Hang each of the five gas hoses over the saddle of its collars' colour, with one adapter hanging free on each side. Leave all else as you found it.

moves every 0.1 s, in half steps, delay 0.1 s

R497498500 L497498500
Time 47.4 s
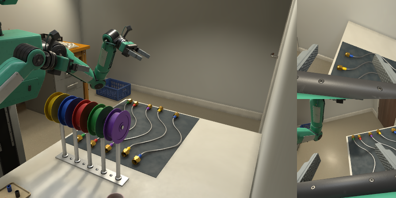C523 R433571489543537583588505453110e360599383 L501580568586538464467486407110e422635631

R488498491 L494500487498504504500
R474498477 L490504465493508511494
R457498458 L482506435486516518500
R441498442 L476510412480522526497
R434500435 L471512398479524529500
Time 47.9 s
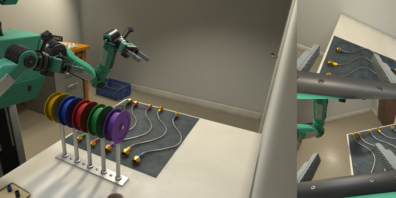C523 R427570483543537583588505453110e355600379 L499582559578543455461476411101e425633630

R432500434 L467512396487522528496
R432498434 L465512398492522529500
R431498432 L461510398494522531496
R431500432 L454510399498520530500
R431500432 L449512403505518529495
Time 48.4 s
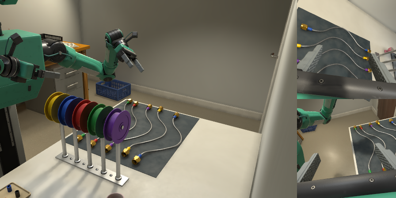C523 R410570465543537582588504452110e332603371 L491585532554555437455456423093e438621630

R441498442 L453512420510514525500
R457498458 L462508446510508520500
R468500469 L472508464510504515500
R471500472 L476508470510504513500e538468470
R469498471 L475508469510504513494e549528436
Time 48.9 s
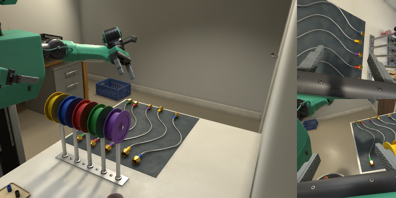C523 R398571453543537583588504453110e312605368 L481588515537569438457454423088e451593632

R464498464 L469512461517500515500e568558393
R458498457 L461518454527494515500e579548364
R450500450 L459520451534490514494
R441500442 L462522461541480511500e569486362
R436500438 L470522475546470507496e560454379
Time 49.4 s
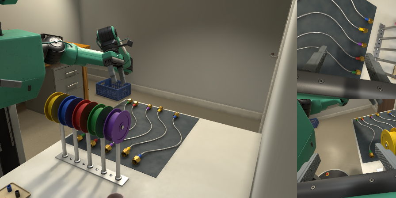C523 R388570442543537583588504453110e296604368 L473593503529585456466466412076e468601605

R439498441 L481516489542466502500e544426414
R446498448 L490512500536466497500e530400451
R460498463 L496508508528470496500e519404475
R474500477 L499504508519478498500e510426487
R487500490 L499502506
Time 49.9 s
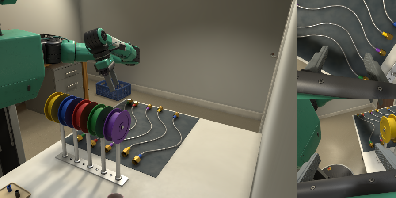C523 R374570428543537583588504453110e274599372 L469597501536593496493498400072e479581586

L500500503503498500497
L497502502500500500497
L498500501
L498498501
hold
hold
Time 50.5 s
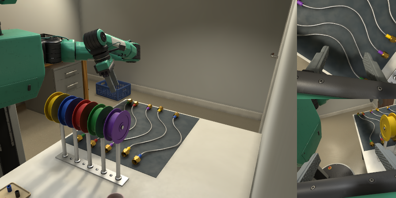C523 R373570427542537583588504453110e271598372 L469597501536593499496500400069e479577585

hold
hold
hold
R498498504 L498498504
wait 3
L498520501500500500495e499492511
L498546501500500500484e495486517
L498574501e494486525
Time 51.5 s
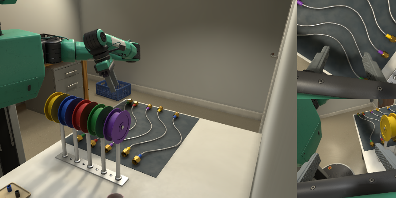C523 R373570427542537583588504453110e271598372 L469599501536593499496500400064e479576586

L497590500498500501487e495488522
L498602501e495512519
L500602500e496534508
L500596500500502500500e497540502
L498586501e497538502
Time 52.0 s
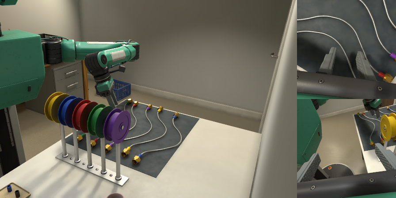C523 R373570427542537583588504453110e272599372 L469622501536593499496500400040e478578591

L497566502e497528500
L498544501
L498522501
hold
hold
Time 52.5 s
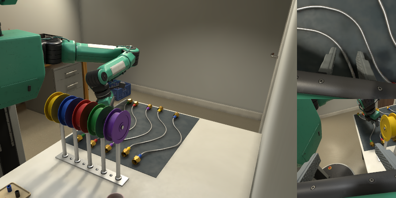C523 R373570427542537583588504453110e272599372 L469638501536593499495500400040e477584591

hold
L498500501
L498504501
L498508501
L500510503
L498510504
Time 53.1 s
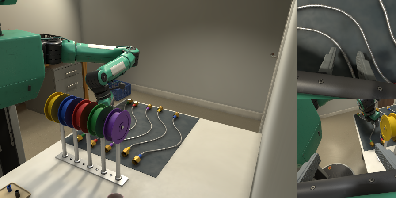C523 R373570427542537583588504453110e272599372 L469639501536593498495500400040e477584591

L497510502
L498510501
L500510500
L498508501
L498508501
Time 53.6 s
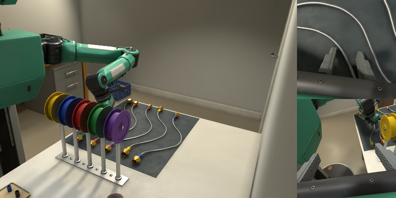C523 R373570427542537583588504453110e272599372 L469642501536593499495500400040e477586591

L498510501
L498510501
L498510501
L501508502
L501508502
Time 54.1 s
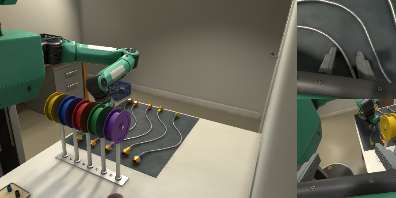C523 R373570427542537583588504453110e272599372 L469645501536593498495500400040e477587591

L498498501
hold
hold
hold
L500498503
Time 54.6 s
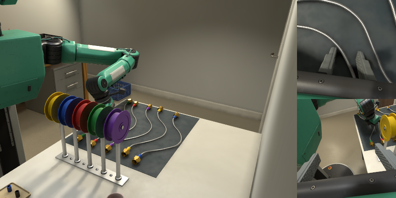C523 R373570427542537583588504453110e272599372 L469646501536593498495500400040e477587591

hold
L500498503500500500460
hold
hold
hold
L500500500
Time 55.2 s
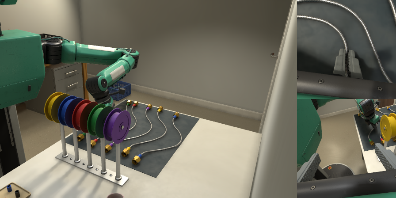C523 R373570427542537583588504453110e272599372 L469645501536593499495500400006e477587591

hold
hold
L494476502498498501500
L487452500498492501500
L477426500496484501500
L467414500496476501500
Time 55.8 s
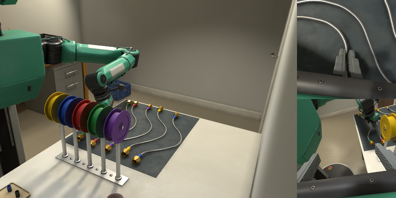C523 R374570427542537583588504453110e272599372 L467639501535594499499499400006e477586591

L462406500494468502500e512460467
L460408498492464503500e513434464
L460406498492462503500e508408465
L459404499494462505500e502390470
L460404501494462505500e493382475
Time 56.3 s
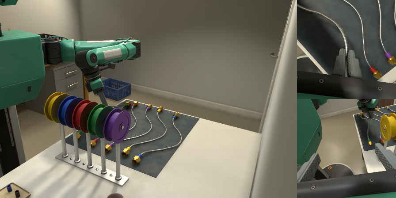C523 R374570427542537583588504453110e272599372 L457615500533594503529493405006e480572584

L464406503492462503500e484384487
L473406501492462503500e476386496
L484406502492462503500e471398505
L491408502492462503500e467408510
L494418502492462503500e466418514
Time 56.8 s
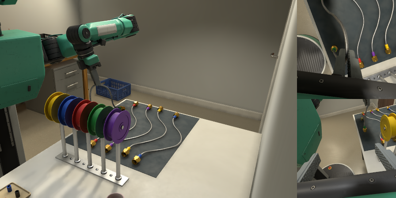C523 R373570427542537583588504453110e272599372 L451591500528596507560488421006e475542581

L497434502492464503500e466430514
L498450504492470503500e470446514
L498464504495480504500e477462510
L500474503498488501500e484472505
L498478501500494500500e486476501
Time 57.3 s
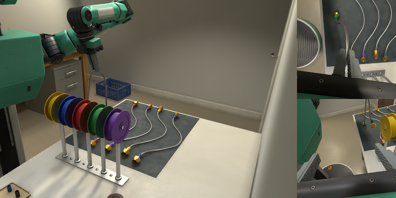C523 R373570427542537583588504453110e272599372 L450577501523597508579487440006e467526585

L497476500e486476501
L495476494e482468496
L493474485e477462487
L495462471e481462472
L498448458e482462461
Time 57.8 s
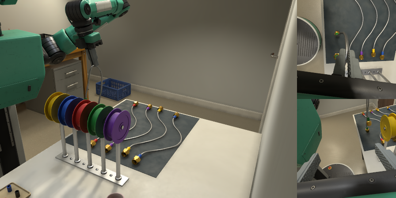C523 R373570427542537583588504453110e272599372 L449571498523597509580486441006e462518584

L500434444e467444452
L503424436e463444443
L510418429e471456434
L519420424e467458429
L529422421e460456427
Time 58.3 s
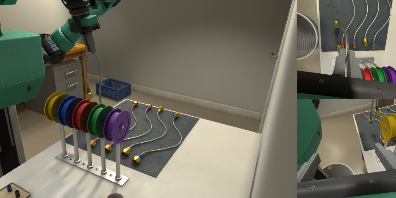C523 R373570427542537583588504453110e272599372 L451553481523597509580487441006e454505571

L537424420e467468422
L546434423e483488420
L554450427497500500500e490502419
L558468431
L559480439
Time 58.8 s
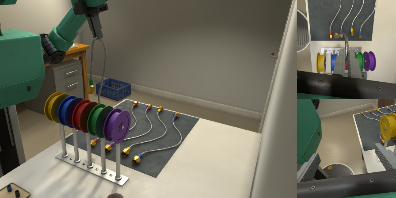C523 R373571427542537583588504453110e272599372 L462536461522597509580487441006e447499550

L553490448
L548496457
L544500468
L540500476
L533500484
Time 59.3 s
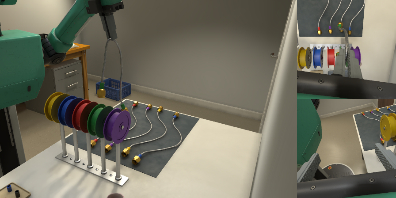C523 R373570427542537583588504453110e272599372 L475535448523597509580487441006e447503534

L524498489
L515498493
L509498498
hold
L501496504
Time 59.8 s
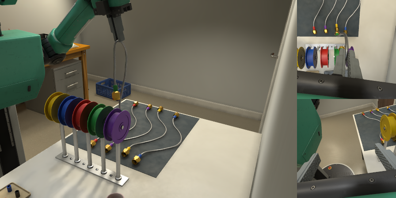C523 R373570427542537583588504453110e272599372 L481535445523597509580486441006e447506529

hold
hold
hold
hold
hold
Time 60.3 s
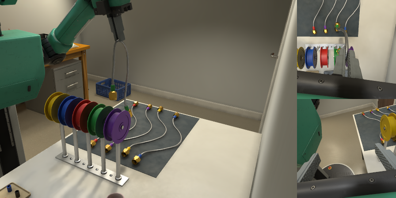C523 R373570427542537583588504453110e272599372 L481535445523597508580486441006e447506529

L499498506
hold
hold
hold
hold
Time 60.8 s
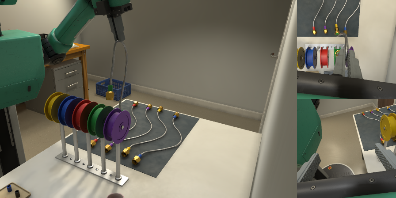C523 R373570427542537583588504453110e272599372 L481535445523597508580486441006e447506529

hold
hold
hold
hold
hold
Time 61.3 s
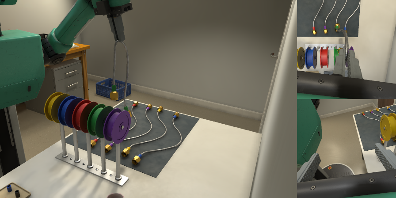C523 R373570427542537583588504453110e272599372 L481535445523597508580486441006e447506529

hold
hold
hold
hold
hold
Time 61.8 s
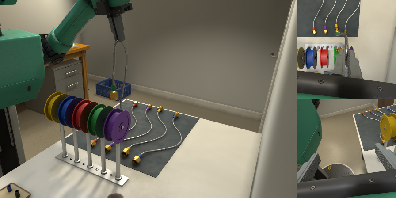C523 R373570427542537583588504453110e272599372 L481535445523597508580486441006e447506529

hold
hold
hold
hold
hold
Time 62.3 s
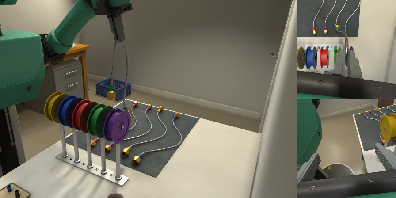C523 R373570427542537583588504453110e272599372 L481535445523597508580486441006e447506529

hold
L489498486
L478498466
L469498448
L465500443
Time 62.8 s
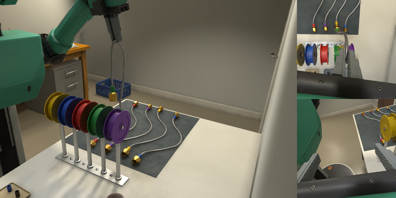C523 R373570427542537583588504453110e272599372 L478535440523597508580486441006e446506525

L465502443
L467502445
L468512444
L467522442
L467536445
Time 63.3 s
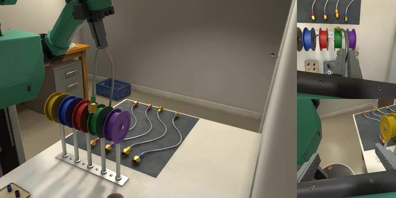C523 R373570427542537583588504453110e272599372 L469537424523597509580486441006e438510509

L470550449
L478568462
L483584475
L489598486
L493604491e526528497
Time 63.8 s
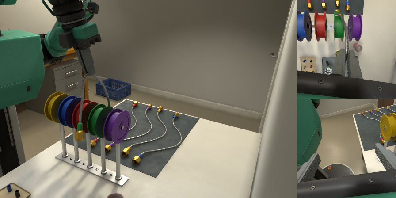C523 R373570427542537583588504453110e272599372 L463555413524597509580486441006e436518500

L493600495e522526495
L493592498
L496582501
L498572504
L499554506
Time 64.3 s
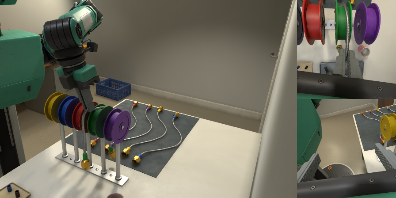C523 R373570427542537583588504453110e272599372 L462580411524597508579486441006e442524500

L501538504
L501518504
hold
hold
hold
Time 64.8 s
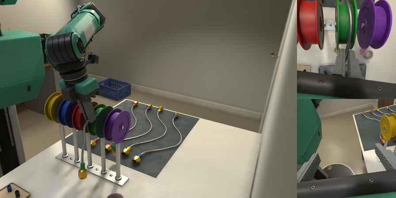C523 R373570427542537583588504453110e272599372 L463587411524597508579486441006e445527500

hold
hold
hold
hold
L498498501500500500513
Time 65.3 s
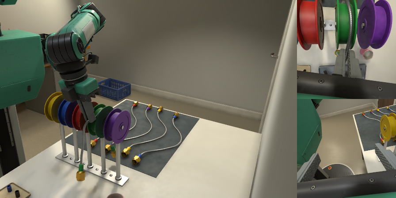C523 R373570427542537583588504453110e272599372 L463587411524597508579486441006e445527500

hold
hold
hold
hold
hold
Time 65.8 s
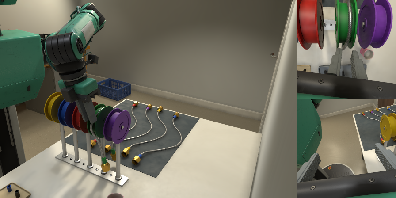C523 R373570427542537583588504453110e272599372 L462587411523597509579486441019e445527500

hold
hold
hold
hold
hold
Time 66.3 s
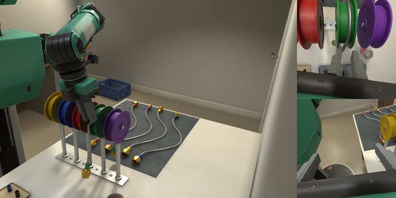C523 R373570427542537583588504453110e272599372 L462587411523597509579486441019e445527500

hold
hold
hold
hold
hold
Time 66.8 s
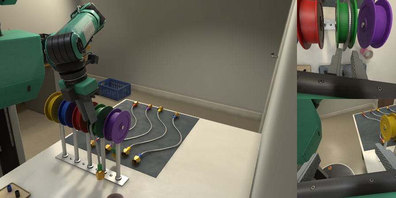C523 R373570427542537583588504453110e272599372 L462587411523597509579486441019e445527500

hold
hold
hold
hold
hold
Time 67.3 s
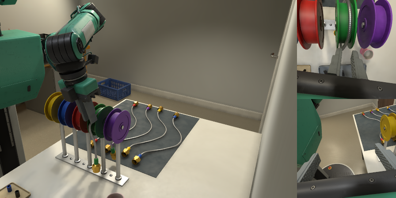C523 R373570427542537583588504453110e272599372 L462587411523597509579486441019e445527500

hold
hold
hold
hold
hold
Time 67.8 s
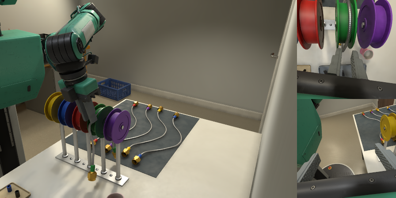C523 R373570427542537583588504453110e272599372 L462587411523597509579486441019e445527500

hold
hold
hold
hold
hold
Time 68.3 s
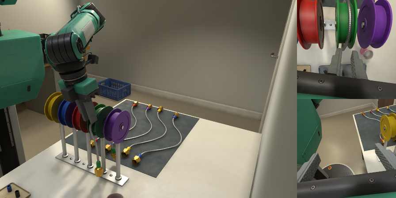C523 R373570427542537583588504453110e272599372 L462587411523597509579486441019e445527500

hold
hold
hold
hold
hold
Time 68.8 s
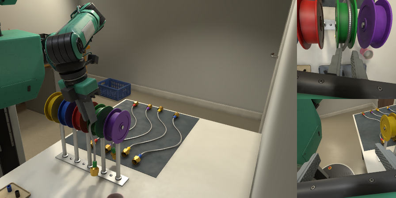C523 R373570427542537583588504453110e272599372 L462587411523597509579486441019e445527500

hold
hold
hold
hold
hold
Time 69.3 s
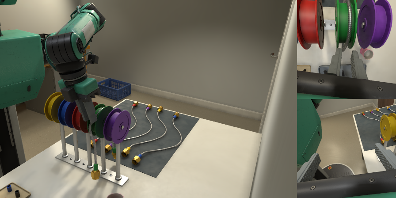C523 R373570427542537583588504453110e272599372 L462587411523597509579486441019e445527500

hold
hold
L499476506500502500503
L502452509500506500507
L507432528503512500500
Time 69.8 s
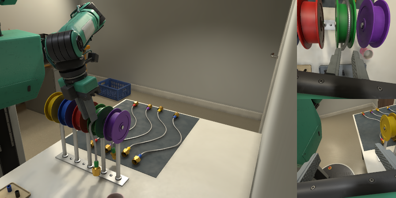C523 R373571427542537583588504453110e272599372 L462584411523597508579486440026e444526500

L514430550504516499504
L522448577506520498500
L529472595506522498505
L530494603506522498500
L530510603506522498500
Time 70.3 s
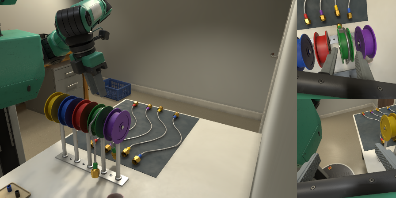C523 R373570427542537583588504453110e272599372 L468572428526596509568488427035e449517515

L525528600506522498500
L523542594506522498500e536500581
L518558588506520498500
L515568580506520498500
L513576574507520499500
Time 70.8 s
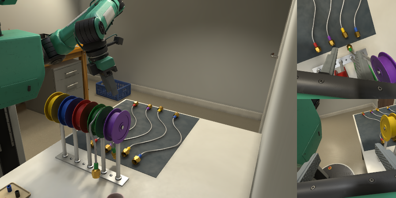C523 R373570427542537583588504453110e272599372 L474583452531595508552490415035e459515539

L512578570507520499500
L512580570504520499500
L512580570504518499500
L512578570506518498500e522528544
L510580568506520498500e522532544
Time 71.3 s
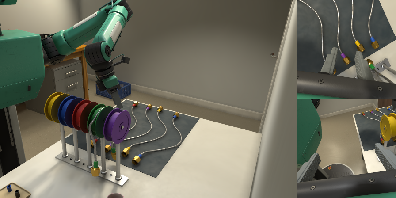C523 R373570427542537583588504453110e272599372 L477604470533594507535495407035e467522554

L512580567506520498500e532558551
L512582567504520499500e535570554
L514582560503518498500e532578551
L514580553503516498500e525570541
L512578544503510498500e520564532
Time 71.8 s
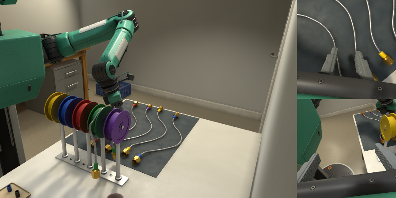C523 R373570427542537583588504453110e271598372 L481626486536593505518499402035e475537567

L511570537502506499500e517566528
L508558527502504499500e514556517
L506540518
L502518509500502500500
L501506504
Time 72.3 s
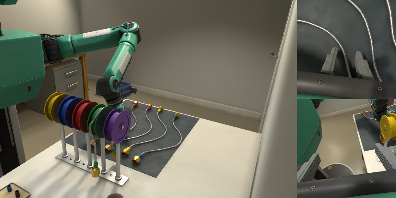C523 R374570427542537583588504453110e272599372 L483641493537593505513500401035e479551574

hold
L498498501
hold
hold
L500498500
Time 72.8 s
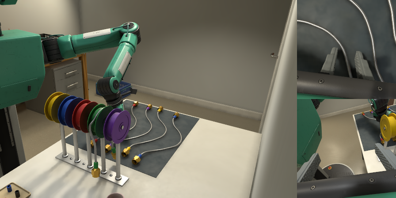C523 R373570427542537583588504453110e272599372 L483642493537593505513500401035e479551574

L499498498
hold
hold
hold
hold
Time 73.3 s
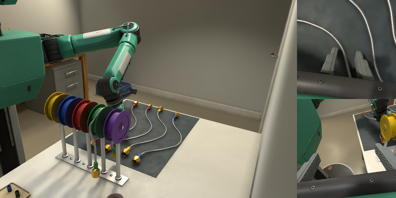C523 R373570427542537583588504453110e272599372 L483641493537593505513500401035e479551574

hold
L500502503
L500506503
L500510503
L500508503
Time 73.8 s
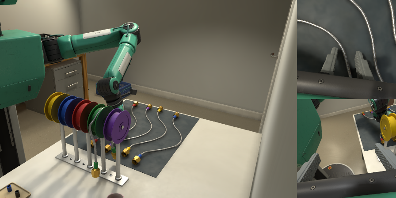C523 R373570427542537583588504453110e272599372 L483642493537593505513500401035e479552574

L500508503
L498508501
L498508501
L498508501
L500508503
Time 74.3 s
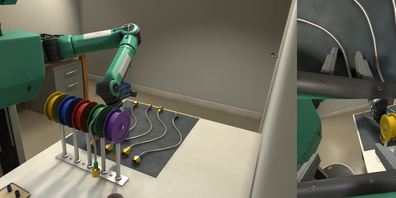C523 R373570427542537583588504453110e272599372 L483645493537593505513500401035e479553573

L500508503
L498498501
L500498503
hold
hold
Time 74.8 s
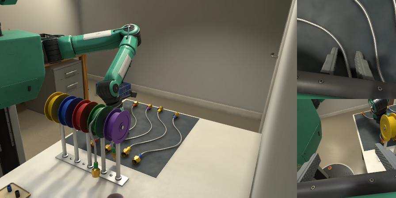C523 R374570427542537583588504453110e272599372 L483645493537593505513500401035e479554573

hold
hold
L498498501500500500465
hold
hold
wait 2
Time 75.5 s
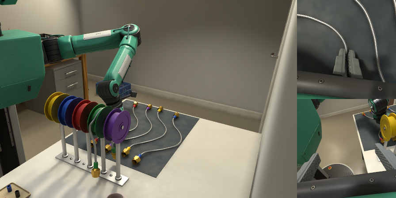C523 R373570427542537583588504453110e272599372 L483645493537593505513500401006e479554573

hold
hold
L494476502497498500500
L484450502497494500500
L471424502493486498500
L461410503489476499500e488458517
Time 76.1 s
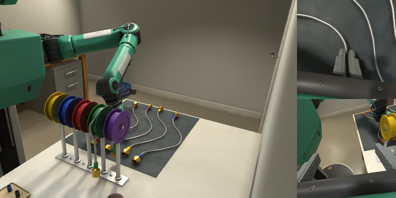C523 R374570427542537583588504453110e272599372 L482641493537593505515499401006e479552575

L454402503486470498500
L452402504483468498500
L450402504483466498500
L450400504483464498500e482454506
L454400503483464498500e479448506
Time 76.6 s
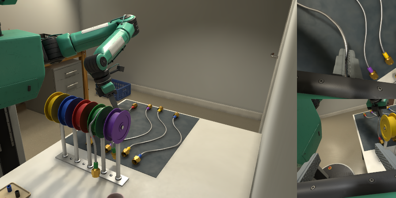C523 R373570427542537583588504453110e272599372 L470616494538593502539485409006e475542580

L461400503483466498500e479454506
L474402503483466498500e480458510
L485402504483466498500e479462512
L494412502483464498500e480466513
L497424502483466498500e482472509
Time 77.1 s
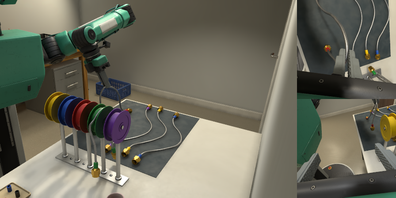C523 R373570427542537583588504453110e272599372 L462591494540592499565472429006e469530583

L498442501486470498500e488478507
L500458503488476497500e491484505
L500472503492484499500
L498476501
L498478501
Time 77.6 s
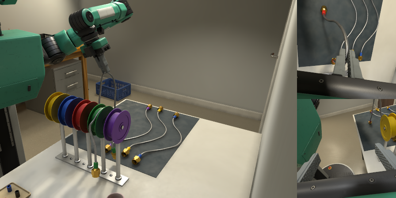C523 R373570427542537583588504453110e272599372 L462577494541591498579463451006e466524585

L496476498
L494474489
L491468479
L488454466
L487438454499500498500
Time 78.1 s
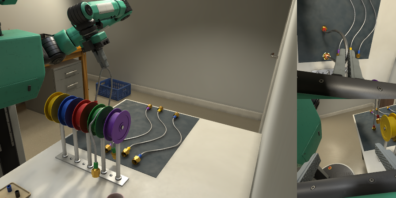C523 R373570427542537583588504453110e272599372 L461571492541591498579463451006e465521582

L488426446e477454445
L490422442e460436445
L495418438e457438442
L499418437e454444442
L506424437e454450442
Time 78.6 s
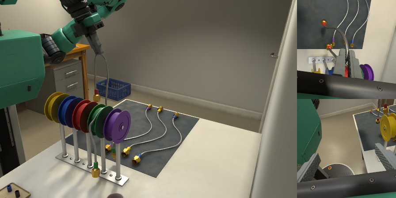C523 R373570427542537583588504453110e272599372 L458552477541591498579463452006e457508569

L513430442e463464443
L519444447e478482443
L521460453
L522478460
L520488467
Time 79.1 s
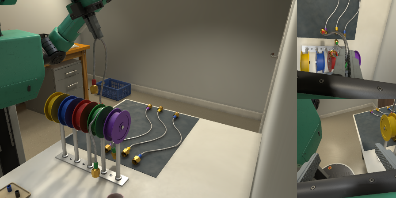C523 R373570427542537583588504453110e272599372 L462536461541591498579463452006e449500555

L519494475
L516496482
L514498489
L511498494
L507498499
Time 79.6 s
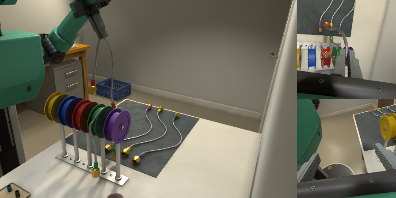C523 R373570427542537583588504453110e272599372 L467535454542591498579463452006e449501548

L504498502
L502498503
hold
L500496503
hold
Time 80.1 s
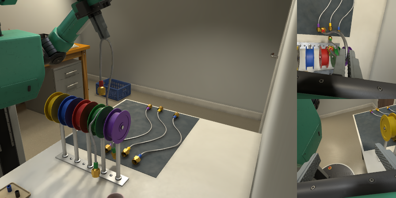C523 R373570427542537583588504453110e272599372 L468535453542591498579463452006e449501547

hold
hold
hold
hold
hold
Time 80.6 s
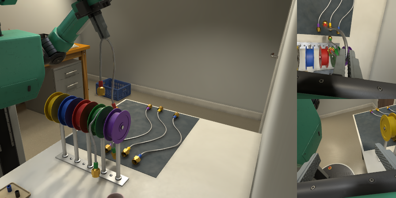C523 R373570427542537583588504453110e272599372 L468535453542591498579463452006e449501547

hold
hold
hold
hold
hold
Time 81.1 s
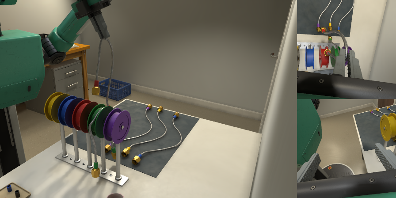C523 R373570427542537583588504453110e272599372 L468535453542591498579463452006e449501547

hold
hold
hold
hold
hold
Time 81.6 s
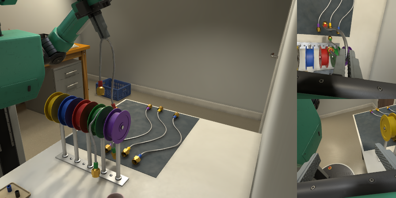C523 R373570427542537583588504453110e272599372 L468535453542591498579463452006e449501547

hold
hold
hold
L489496486
L477496467
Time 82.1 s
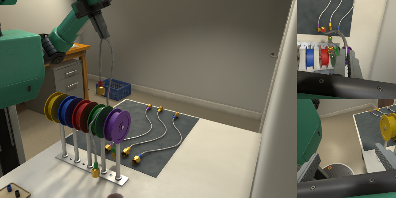C523 R373570427542537583588504453110e272599372 L468535453542591498579463452006e449501547

L468496449
L464498442
L465500439
L467502442
L465508443
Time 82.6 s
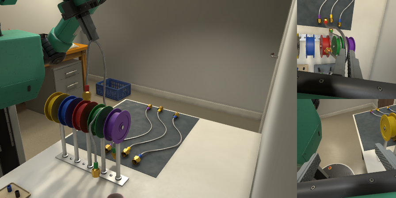C523 R373571427542537583588504453110e272599372 L461535440542591498579463452006e444501533

L465518443
L467532442
L470546445
L475566459498500501500
L481582472
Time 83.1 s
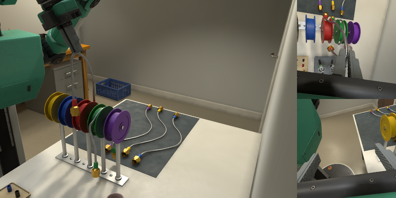C523 R373570427542537583588504453110e272599372 L452542424542591498579463452006e439504518

L486596483e512528473
L490604487e513530474
L493602491
L493596495
L494584499
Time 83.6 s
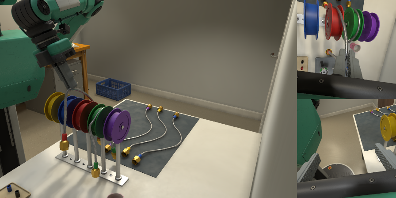C523 R373570427542537583588504453110e272599372 L449568418541591498579463452006e442512512

L498572504
L499556506
L501540504
L500518503
L500504503500498503500
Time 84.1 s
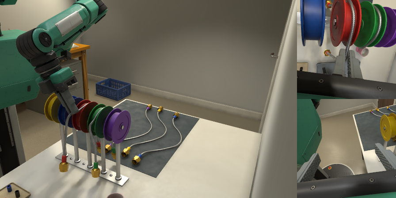C523 R373570427542537583588504453110e272599372 L449586418541591498579463452006e445518509

hold
hold
hold
hold
L500500503500500500513
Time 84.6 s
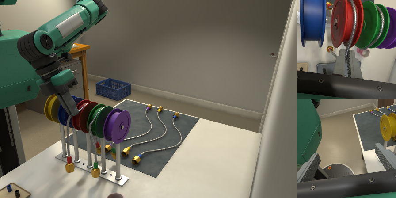C523 R373570427542537583588504453110e272599372 L449586418540591498580464452006e446518509

hold
hold
hold
hold
hold
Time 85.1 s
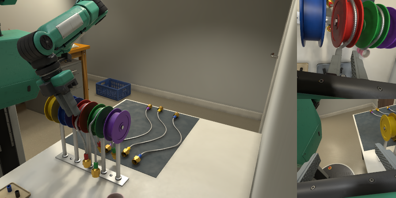C523 R373570427542537583588504453110e272599372 L449586418540591499580464452019e446518509

hold
hold
hold
L499498506
hold
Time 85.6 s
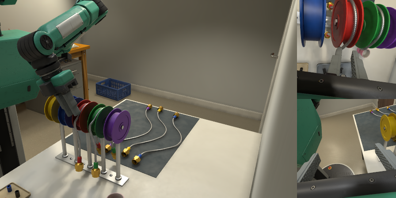C523 R373570427542537583588504453110e272599372 L449586418540591499580464452019e446518509

hold
hold
hold
hold
hold
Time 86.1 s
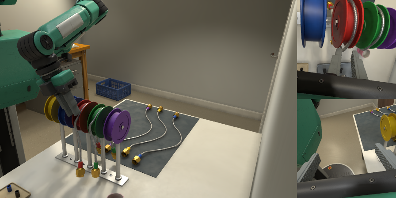C523 R373570427542537583588504453110e272599372 L449586418540591499580464452019e446518509

hold
hold
hold
hold
hold
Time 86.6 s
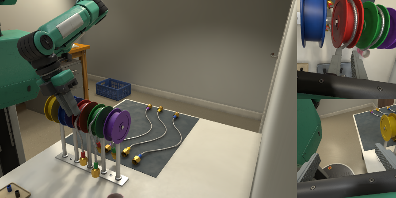C523 R373570427542537583588504453110e272599372 L449586418540591499580464452019e446518509

hold
hold
hold
hold
hold
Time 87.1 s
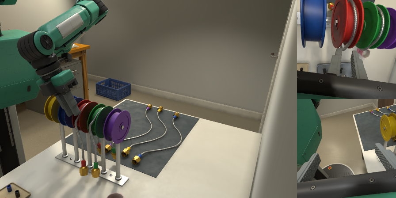C523 R373570427542537583588504453110e272599372 L449586418540591499580464452019e446518509

hold
hold
hold
hold
hold
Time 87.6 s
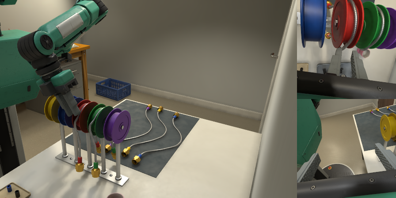C523 R373570427542537583588504453110e272599372 L449586418540591499580464452019e446518509

hold
hold
hold
hold
hold
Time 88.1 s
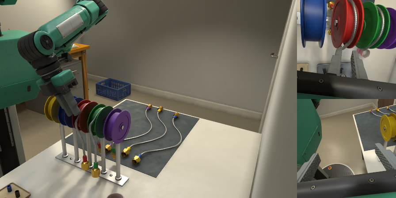C523 R373570427542537583588504453110e272599372 L449586418540591499580464452019e446518509

hold
hold
hold
L500476503500504500503
L502452506502506499507
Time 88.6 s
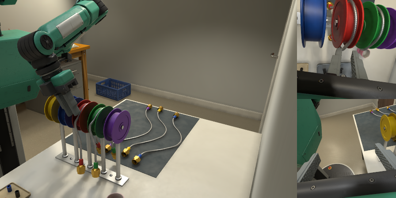C523 R373570427542537583588504453110e272599372 L449586418540591499580464452019e446518509

L515432522506512501500
L528428542508516501504
L545448567510520503500
L556474584511522501504
L562498589513522500500
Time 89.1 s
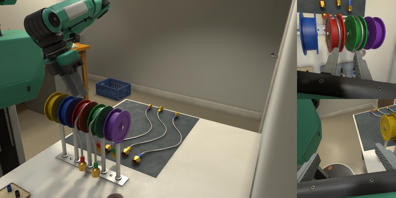C523 R373570427542537583588504453110e272599372 L454572425540592499574467441030e448513519

L562510586513522500500
L559528581513524500500e540512570
L556544578513524500500
L552558569511522501500
L548570564511520501500
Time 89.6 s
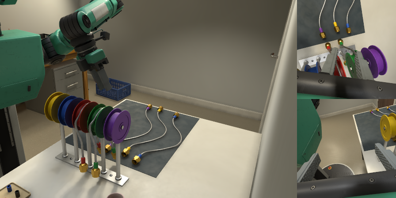C523 R373570427542537583588504453110e272599372 L470577447540592501559475423034e459515539

L546578558511520501500
L543580555511520501500
L543580555511520501500
L545580557511520501500e524536534
L543578555510520500500
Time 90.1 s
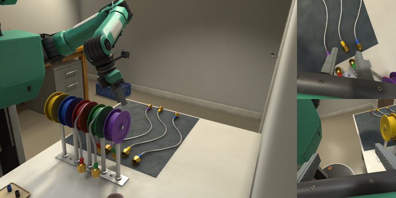C523 R373570427542537583588504453110e272599372 L482597462539592503544485412034e469525551

L542578553510520500500
L542580553511520501500
L541582552511520501500
L537582550508518501500e525562531
L530580545507516499500e524564530
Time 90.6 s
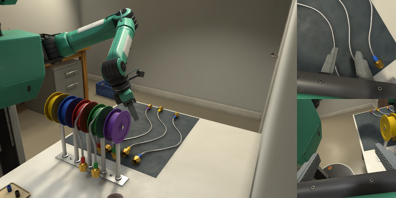C523 R373570427542537583588504453110e272599372 L494619475539592506527494404034e474536560

L525578539506512501500
L520572532504508499500e515554516
L514556524e514554517
L508540517502502499500e510542513
L503520510500502500500e504520502
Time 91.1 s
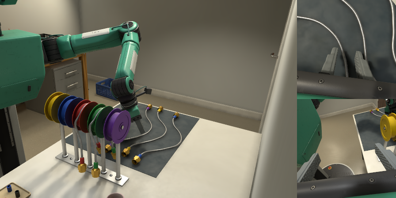C523 R373570427542537583588504453110e272599372 L500639484539592507518500402034e479551567

hold
hold
hold
hold
hold
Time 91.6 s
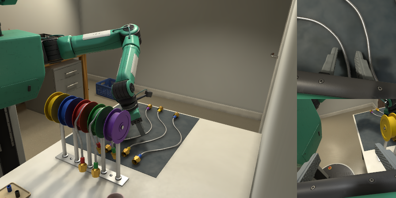C523 R373570427542537583588504453110e272599372 L501641485539592506517500401034e479553568

L500498500
hold
hold
hold
hold
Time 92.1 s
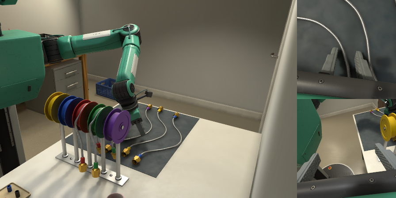C523 R373570427542537583588504453110e272599372 L501641485539592506517500401034e479553568

hold
L498500501
L498504501
L497506500
L496508501
L497508502
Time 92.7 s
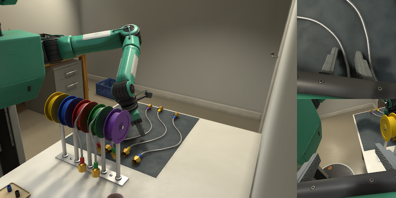C523 R373570427542537583588504453110e272599372 L501642485539592506517500401034e480553567

L497508502
L498508501
L498508501
L500508503
L500508503
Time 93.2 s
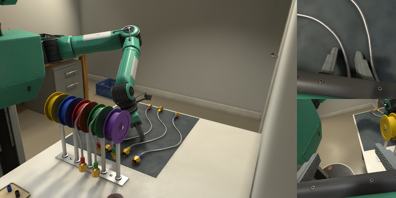C523 R373570427542537583588504453110e272599372 L500645485539592506517500401034e480555567

L500508503
L500498503
hold
hold
hold
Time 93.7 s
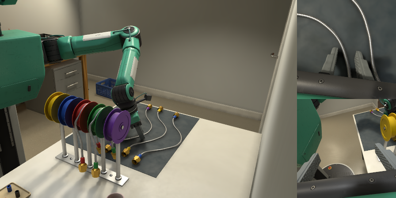C523 R374571427542537583588504453110e272599372 L500645485539592507517500401034e480555566

hold
hold
L498498501500500500466
hold
hold
hold
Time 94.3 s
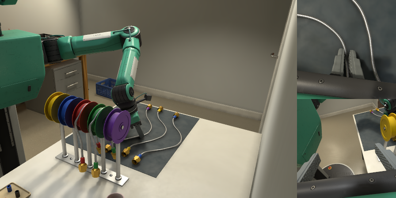C523 R373570427542537583588504453110e272599372 L500645485539592507517500401006e480555567

hold
hold
L494476502499498498500
L486450501497494500500
L473424501492486499500
L463408501487478500500e489460519
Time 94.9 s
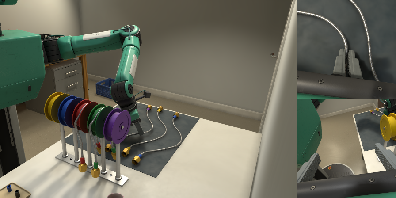C523 R374570427542537583588504453110e272599372 L499641485539592506519499402006e480553568

L457400501484470500500e488456520
L454398500483466498500e487458516
L453400501483466498500e486460514
L454398500483466498500e484458512
L459398499482466499500e483458511
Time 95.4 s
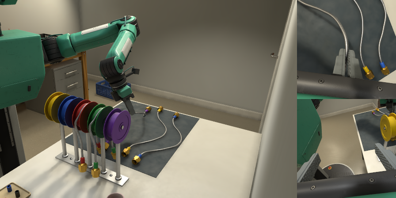C523 R373570427542537583588504453110e272599372 L488616485540592503543485411006e476542574

L464398500482466499500e483460511
L477400503482466499500e483462511
L487402503483466498500e483464511
L495412504483466498500e485470510
L497426502484468500500e487476506
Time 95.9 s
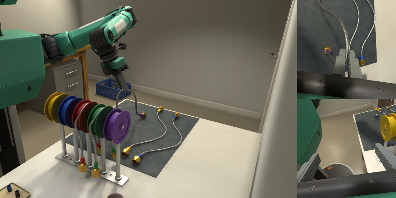C523 R373570427542537583588504453110e272599372 L481589485540592500567471432006e471532577

L498446501484472500500e491482505
L498462501489478499500
L500474503493488498500
L498476501497496500500
L497476500
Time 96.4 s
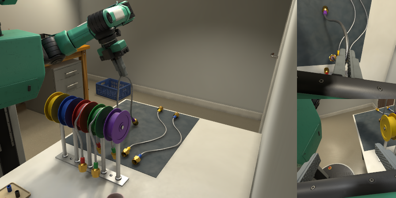C523 R373570427542537583588504453110e272599372 L480576485541591499580463452006e469527579

L496476498
L494474489
L493468478
L492452463
L493438452
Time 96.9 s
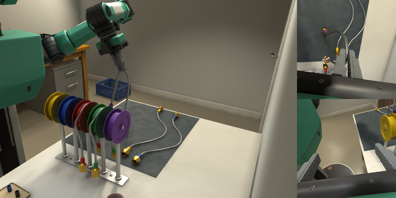C523 R373570427542537583588504453110e272599372 L480570482541591499580464453006e468524576

L495426442
L498420436e477460432
L502416432
L508418430
L518426432
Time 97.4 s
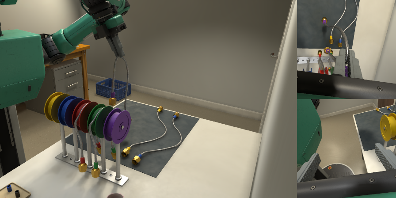C523 R373570427542537583588504453110e272599372 L479551466541591499580464453006e463515560

L525434435
L531446440
L532460444
L533476451
L530490461
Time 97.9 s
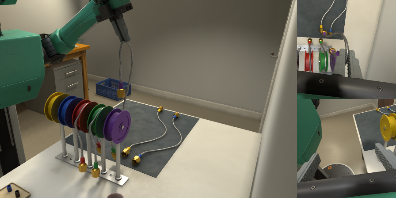C523 R373570427542537583588504453110e272599372 L486536449540592499580464453006e457511540

L528496471
L523498477
L519498485
L517498492
L512496496
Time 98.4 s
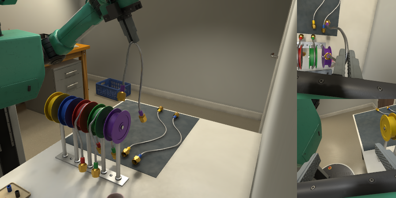C523 R373570427542537583588504453110e272599372 L493535440541591499580464453006e454513529

L507496499
hold
hold
hold
hold
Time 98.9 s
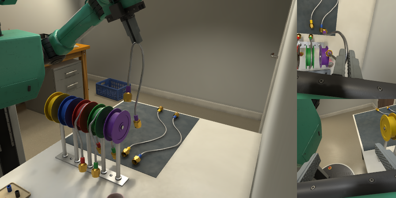C523 R373570427542537583588504453110e272599372 L494535439541591499580463453006e454514528

hold
L499498506
hold
hold
hold
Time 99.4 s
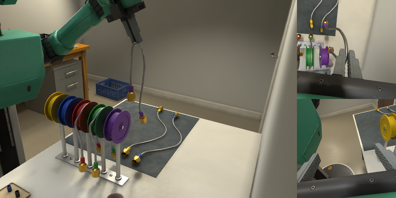C523 R373570427542537583588504453110e272599372 L495535439541591499580463453006e454514528

hold
hold
hold
hold
hold
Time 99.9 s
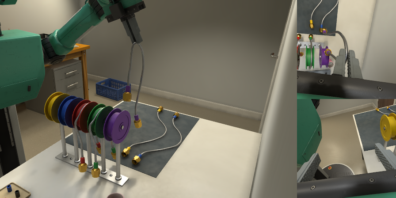C523 R373570427542537583588504453110e272599372 L495535439541591499580463453006e454514528

hold
hold
hold
hold
hold
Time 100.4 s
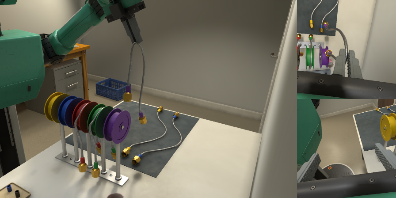C523 R373570427542537583588504453110e272599372 L495535439541591499580463453006e454514528

hold
hold
hold
hold
hold
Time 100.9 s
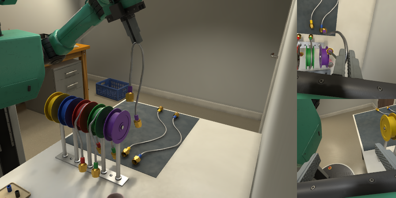C523 R373570427542537583588504453110e272599372 L495535439541591499580463453006e454514528

hold
hold
hold
L487496487
L477496467
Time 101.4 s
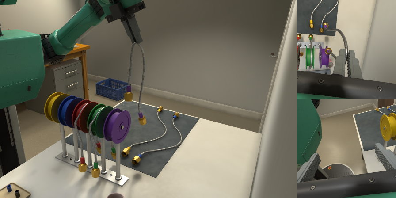C523 R373570427542537583588504453110e272599372 L495535439541591499580463453006e454514528

L466498450
L464500442
L464500442
L465502443
L468510444
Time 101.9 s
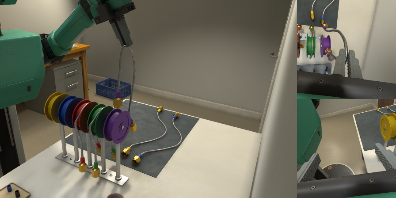C523 R373571427542537583588504453110e272599372 L487535426541591499580464453006e447515514

L468520444
L468532444
L468546446
L474564457
L479580470497500500500
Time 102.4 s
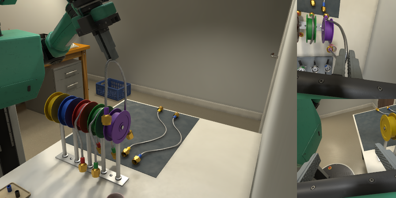C523 R373570427542537583588504453110e272599372 L479543411541591499580464453006e438521499

L486596483
L491604489
L493602491
L492594493
L494584499e518530496
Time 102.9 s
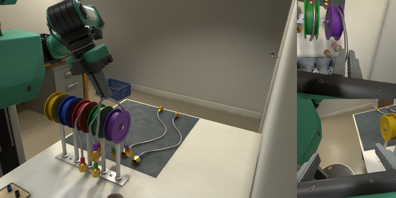C523 R373570427542537583588504453110e272599372 L476568404541591498580463453006e445529498

L498572504498500501500
L499556506
L499536506
L498518504
L498506504
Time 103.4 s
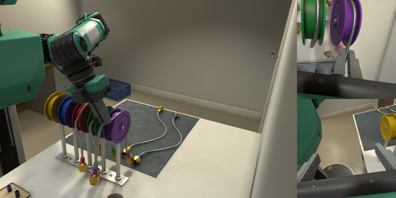C523 R373570427542537583588504453110e272599372 L475585404541591498580463453006e449535499

hold
hold
hold
L500498503498500501513
hold
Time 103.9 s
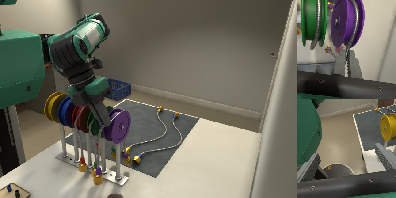C523 R373570427542537583588504453110e272599372 L475586404541591498580463453006e449535499

hold
L500498503500500500500
hold
hold
hold
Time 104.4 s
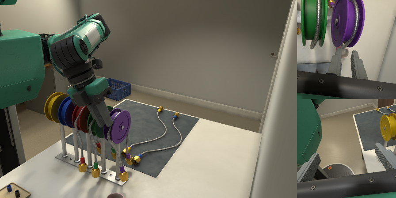C523 R373570427542537583588504453110e272599372 L475586404541591498580463453019e449535499

hold
hold
hold
hold
hold
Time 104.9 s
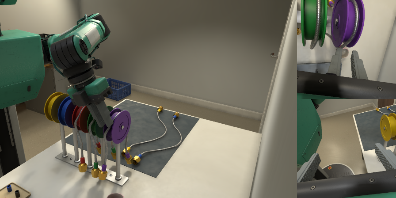C523 R373570427542537583588504453110e272599372 L475586404541591498580463453019e449535499

hold
hold
hold
hold
hold
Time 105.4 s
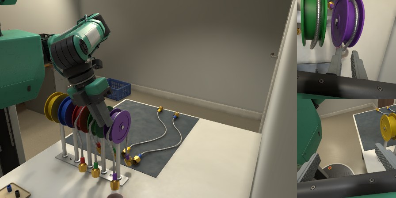C523 R373570427542537583588504453110e272599372 L475586404541591498580463453019e449535499

hold
hold
hold
hold
hold
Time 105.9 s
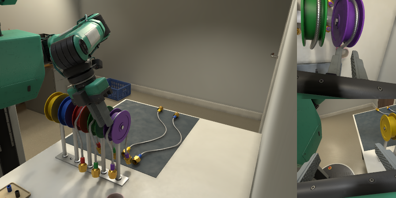C523 R373570427542537583588504453110e272599372 L475586404541591498580463453019e449535499

hold
hold
hold
hold
hold
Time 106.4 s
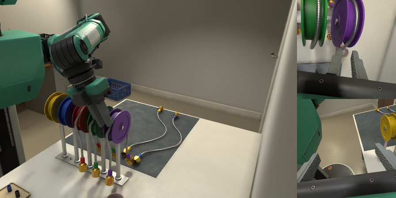C523 R373570427542537583588504453110e272599372 L475586404541591498580463453019e449535499

L500474503500502500503
L502450506503506500508
L510432525507514499500
L521432547510522500506
L538448572510526500500
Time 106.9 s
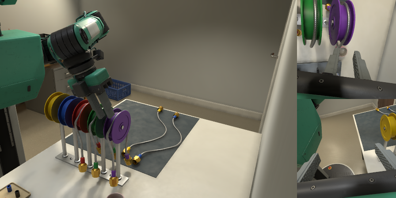C523 R373570427542537583588504453110e272599372 L476578405541591498578464448027e448532500

L548474590512528499505
L553498596513528500500
L551510594514528499500
L549528591514528499500
L545544587513528500500
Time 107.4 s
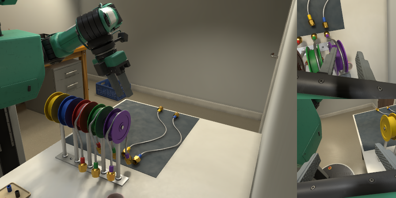C523 R373570427542537583588504453110e272599372 L488573427541591498562471427038e460527521

L542560579513526500500
L540570573512526499500e534526560
L535576567512524499500e529528556
L534578565512524499500e528532552
L535580564513524500500e527536550
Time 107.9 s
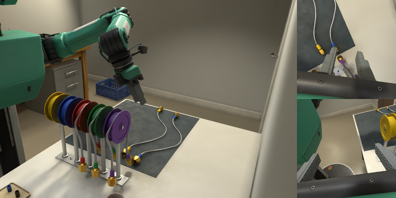C523 R373570427542537583588504453110e272599372 L499588446542591499542479411038e470532541

L536578566511524501500
L535578564510524500500
L534580565512524499500
L534580562512526499500
L531580559510524500500
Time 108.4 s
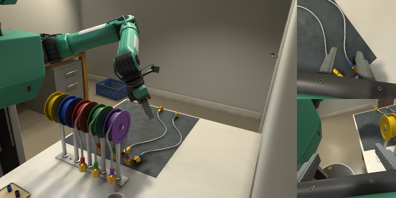C523 R373570427542537583588504453110e271599372 L508610463542591499521490403038e476542555

L529580556510522500500e510534533
L525580551510520500500e508532527
L523578543507514499500e508534519
L518574536504510499500
L513558526502506499500
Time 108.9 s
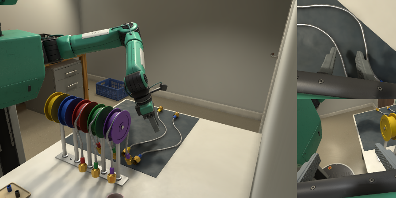C523 R373570427542537583588504453110e272599372 L516631476543590500502499400038e479551564

L506540518502504499500
L503520510
hold
L498498501
hold
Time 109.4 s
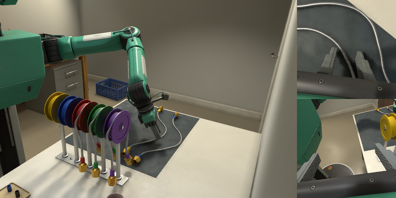C523 R373570427542537583588504453110e272599372 L518641480543590500498500400038e480556566

hold
hold
L500498500
L499498498
hold
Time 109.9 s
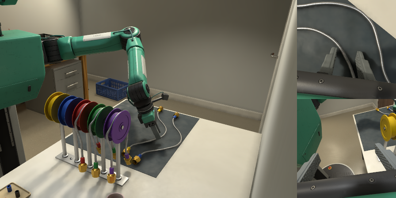C523 R373570427542537583588504453110e272599372 L518641480543590500498500400038e480556566

hold
hold
hold
hold
hold
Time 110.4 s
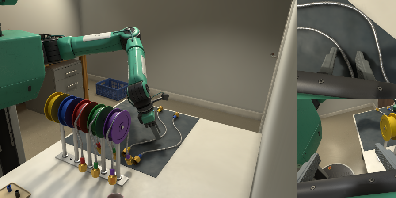C523 R373570427542537583588504453110e272599372 L518641480543590500498500400038e480556566

L500500503
L501504504
L502508506
L503510508
L502508506
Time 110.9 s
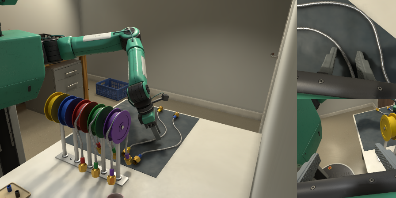C523 R373570427542537583588504453110e272599372 L518642480543590500499500400038e480556566

L500508503
L498508501
L498508501
L498506501
L498508501
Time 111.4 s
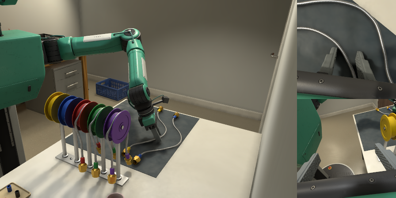C523 R373570427542537583588504453110e272599372 L519645481543590500499500400038e480558566

L498498501500500500503
L498498501500500500503
hold
hold
hold
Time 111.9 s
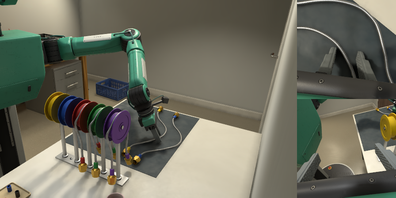C523 R374570427542537583588504453110e272599372 L519645481543590500499500400041e480558566

hold
L500498503500500500460
hold
L500498503498500501500
hold
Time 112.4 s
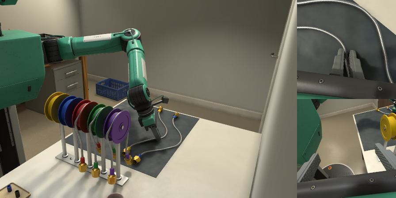C523 R373570427542537583588504453110e272599372 L519645481543590500499500400006e480558566

hold
hold
L493476501500498500500
L484450502498494501500
L471424502497484502500
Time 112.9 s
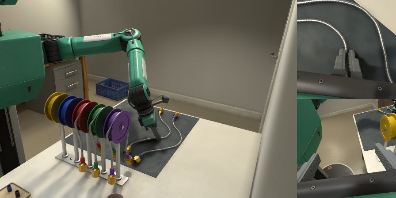C523 R374570427542537583588504453110e272599372 L518644481543590499499500400006e480557566

L460410504494474505500
L451400503492468506500e489454506
L450402504492464506500e488454504
L450402504492464506500e487454500
L450402504492462506500
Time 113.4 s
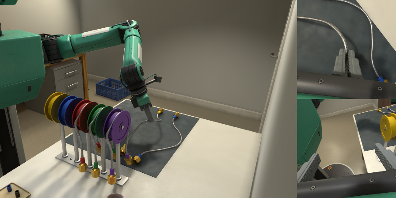C523 R373570427542537583588504453110e272599372 L508621481539592503522494403006e478547570

L452400504492462506500
L458402505493462508500
L470400504491462507500
L481402502491462507500e483460495
L491410502491462507500
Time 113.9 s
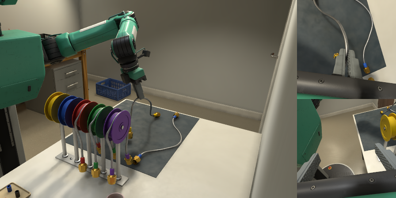C523 R373570427542537583588504453110e272599372 L497596482532595508554489417006e474537571

L497420502492464506500
L500440503492468506500
L500456503494472505500
L497468502497482502500
L497474502498492501500
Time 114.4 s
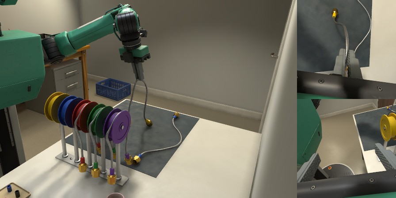C523 R373570427542537583588504453110e272599372 L496578482523597509577487438006e471530570

L498476501
L497476500499498498500
L491474492
L483470485
L471456477
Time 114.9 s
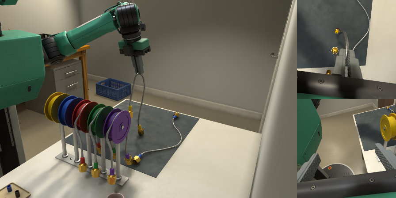C523 R374570427542537583588504453110e272599372 L496572481523597509580486441006e470527569

L459440471
L447426468e476458460
L438420467e463442460
L430416469e450430463
L423418474e438424467
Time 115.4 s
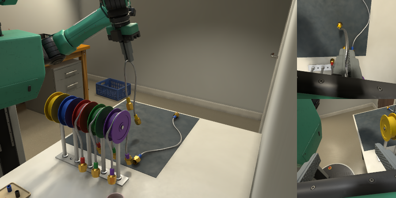C523 R374570427542537583588504453110e272599372 L485557473523597509580486441006e465518561

L416422480e438430473
L412430485e436434479
L414444491e444446483
L415458496e457462488
L422476501e473478491
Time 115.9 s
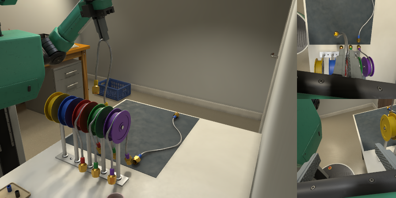C523 R373570427542537583588504453110e272599372 L463538467524597509580486441006e448500555

L431488503e479484493
L442496505e485488494
L452498504e488490494
L461498505e489492496
L471498508
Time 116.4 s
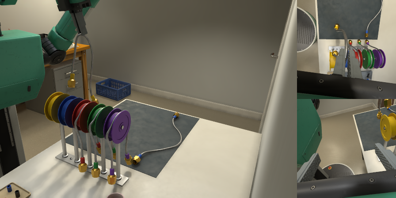C523 R373570427542537583588504453110e272599372 L446535467523597509580486441006e443495554

L481498508
L491496507
hold
L498498504
hold
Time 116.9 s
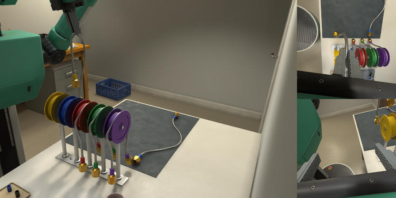C523 R373570427542537583588504453110e272599372 L441535467523597509580486442006e441494555

hold
hold
hold
L499498506
hold
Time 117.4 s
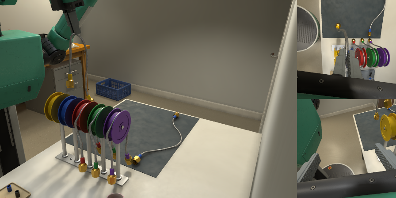C523 R373570427542537583588504453110e272599372 L441535467523597509580486441006e441494555

L499498506
hold
hold
hold
hold
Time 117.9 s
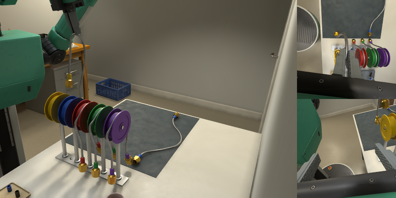C523 R373570427542537583588504453110e272599372 L441535468523597509580486441006e441494555

hold
hold
hold
hold
hold
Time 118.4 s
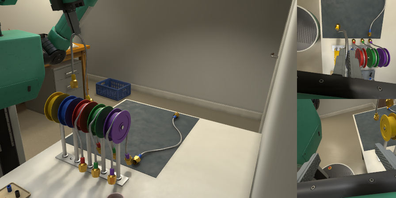C523 R373570427542537583588504453110e272599372 L441535468523597509580486441006e441494555

hold
hold
hold
hold
hold
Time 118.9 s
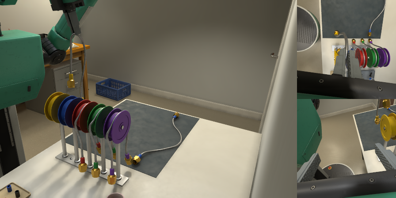C523 R373570427542537583588504453110e272599372 L441535468523597509580486441006e441494555

hold
hold
hold
hold
hold
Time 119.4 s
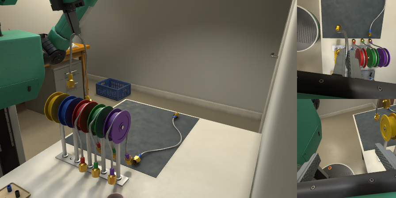C523 R373570427542537583588504453110e272599372 L441535468523597509580486441006e441494555

hold
L490496485
L480494465
L471494447e473490443
L467494439e455480439
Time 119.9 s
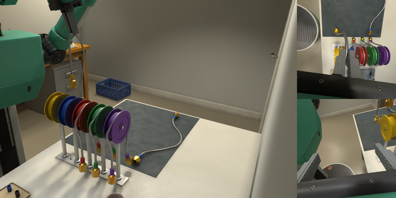C523 R373570427542537583588504453110e272599372 L440535464523597509580487442006e440493551

L466496440e455484439
L465500443e468496436
L468510444e478506436
L468520444e479510435
L468532444e482512435
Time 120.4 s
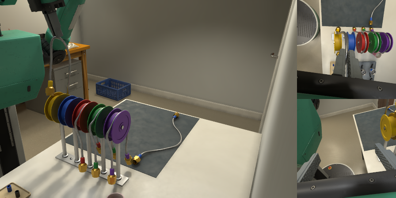C523 R373570427542537583588504453110e272599372 L431536448523597509580486441006e431491535

L468544446e486516440
L472564458e495520448
L478582469e505524458
L487596480e513524464
L490602487e514526466
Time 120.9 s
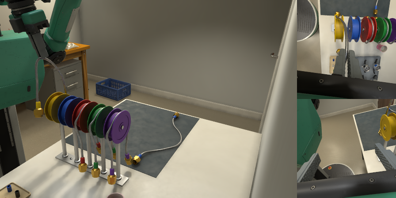C523 R373570427542537583588504453110e272599372 L424551434523597509580486441006e428495522

L491600492e514528469
L492594493e515528470
L496584498e515526473
L500574503e514522479
L499556506e510518484
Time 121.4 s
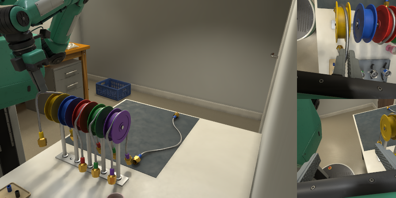C523 R373570427542537583588504453110e272599372 L422576431523597509580486441006e432501515

L499538506e507514487
L500518503e504510492
L500504503e502506496
Le502504496
hold
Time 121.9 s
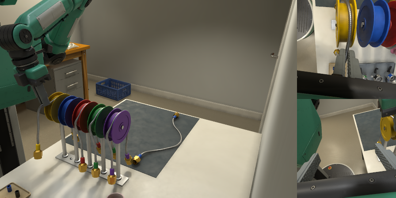C523 R373570427542537583588504453110e272599372 L422586431523597509580486441006e433504513

hold
hold
hold
hold
hold
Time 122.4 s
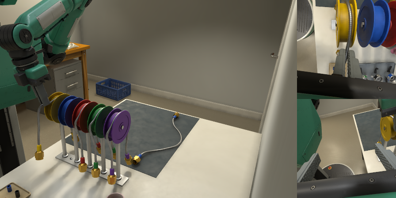C523 R373570427542537583588504453110e272599372 L422586432523597509580486441006e433504513

hold
L500498503500500503513
hold
hold
hold
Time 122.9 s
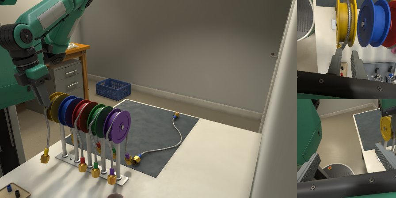C523 R373570427542537583588504453110e272599372 L422585431522597509580487441019e434504513

hold
hold
hold
hold
hold
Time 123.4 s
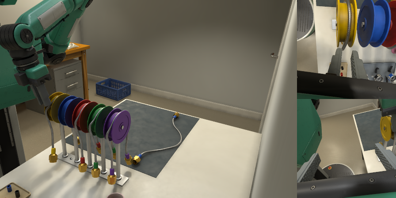C523 R373570427542537583588504453110e272599372 L422585431522597509580487441019e434504513

hold
hold
hold
hold
hold
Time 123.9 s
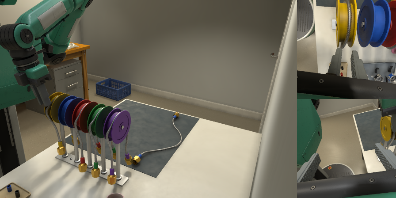C523 R373570427542537583588504453110e272599372 L422585431522597509580487441019e434504513

hold
hold
L500496503499500498503
L500476503500502497500
L505454503502506499506
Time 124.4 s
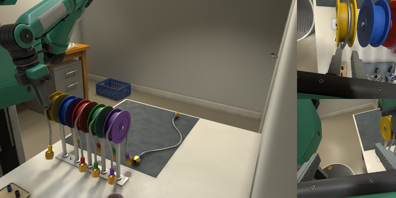C523 R373570427542537583588504453110e272599372 L422585431522597509580487441020e434504513

L526436513503512498500
L551434526505518496503
L575452537505520496500
L591476545505522496504
L598492547505522496500
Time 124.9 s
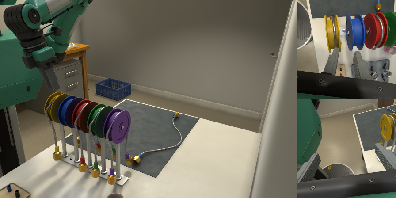C523 R373570427542537583588504453110e272599372 L432572436526596509572487432029e436501521

L598498547506520495503
L597508546506520495500
L598520540505522493500e539518540
L596534534503522495500
L593542528505520496500
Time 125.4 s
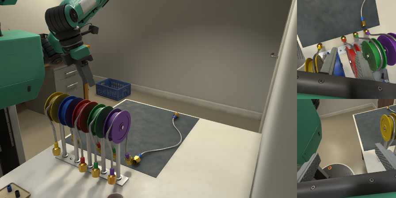C523 R373570427542537583588504453110e272599372 L458573447531595508557488418036e448504535

L590554524505518496500
L586562519503518495500
L582564517503520495500
L582564517503520495500
L582564517503518495500e540554509
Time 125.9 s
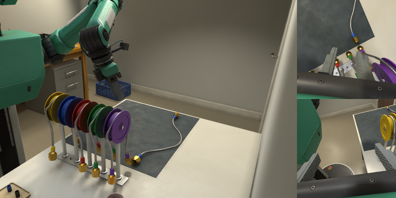C523 R373570427542537583588504453110e272599372 L481588452536593506541491409036e459514540

L582566517505518496500e546566510
L585566517505518496500
L584564516503520495500e539566510
L582562517503520495500e538570513
L582564517503520495500
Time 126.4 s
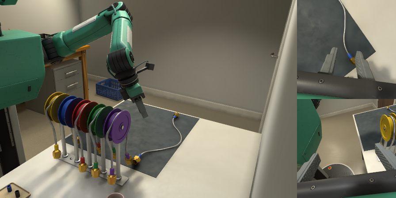C523 R373570427542537583588504453110e272599372 L504605456540591504524494403036e469529543

L582566517503518495500
L578570518503518495500
L570572518503518495500e525572509
L560574521502518496500e524574511
L547576524500514497500
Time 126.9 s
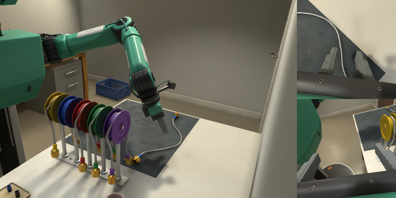C523 R373570427542537583588504453110e272599372 L524623460544590501507498400036e476545546

L533572522500510497500
L520558520
L510540515502504499500
L502520509
hold
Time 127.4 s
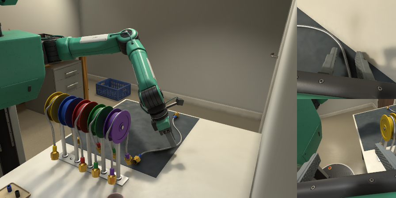C523 R373570427542537583588504453110e272599372 L533640465545589499499500400036e479556548

hold
hold
hold
hold
L500496500
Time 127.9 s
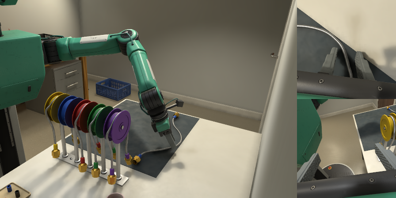C523 R373570427542537583588504453110e272599372 L533641465546589499498500400036e479556548

L499496498
hold
hold
hold
hold
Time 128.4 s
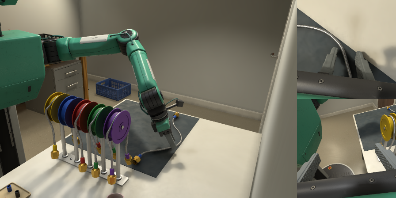C523 R373570427542537583588504453110e272599372 L533641465546589499498500400036e479556548

hold
hold
L500502503
L498506504
L499508506
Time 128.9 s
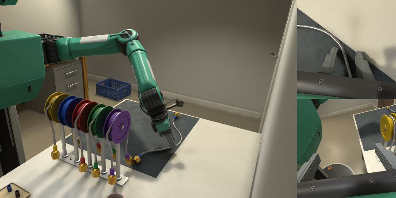C523 R373570427542537583588504453110e272599372 L533641465546589499498500400036e479556548

L499508506
L500508503
L498508501
L498508501
L500508503
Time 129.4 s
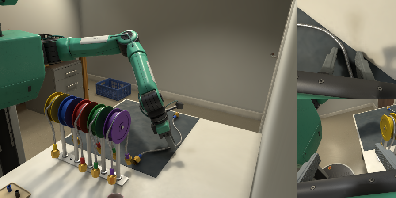C523 R373570427542537583588504453110e272599372 L533644465546589499498500400036e479558548

L500508503
L498508501
L500498503
hold
hold
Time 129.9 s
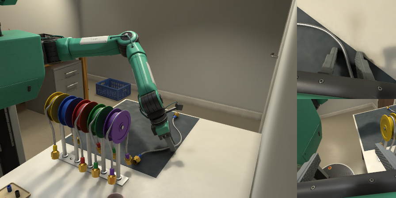C523 R373570427542537583588504453110e272599372 L533645465546589499498500400036e479558547

L498498501
hold
hold
L498498501499500498464
hold
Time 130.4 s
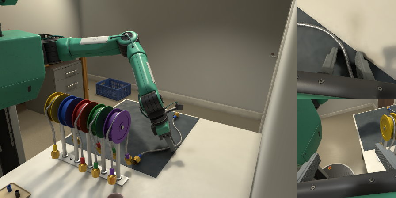C523 R373570427542537583588504453110e272599372 L533645465546589499498500400036e480558548

hold
hold
hold
hold
hold
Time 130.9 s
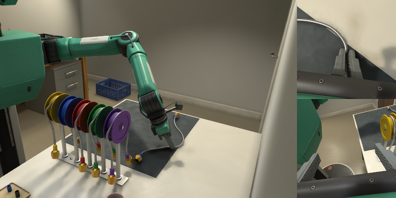C523 R373570427542537583588504453110e272599372 L533645465546589499498499400006e479558548

L496476501498498501500
L488454501497494502500
L480432500493486501500
L473424501490478500500
L468420502487470503500
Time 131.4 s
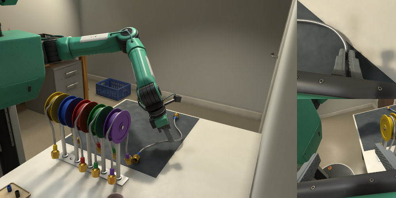C523 R373570427542537583588504453110e272599372 L530635465546589499506496400006e479554550

L466420502485466504500
L466420502484466502500e489458509
L466420502484468502500
L466418502485466504500
L466418502485466504500
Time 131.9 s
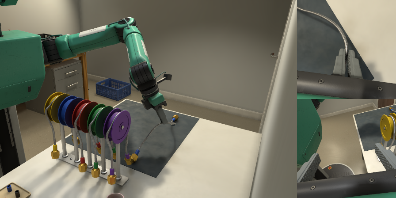C523 R373570427542537583588504453110e272599372 L521614465544590499534482408006e477543554

L467420500484466502500
L470422501484466502500
L480420503484466502500
L487418503484466502500e486466498
L494420502484466502500
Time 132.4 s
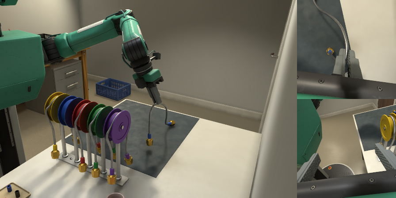C523 R373570427542537583588504453110e272599372 L514594465542591499561471426006e474535557

L497426502484466502500
L497438502487468503500
L498450504487472503500
L498466501490480500500
L500474503493488501500
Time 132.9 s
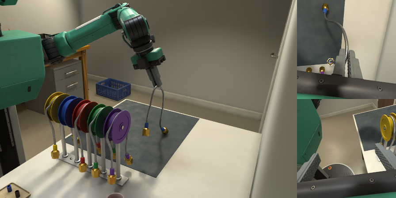C523 R373570427542537583588504453110e272599372 L513578465540592499580464451006e471528557

L497476502497494500500
L497476502
L495476497500500500500
L490474490
L479466483
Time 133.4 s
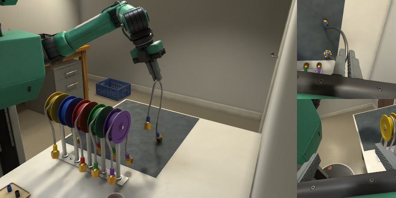C523 R373570427542537583588504453110e272599372 L513572464540592499581464455006e469526557

L468454479
L456438473
L447426471
L434420471e467458465
L429420474e464456467
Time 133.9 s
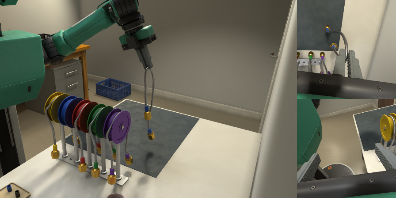C523 R373570427542537583588504453110e272599372 L502558457540592499581464455006e465520551

L422420482
L416424490
L412432498
L411444506
L414460514
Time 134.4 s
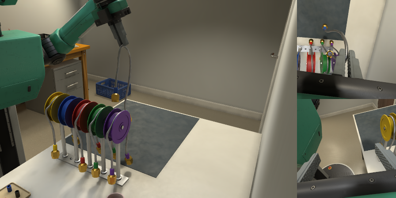C523 R373570427542537583588504453110e272599372 L481539453540591499581463455006e456509546

L420472517e467464510
L428486518e461460513
L438494518e471470512
L448498518e483482511
L458498521e481482512
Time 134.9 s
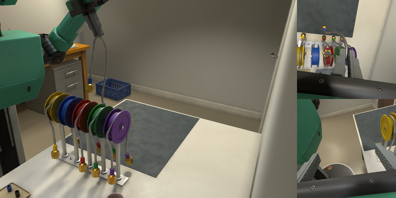C523 R373570427542537583588504453110e272599372 L462534456540591499581463455006e448500549

L468498520e477480513
L475498517e480482510
L481498512
L489498509
hold
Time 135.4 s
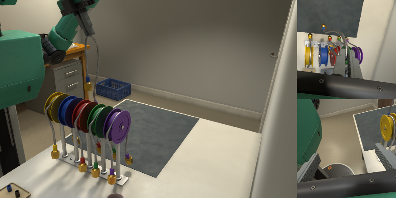C523 R373570427542537583588504453110e272599372 L455535460540592499581464455006e443495553

hold
hold
L498496504
hold
hold
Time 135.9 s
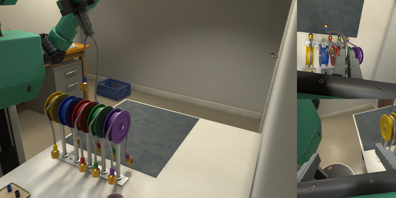C523 R373570427542537583588504453110e272599372 L455534460540592499582464455006e443495554

hold
L499498506
hold
hold
hold
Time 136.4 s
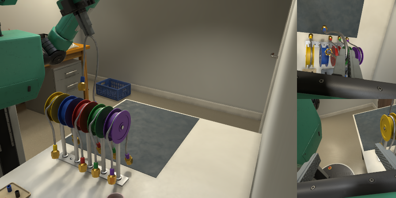C523 R373570427542537583588504453110e272599372 L455535460540592499582464455006e443495554

hold
hold
hold
hold
hold
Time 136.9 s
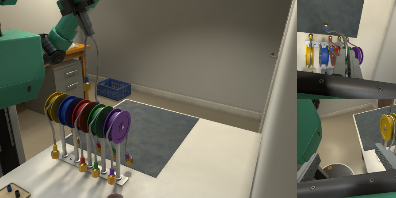C523 R373570427542537583588504453110e272599372 L455535460540592499582464455006e443495554

hold
hold
hold
hold
hold
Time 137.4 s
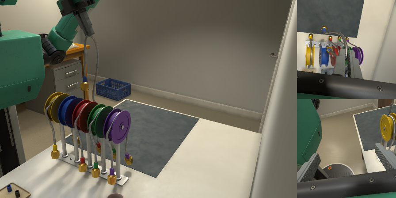C523 R373570427542537583588504453110e272599372 L455535460540592499582464455006e443495554

hold
hold
hold
hold
hold
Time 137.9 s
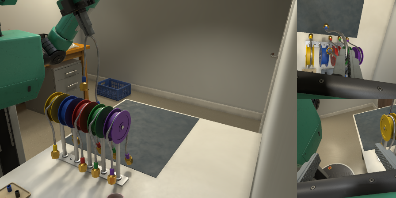C523 R373570427542537583588504453110e272599372 L455535460540592499582464455006e443495554

hold
L490498485
L480498465
L469498448
L464500442
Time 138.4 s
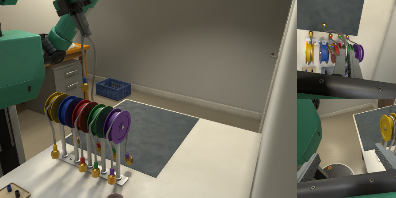C523 R373570427542537583588504453110e272599372 L452535455540592499582464455006e442495550

L466500440
L467502442
L468510444
L465522443
L467534445
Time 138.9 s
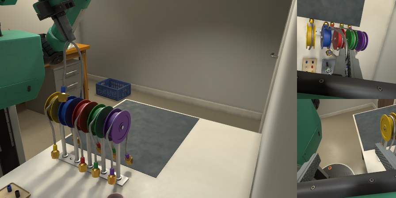C523 R373570427542537583588504453110e272599372 L443537439540592499582464455006e436495533

L469546448
L474566457
L479582470500500500500
L485596481
L489604486
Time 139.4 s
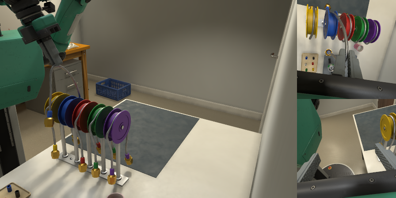C523 R373570427542537583588504453110e272599372 L436554427540592499582464455006e434500520

L493600491e505524471
L492594493500500500500e482506474
L494582499e463488476
L495570504e458484479
L499554506e466488483
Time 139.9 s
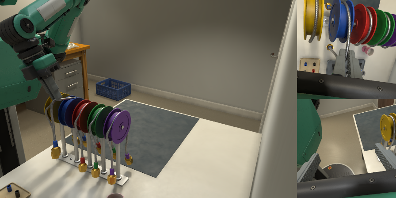C523 R373570427542537583588504453110e272599372 L435579424541591500581464454006e431502513

L501540504e476496486
L501518504e488500491
hold
L500498503
hold
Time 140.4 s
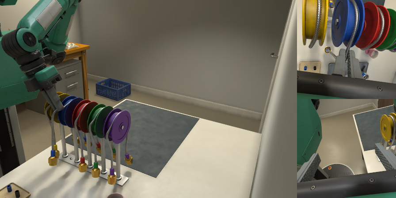C523 R373570427542537583588504453110e272599372 L435586425540591500581464454006e426500511

hold
hold
hold
L498498504500500500513
hold
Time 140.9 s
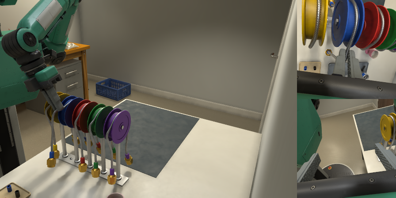C523 R373570427542537583588504453110e272599372 L435586424540591500581464454008e426500511

hold
L500498503
hold
hold
hold
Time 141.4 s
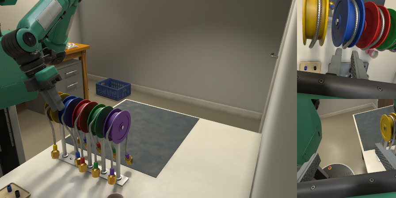C523 R373570427542537583588504453110e272599372 L435586425540591500581464454019e426500511

L500476503500500500503
L501452504498500501511
L506428518
L516418533500500500513
L528420555
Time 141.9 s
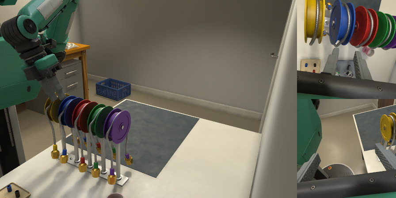C523 R373570427542537583588504453110e272599372 L436576426540592499581464454040e426498515

L534432570500500500512
L540440580
L542448582500500500511
L539452579
L536458571500500500504
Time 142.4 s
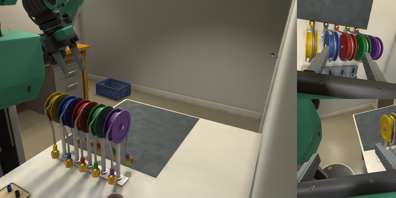C523 R373570427542537583588504453110e272599372 L446559445540592499581464454066e430491535

L528468555
L518478536
L508488519
L502496509
hold
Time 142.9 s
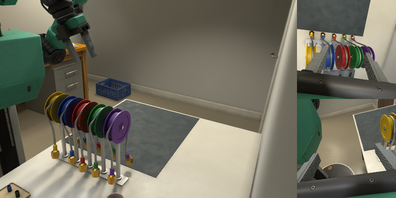C523 R373570427542537583588504453110e272599372 L451553455540592499581464454070e433489548

hold
hold
hold
hold
hold
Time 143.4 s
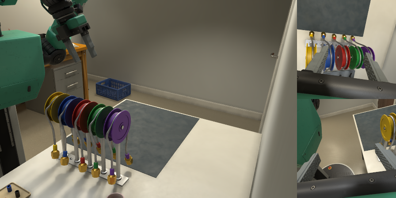C523 R373570427542537583588504453110e272599372 L451553455540592499581464454070e433489548

hold
hold
hold
hold
hold
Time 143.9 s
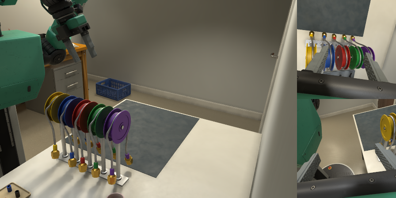C523 R373570427542537583588504453110e272599372 L451553455540592499581464454070e433489548

hold
hold
hold
hold
hold
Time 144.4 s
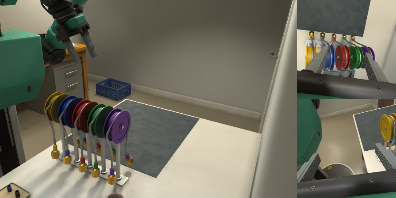C523 R373570427542537583588504453110e272599372 L451553455540592499581464454070e433489548

hold
hold
hold
hold
hold
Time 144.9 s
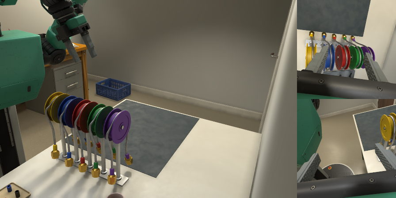C523 R373570427542537583588504453110e272599372 L451553455540592499581464454070e433489548

hold
hold
hold
hold
hold
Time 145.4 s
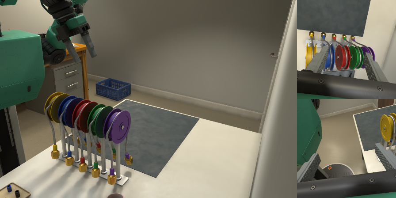C523 R373570427542537583588504453110e272599372 L451553455540592499581464454070e433489548

hold
hold
hold
hold
hold
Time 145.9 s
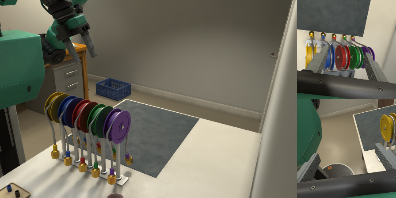C523 R373570427542537583588504453110e272599372 L451553455540592499581464454070e433489548

hold
hold
hold
hold
hold
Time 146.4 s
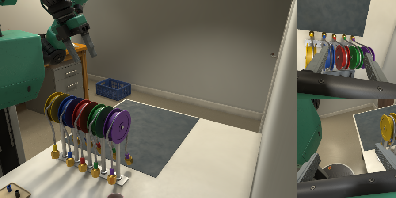C523 R373570427542537583588504453110e272599372 L451553455540592499581464454070e433489548

hold
hold
hold
hold
hold
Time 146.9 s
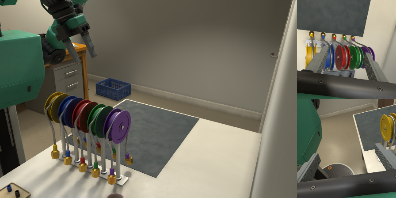C523 R373570427542537583588504453110e272599372 L451553455540592499581464454070e433489548

hold
hold
hold
hold
hold
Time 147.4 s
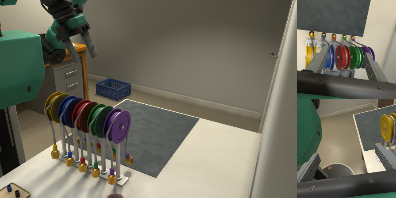C523 R373570427542537583588504453110e272599372 L451553455540592499581464454070e433489548

hold
hold
hold
hold
hold
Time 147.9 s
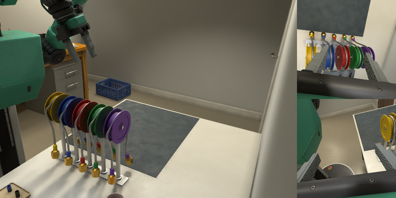C523 R373570427542537583588504453110e272599372 L451553455540592499581464454070e433489548

hold
hold
hold
hold
hold
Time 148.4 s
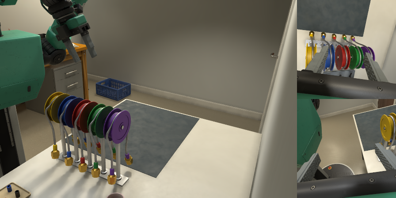C523 R373570427542537583588504453110e272599372 L451553455540592499581464454070e433489548

hold
hold
hold
hold
hold
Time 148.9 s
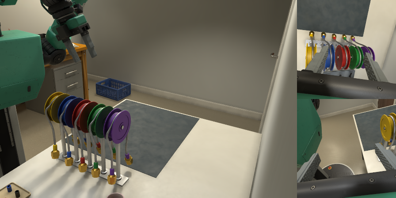C523 R373570427542537583588504453110e272599372 L451553455540592499581464454070e433489548

hold
hold
hold
hold
hold
hold
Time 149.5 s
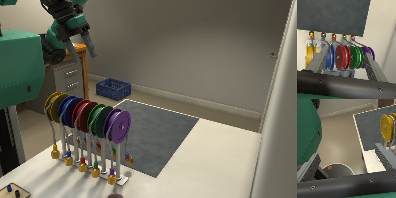C523 R373570427542537583588504453110e272599372 L451553455540592499581464454070e433489548

hold
hold
hold
hold
hold
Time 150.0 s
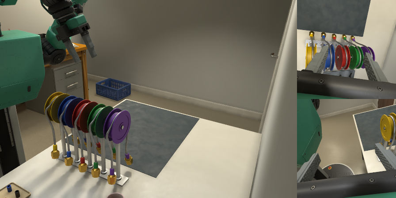C523 R373570427542537583588504453110e272599372 L451553455540592499581464454070e433489548

done
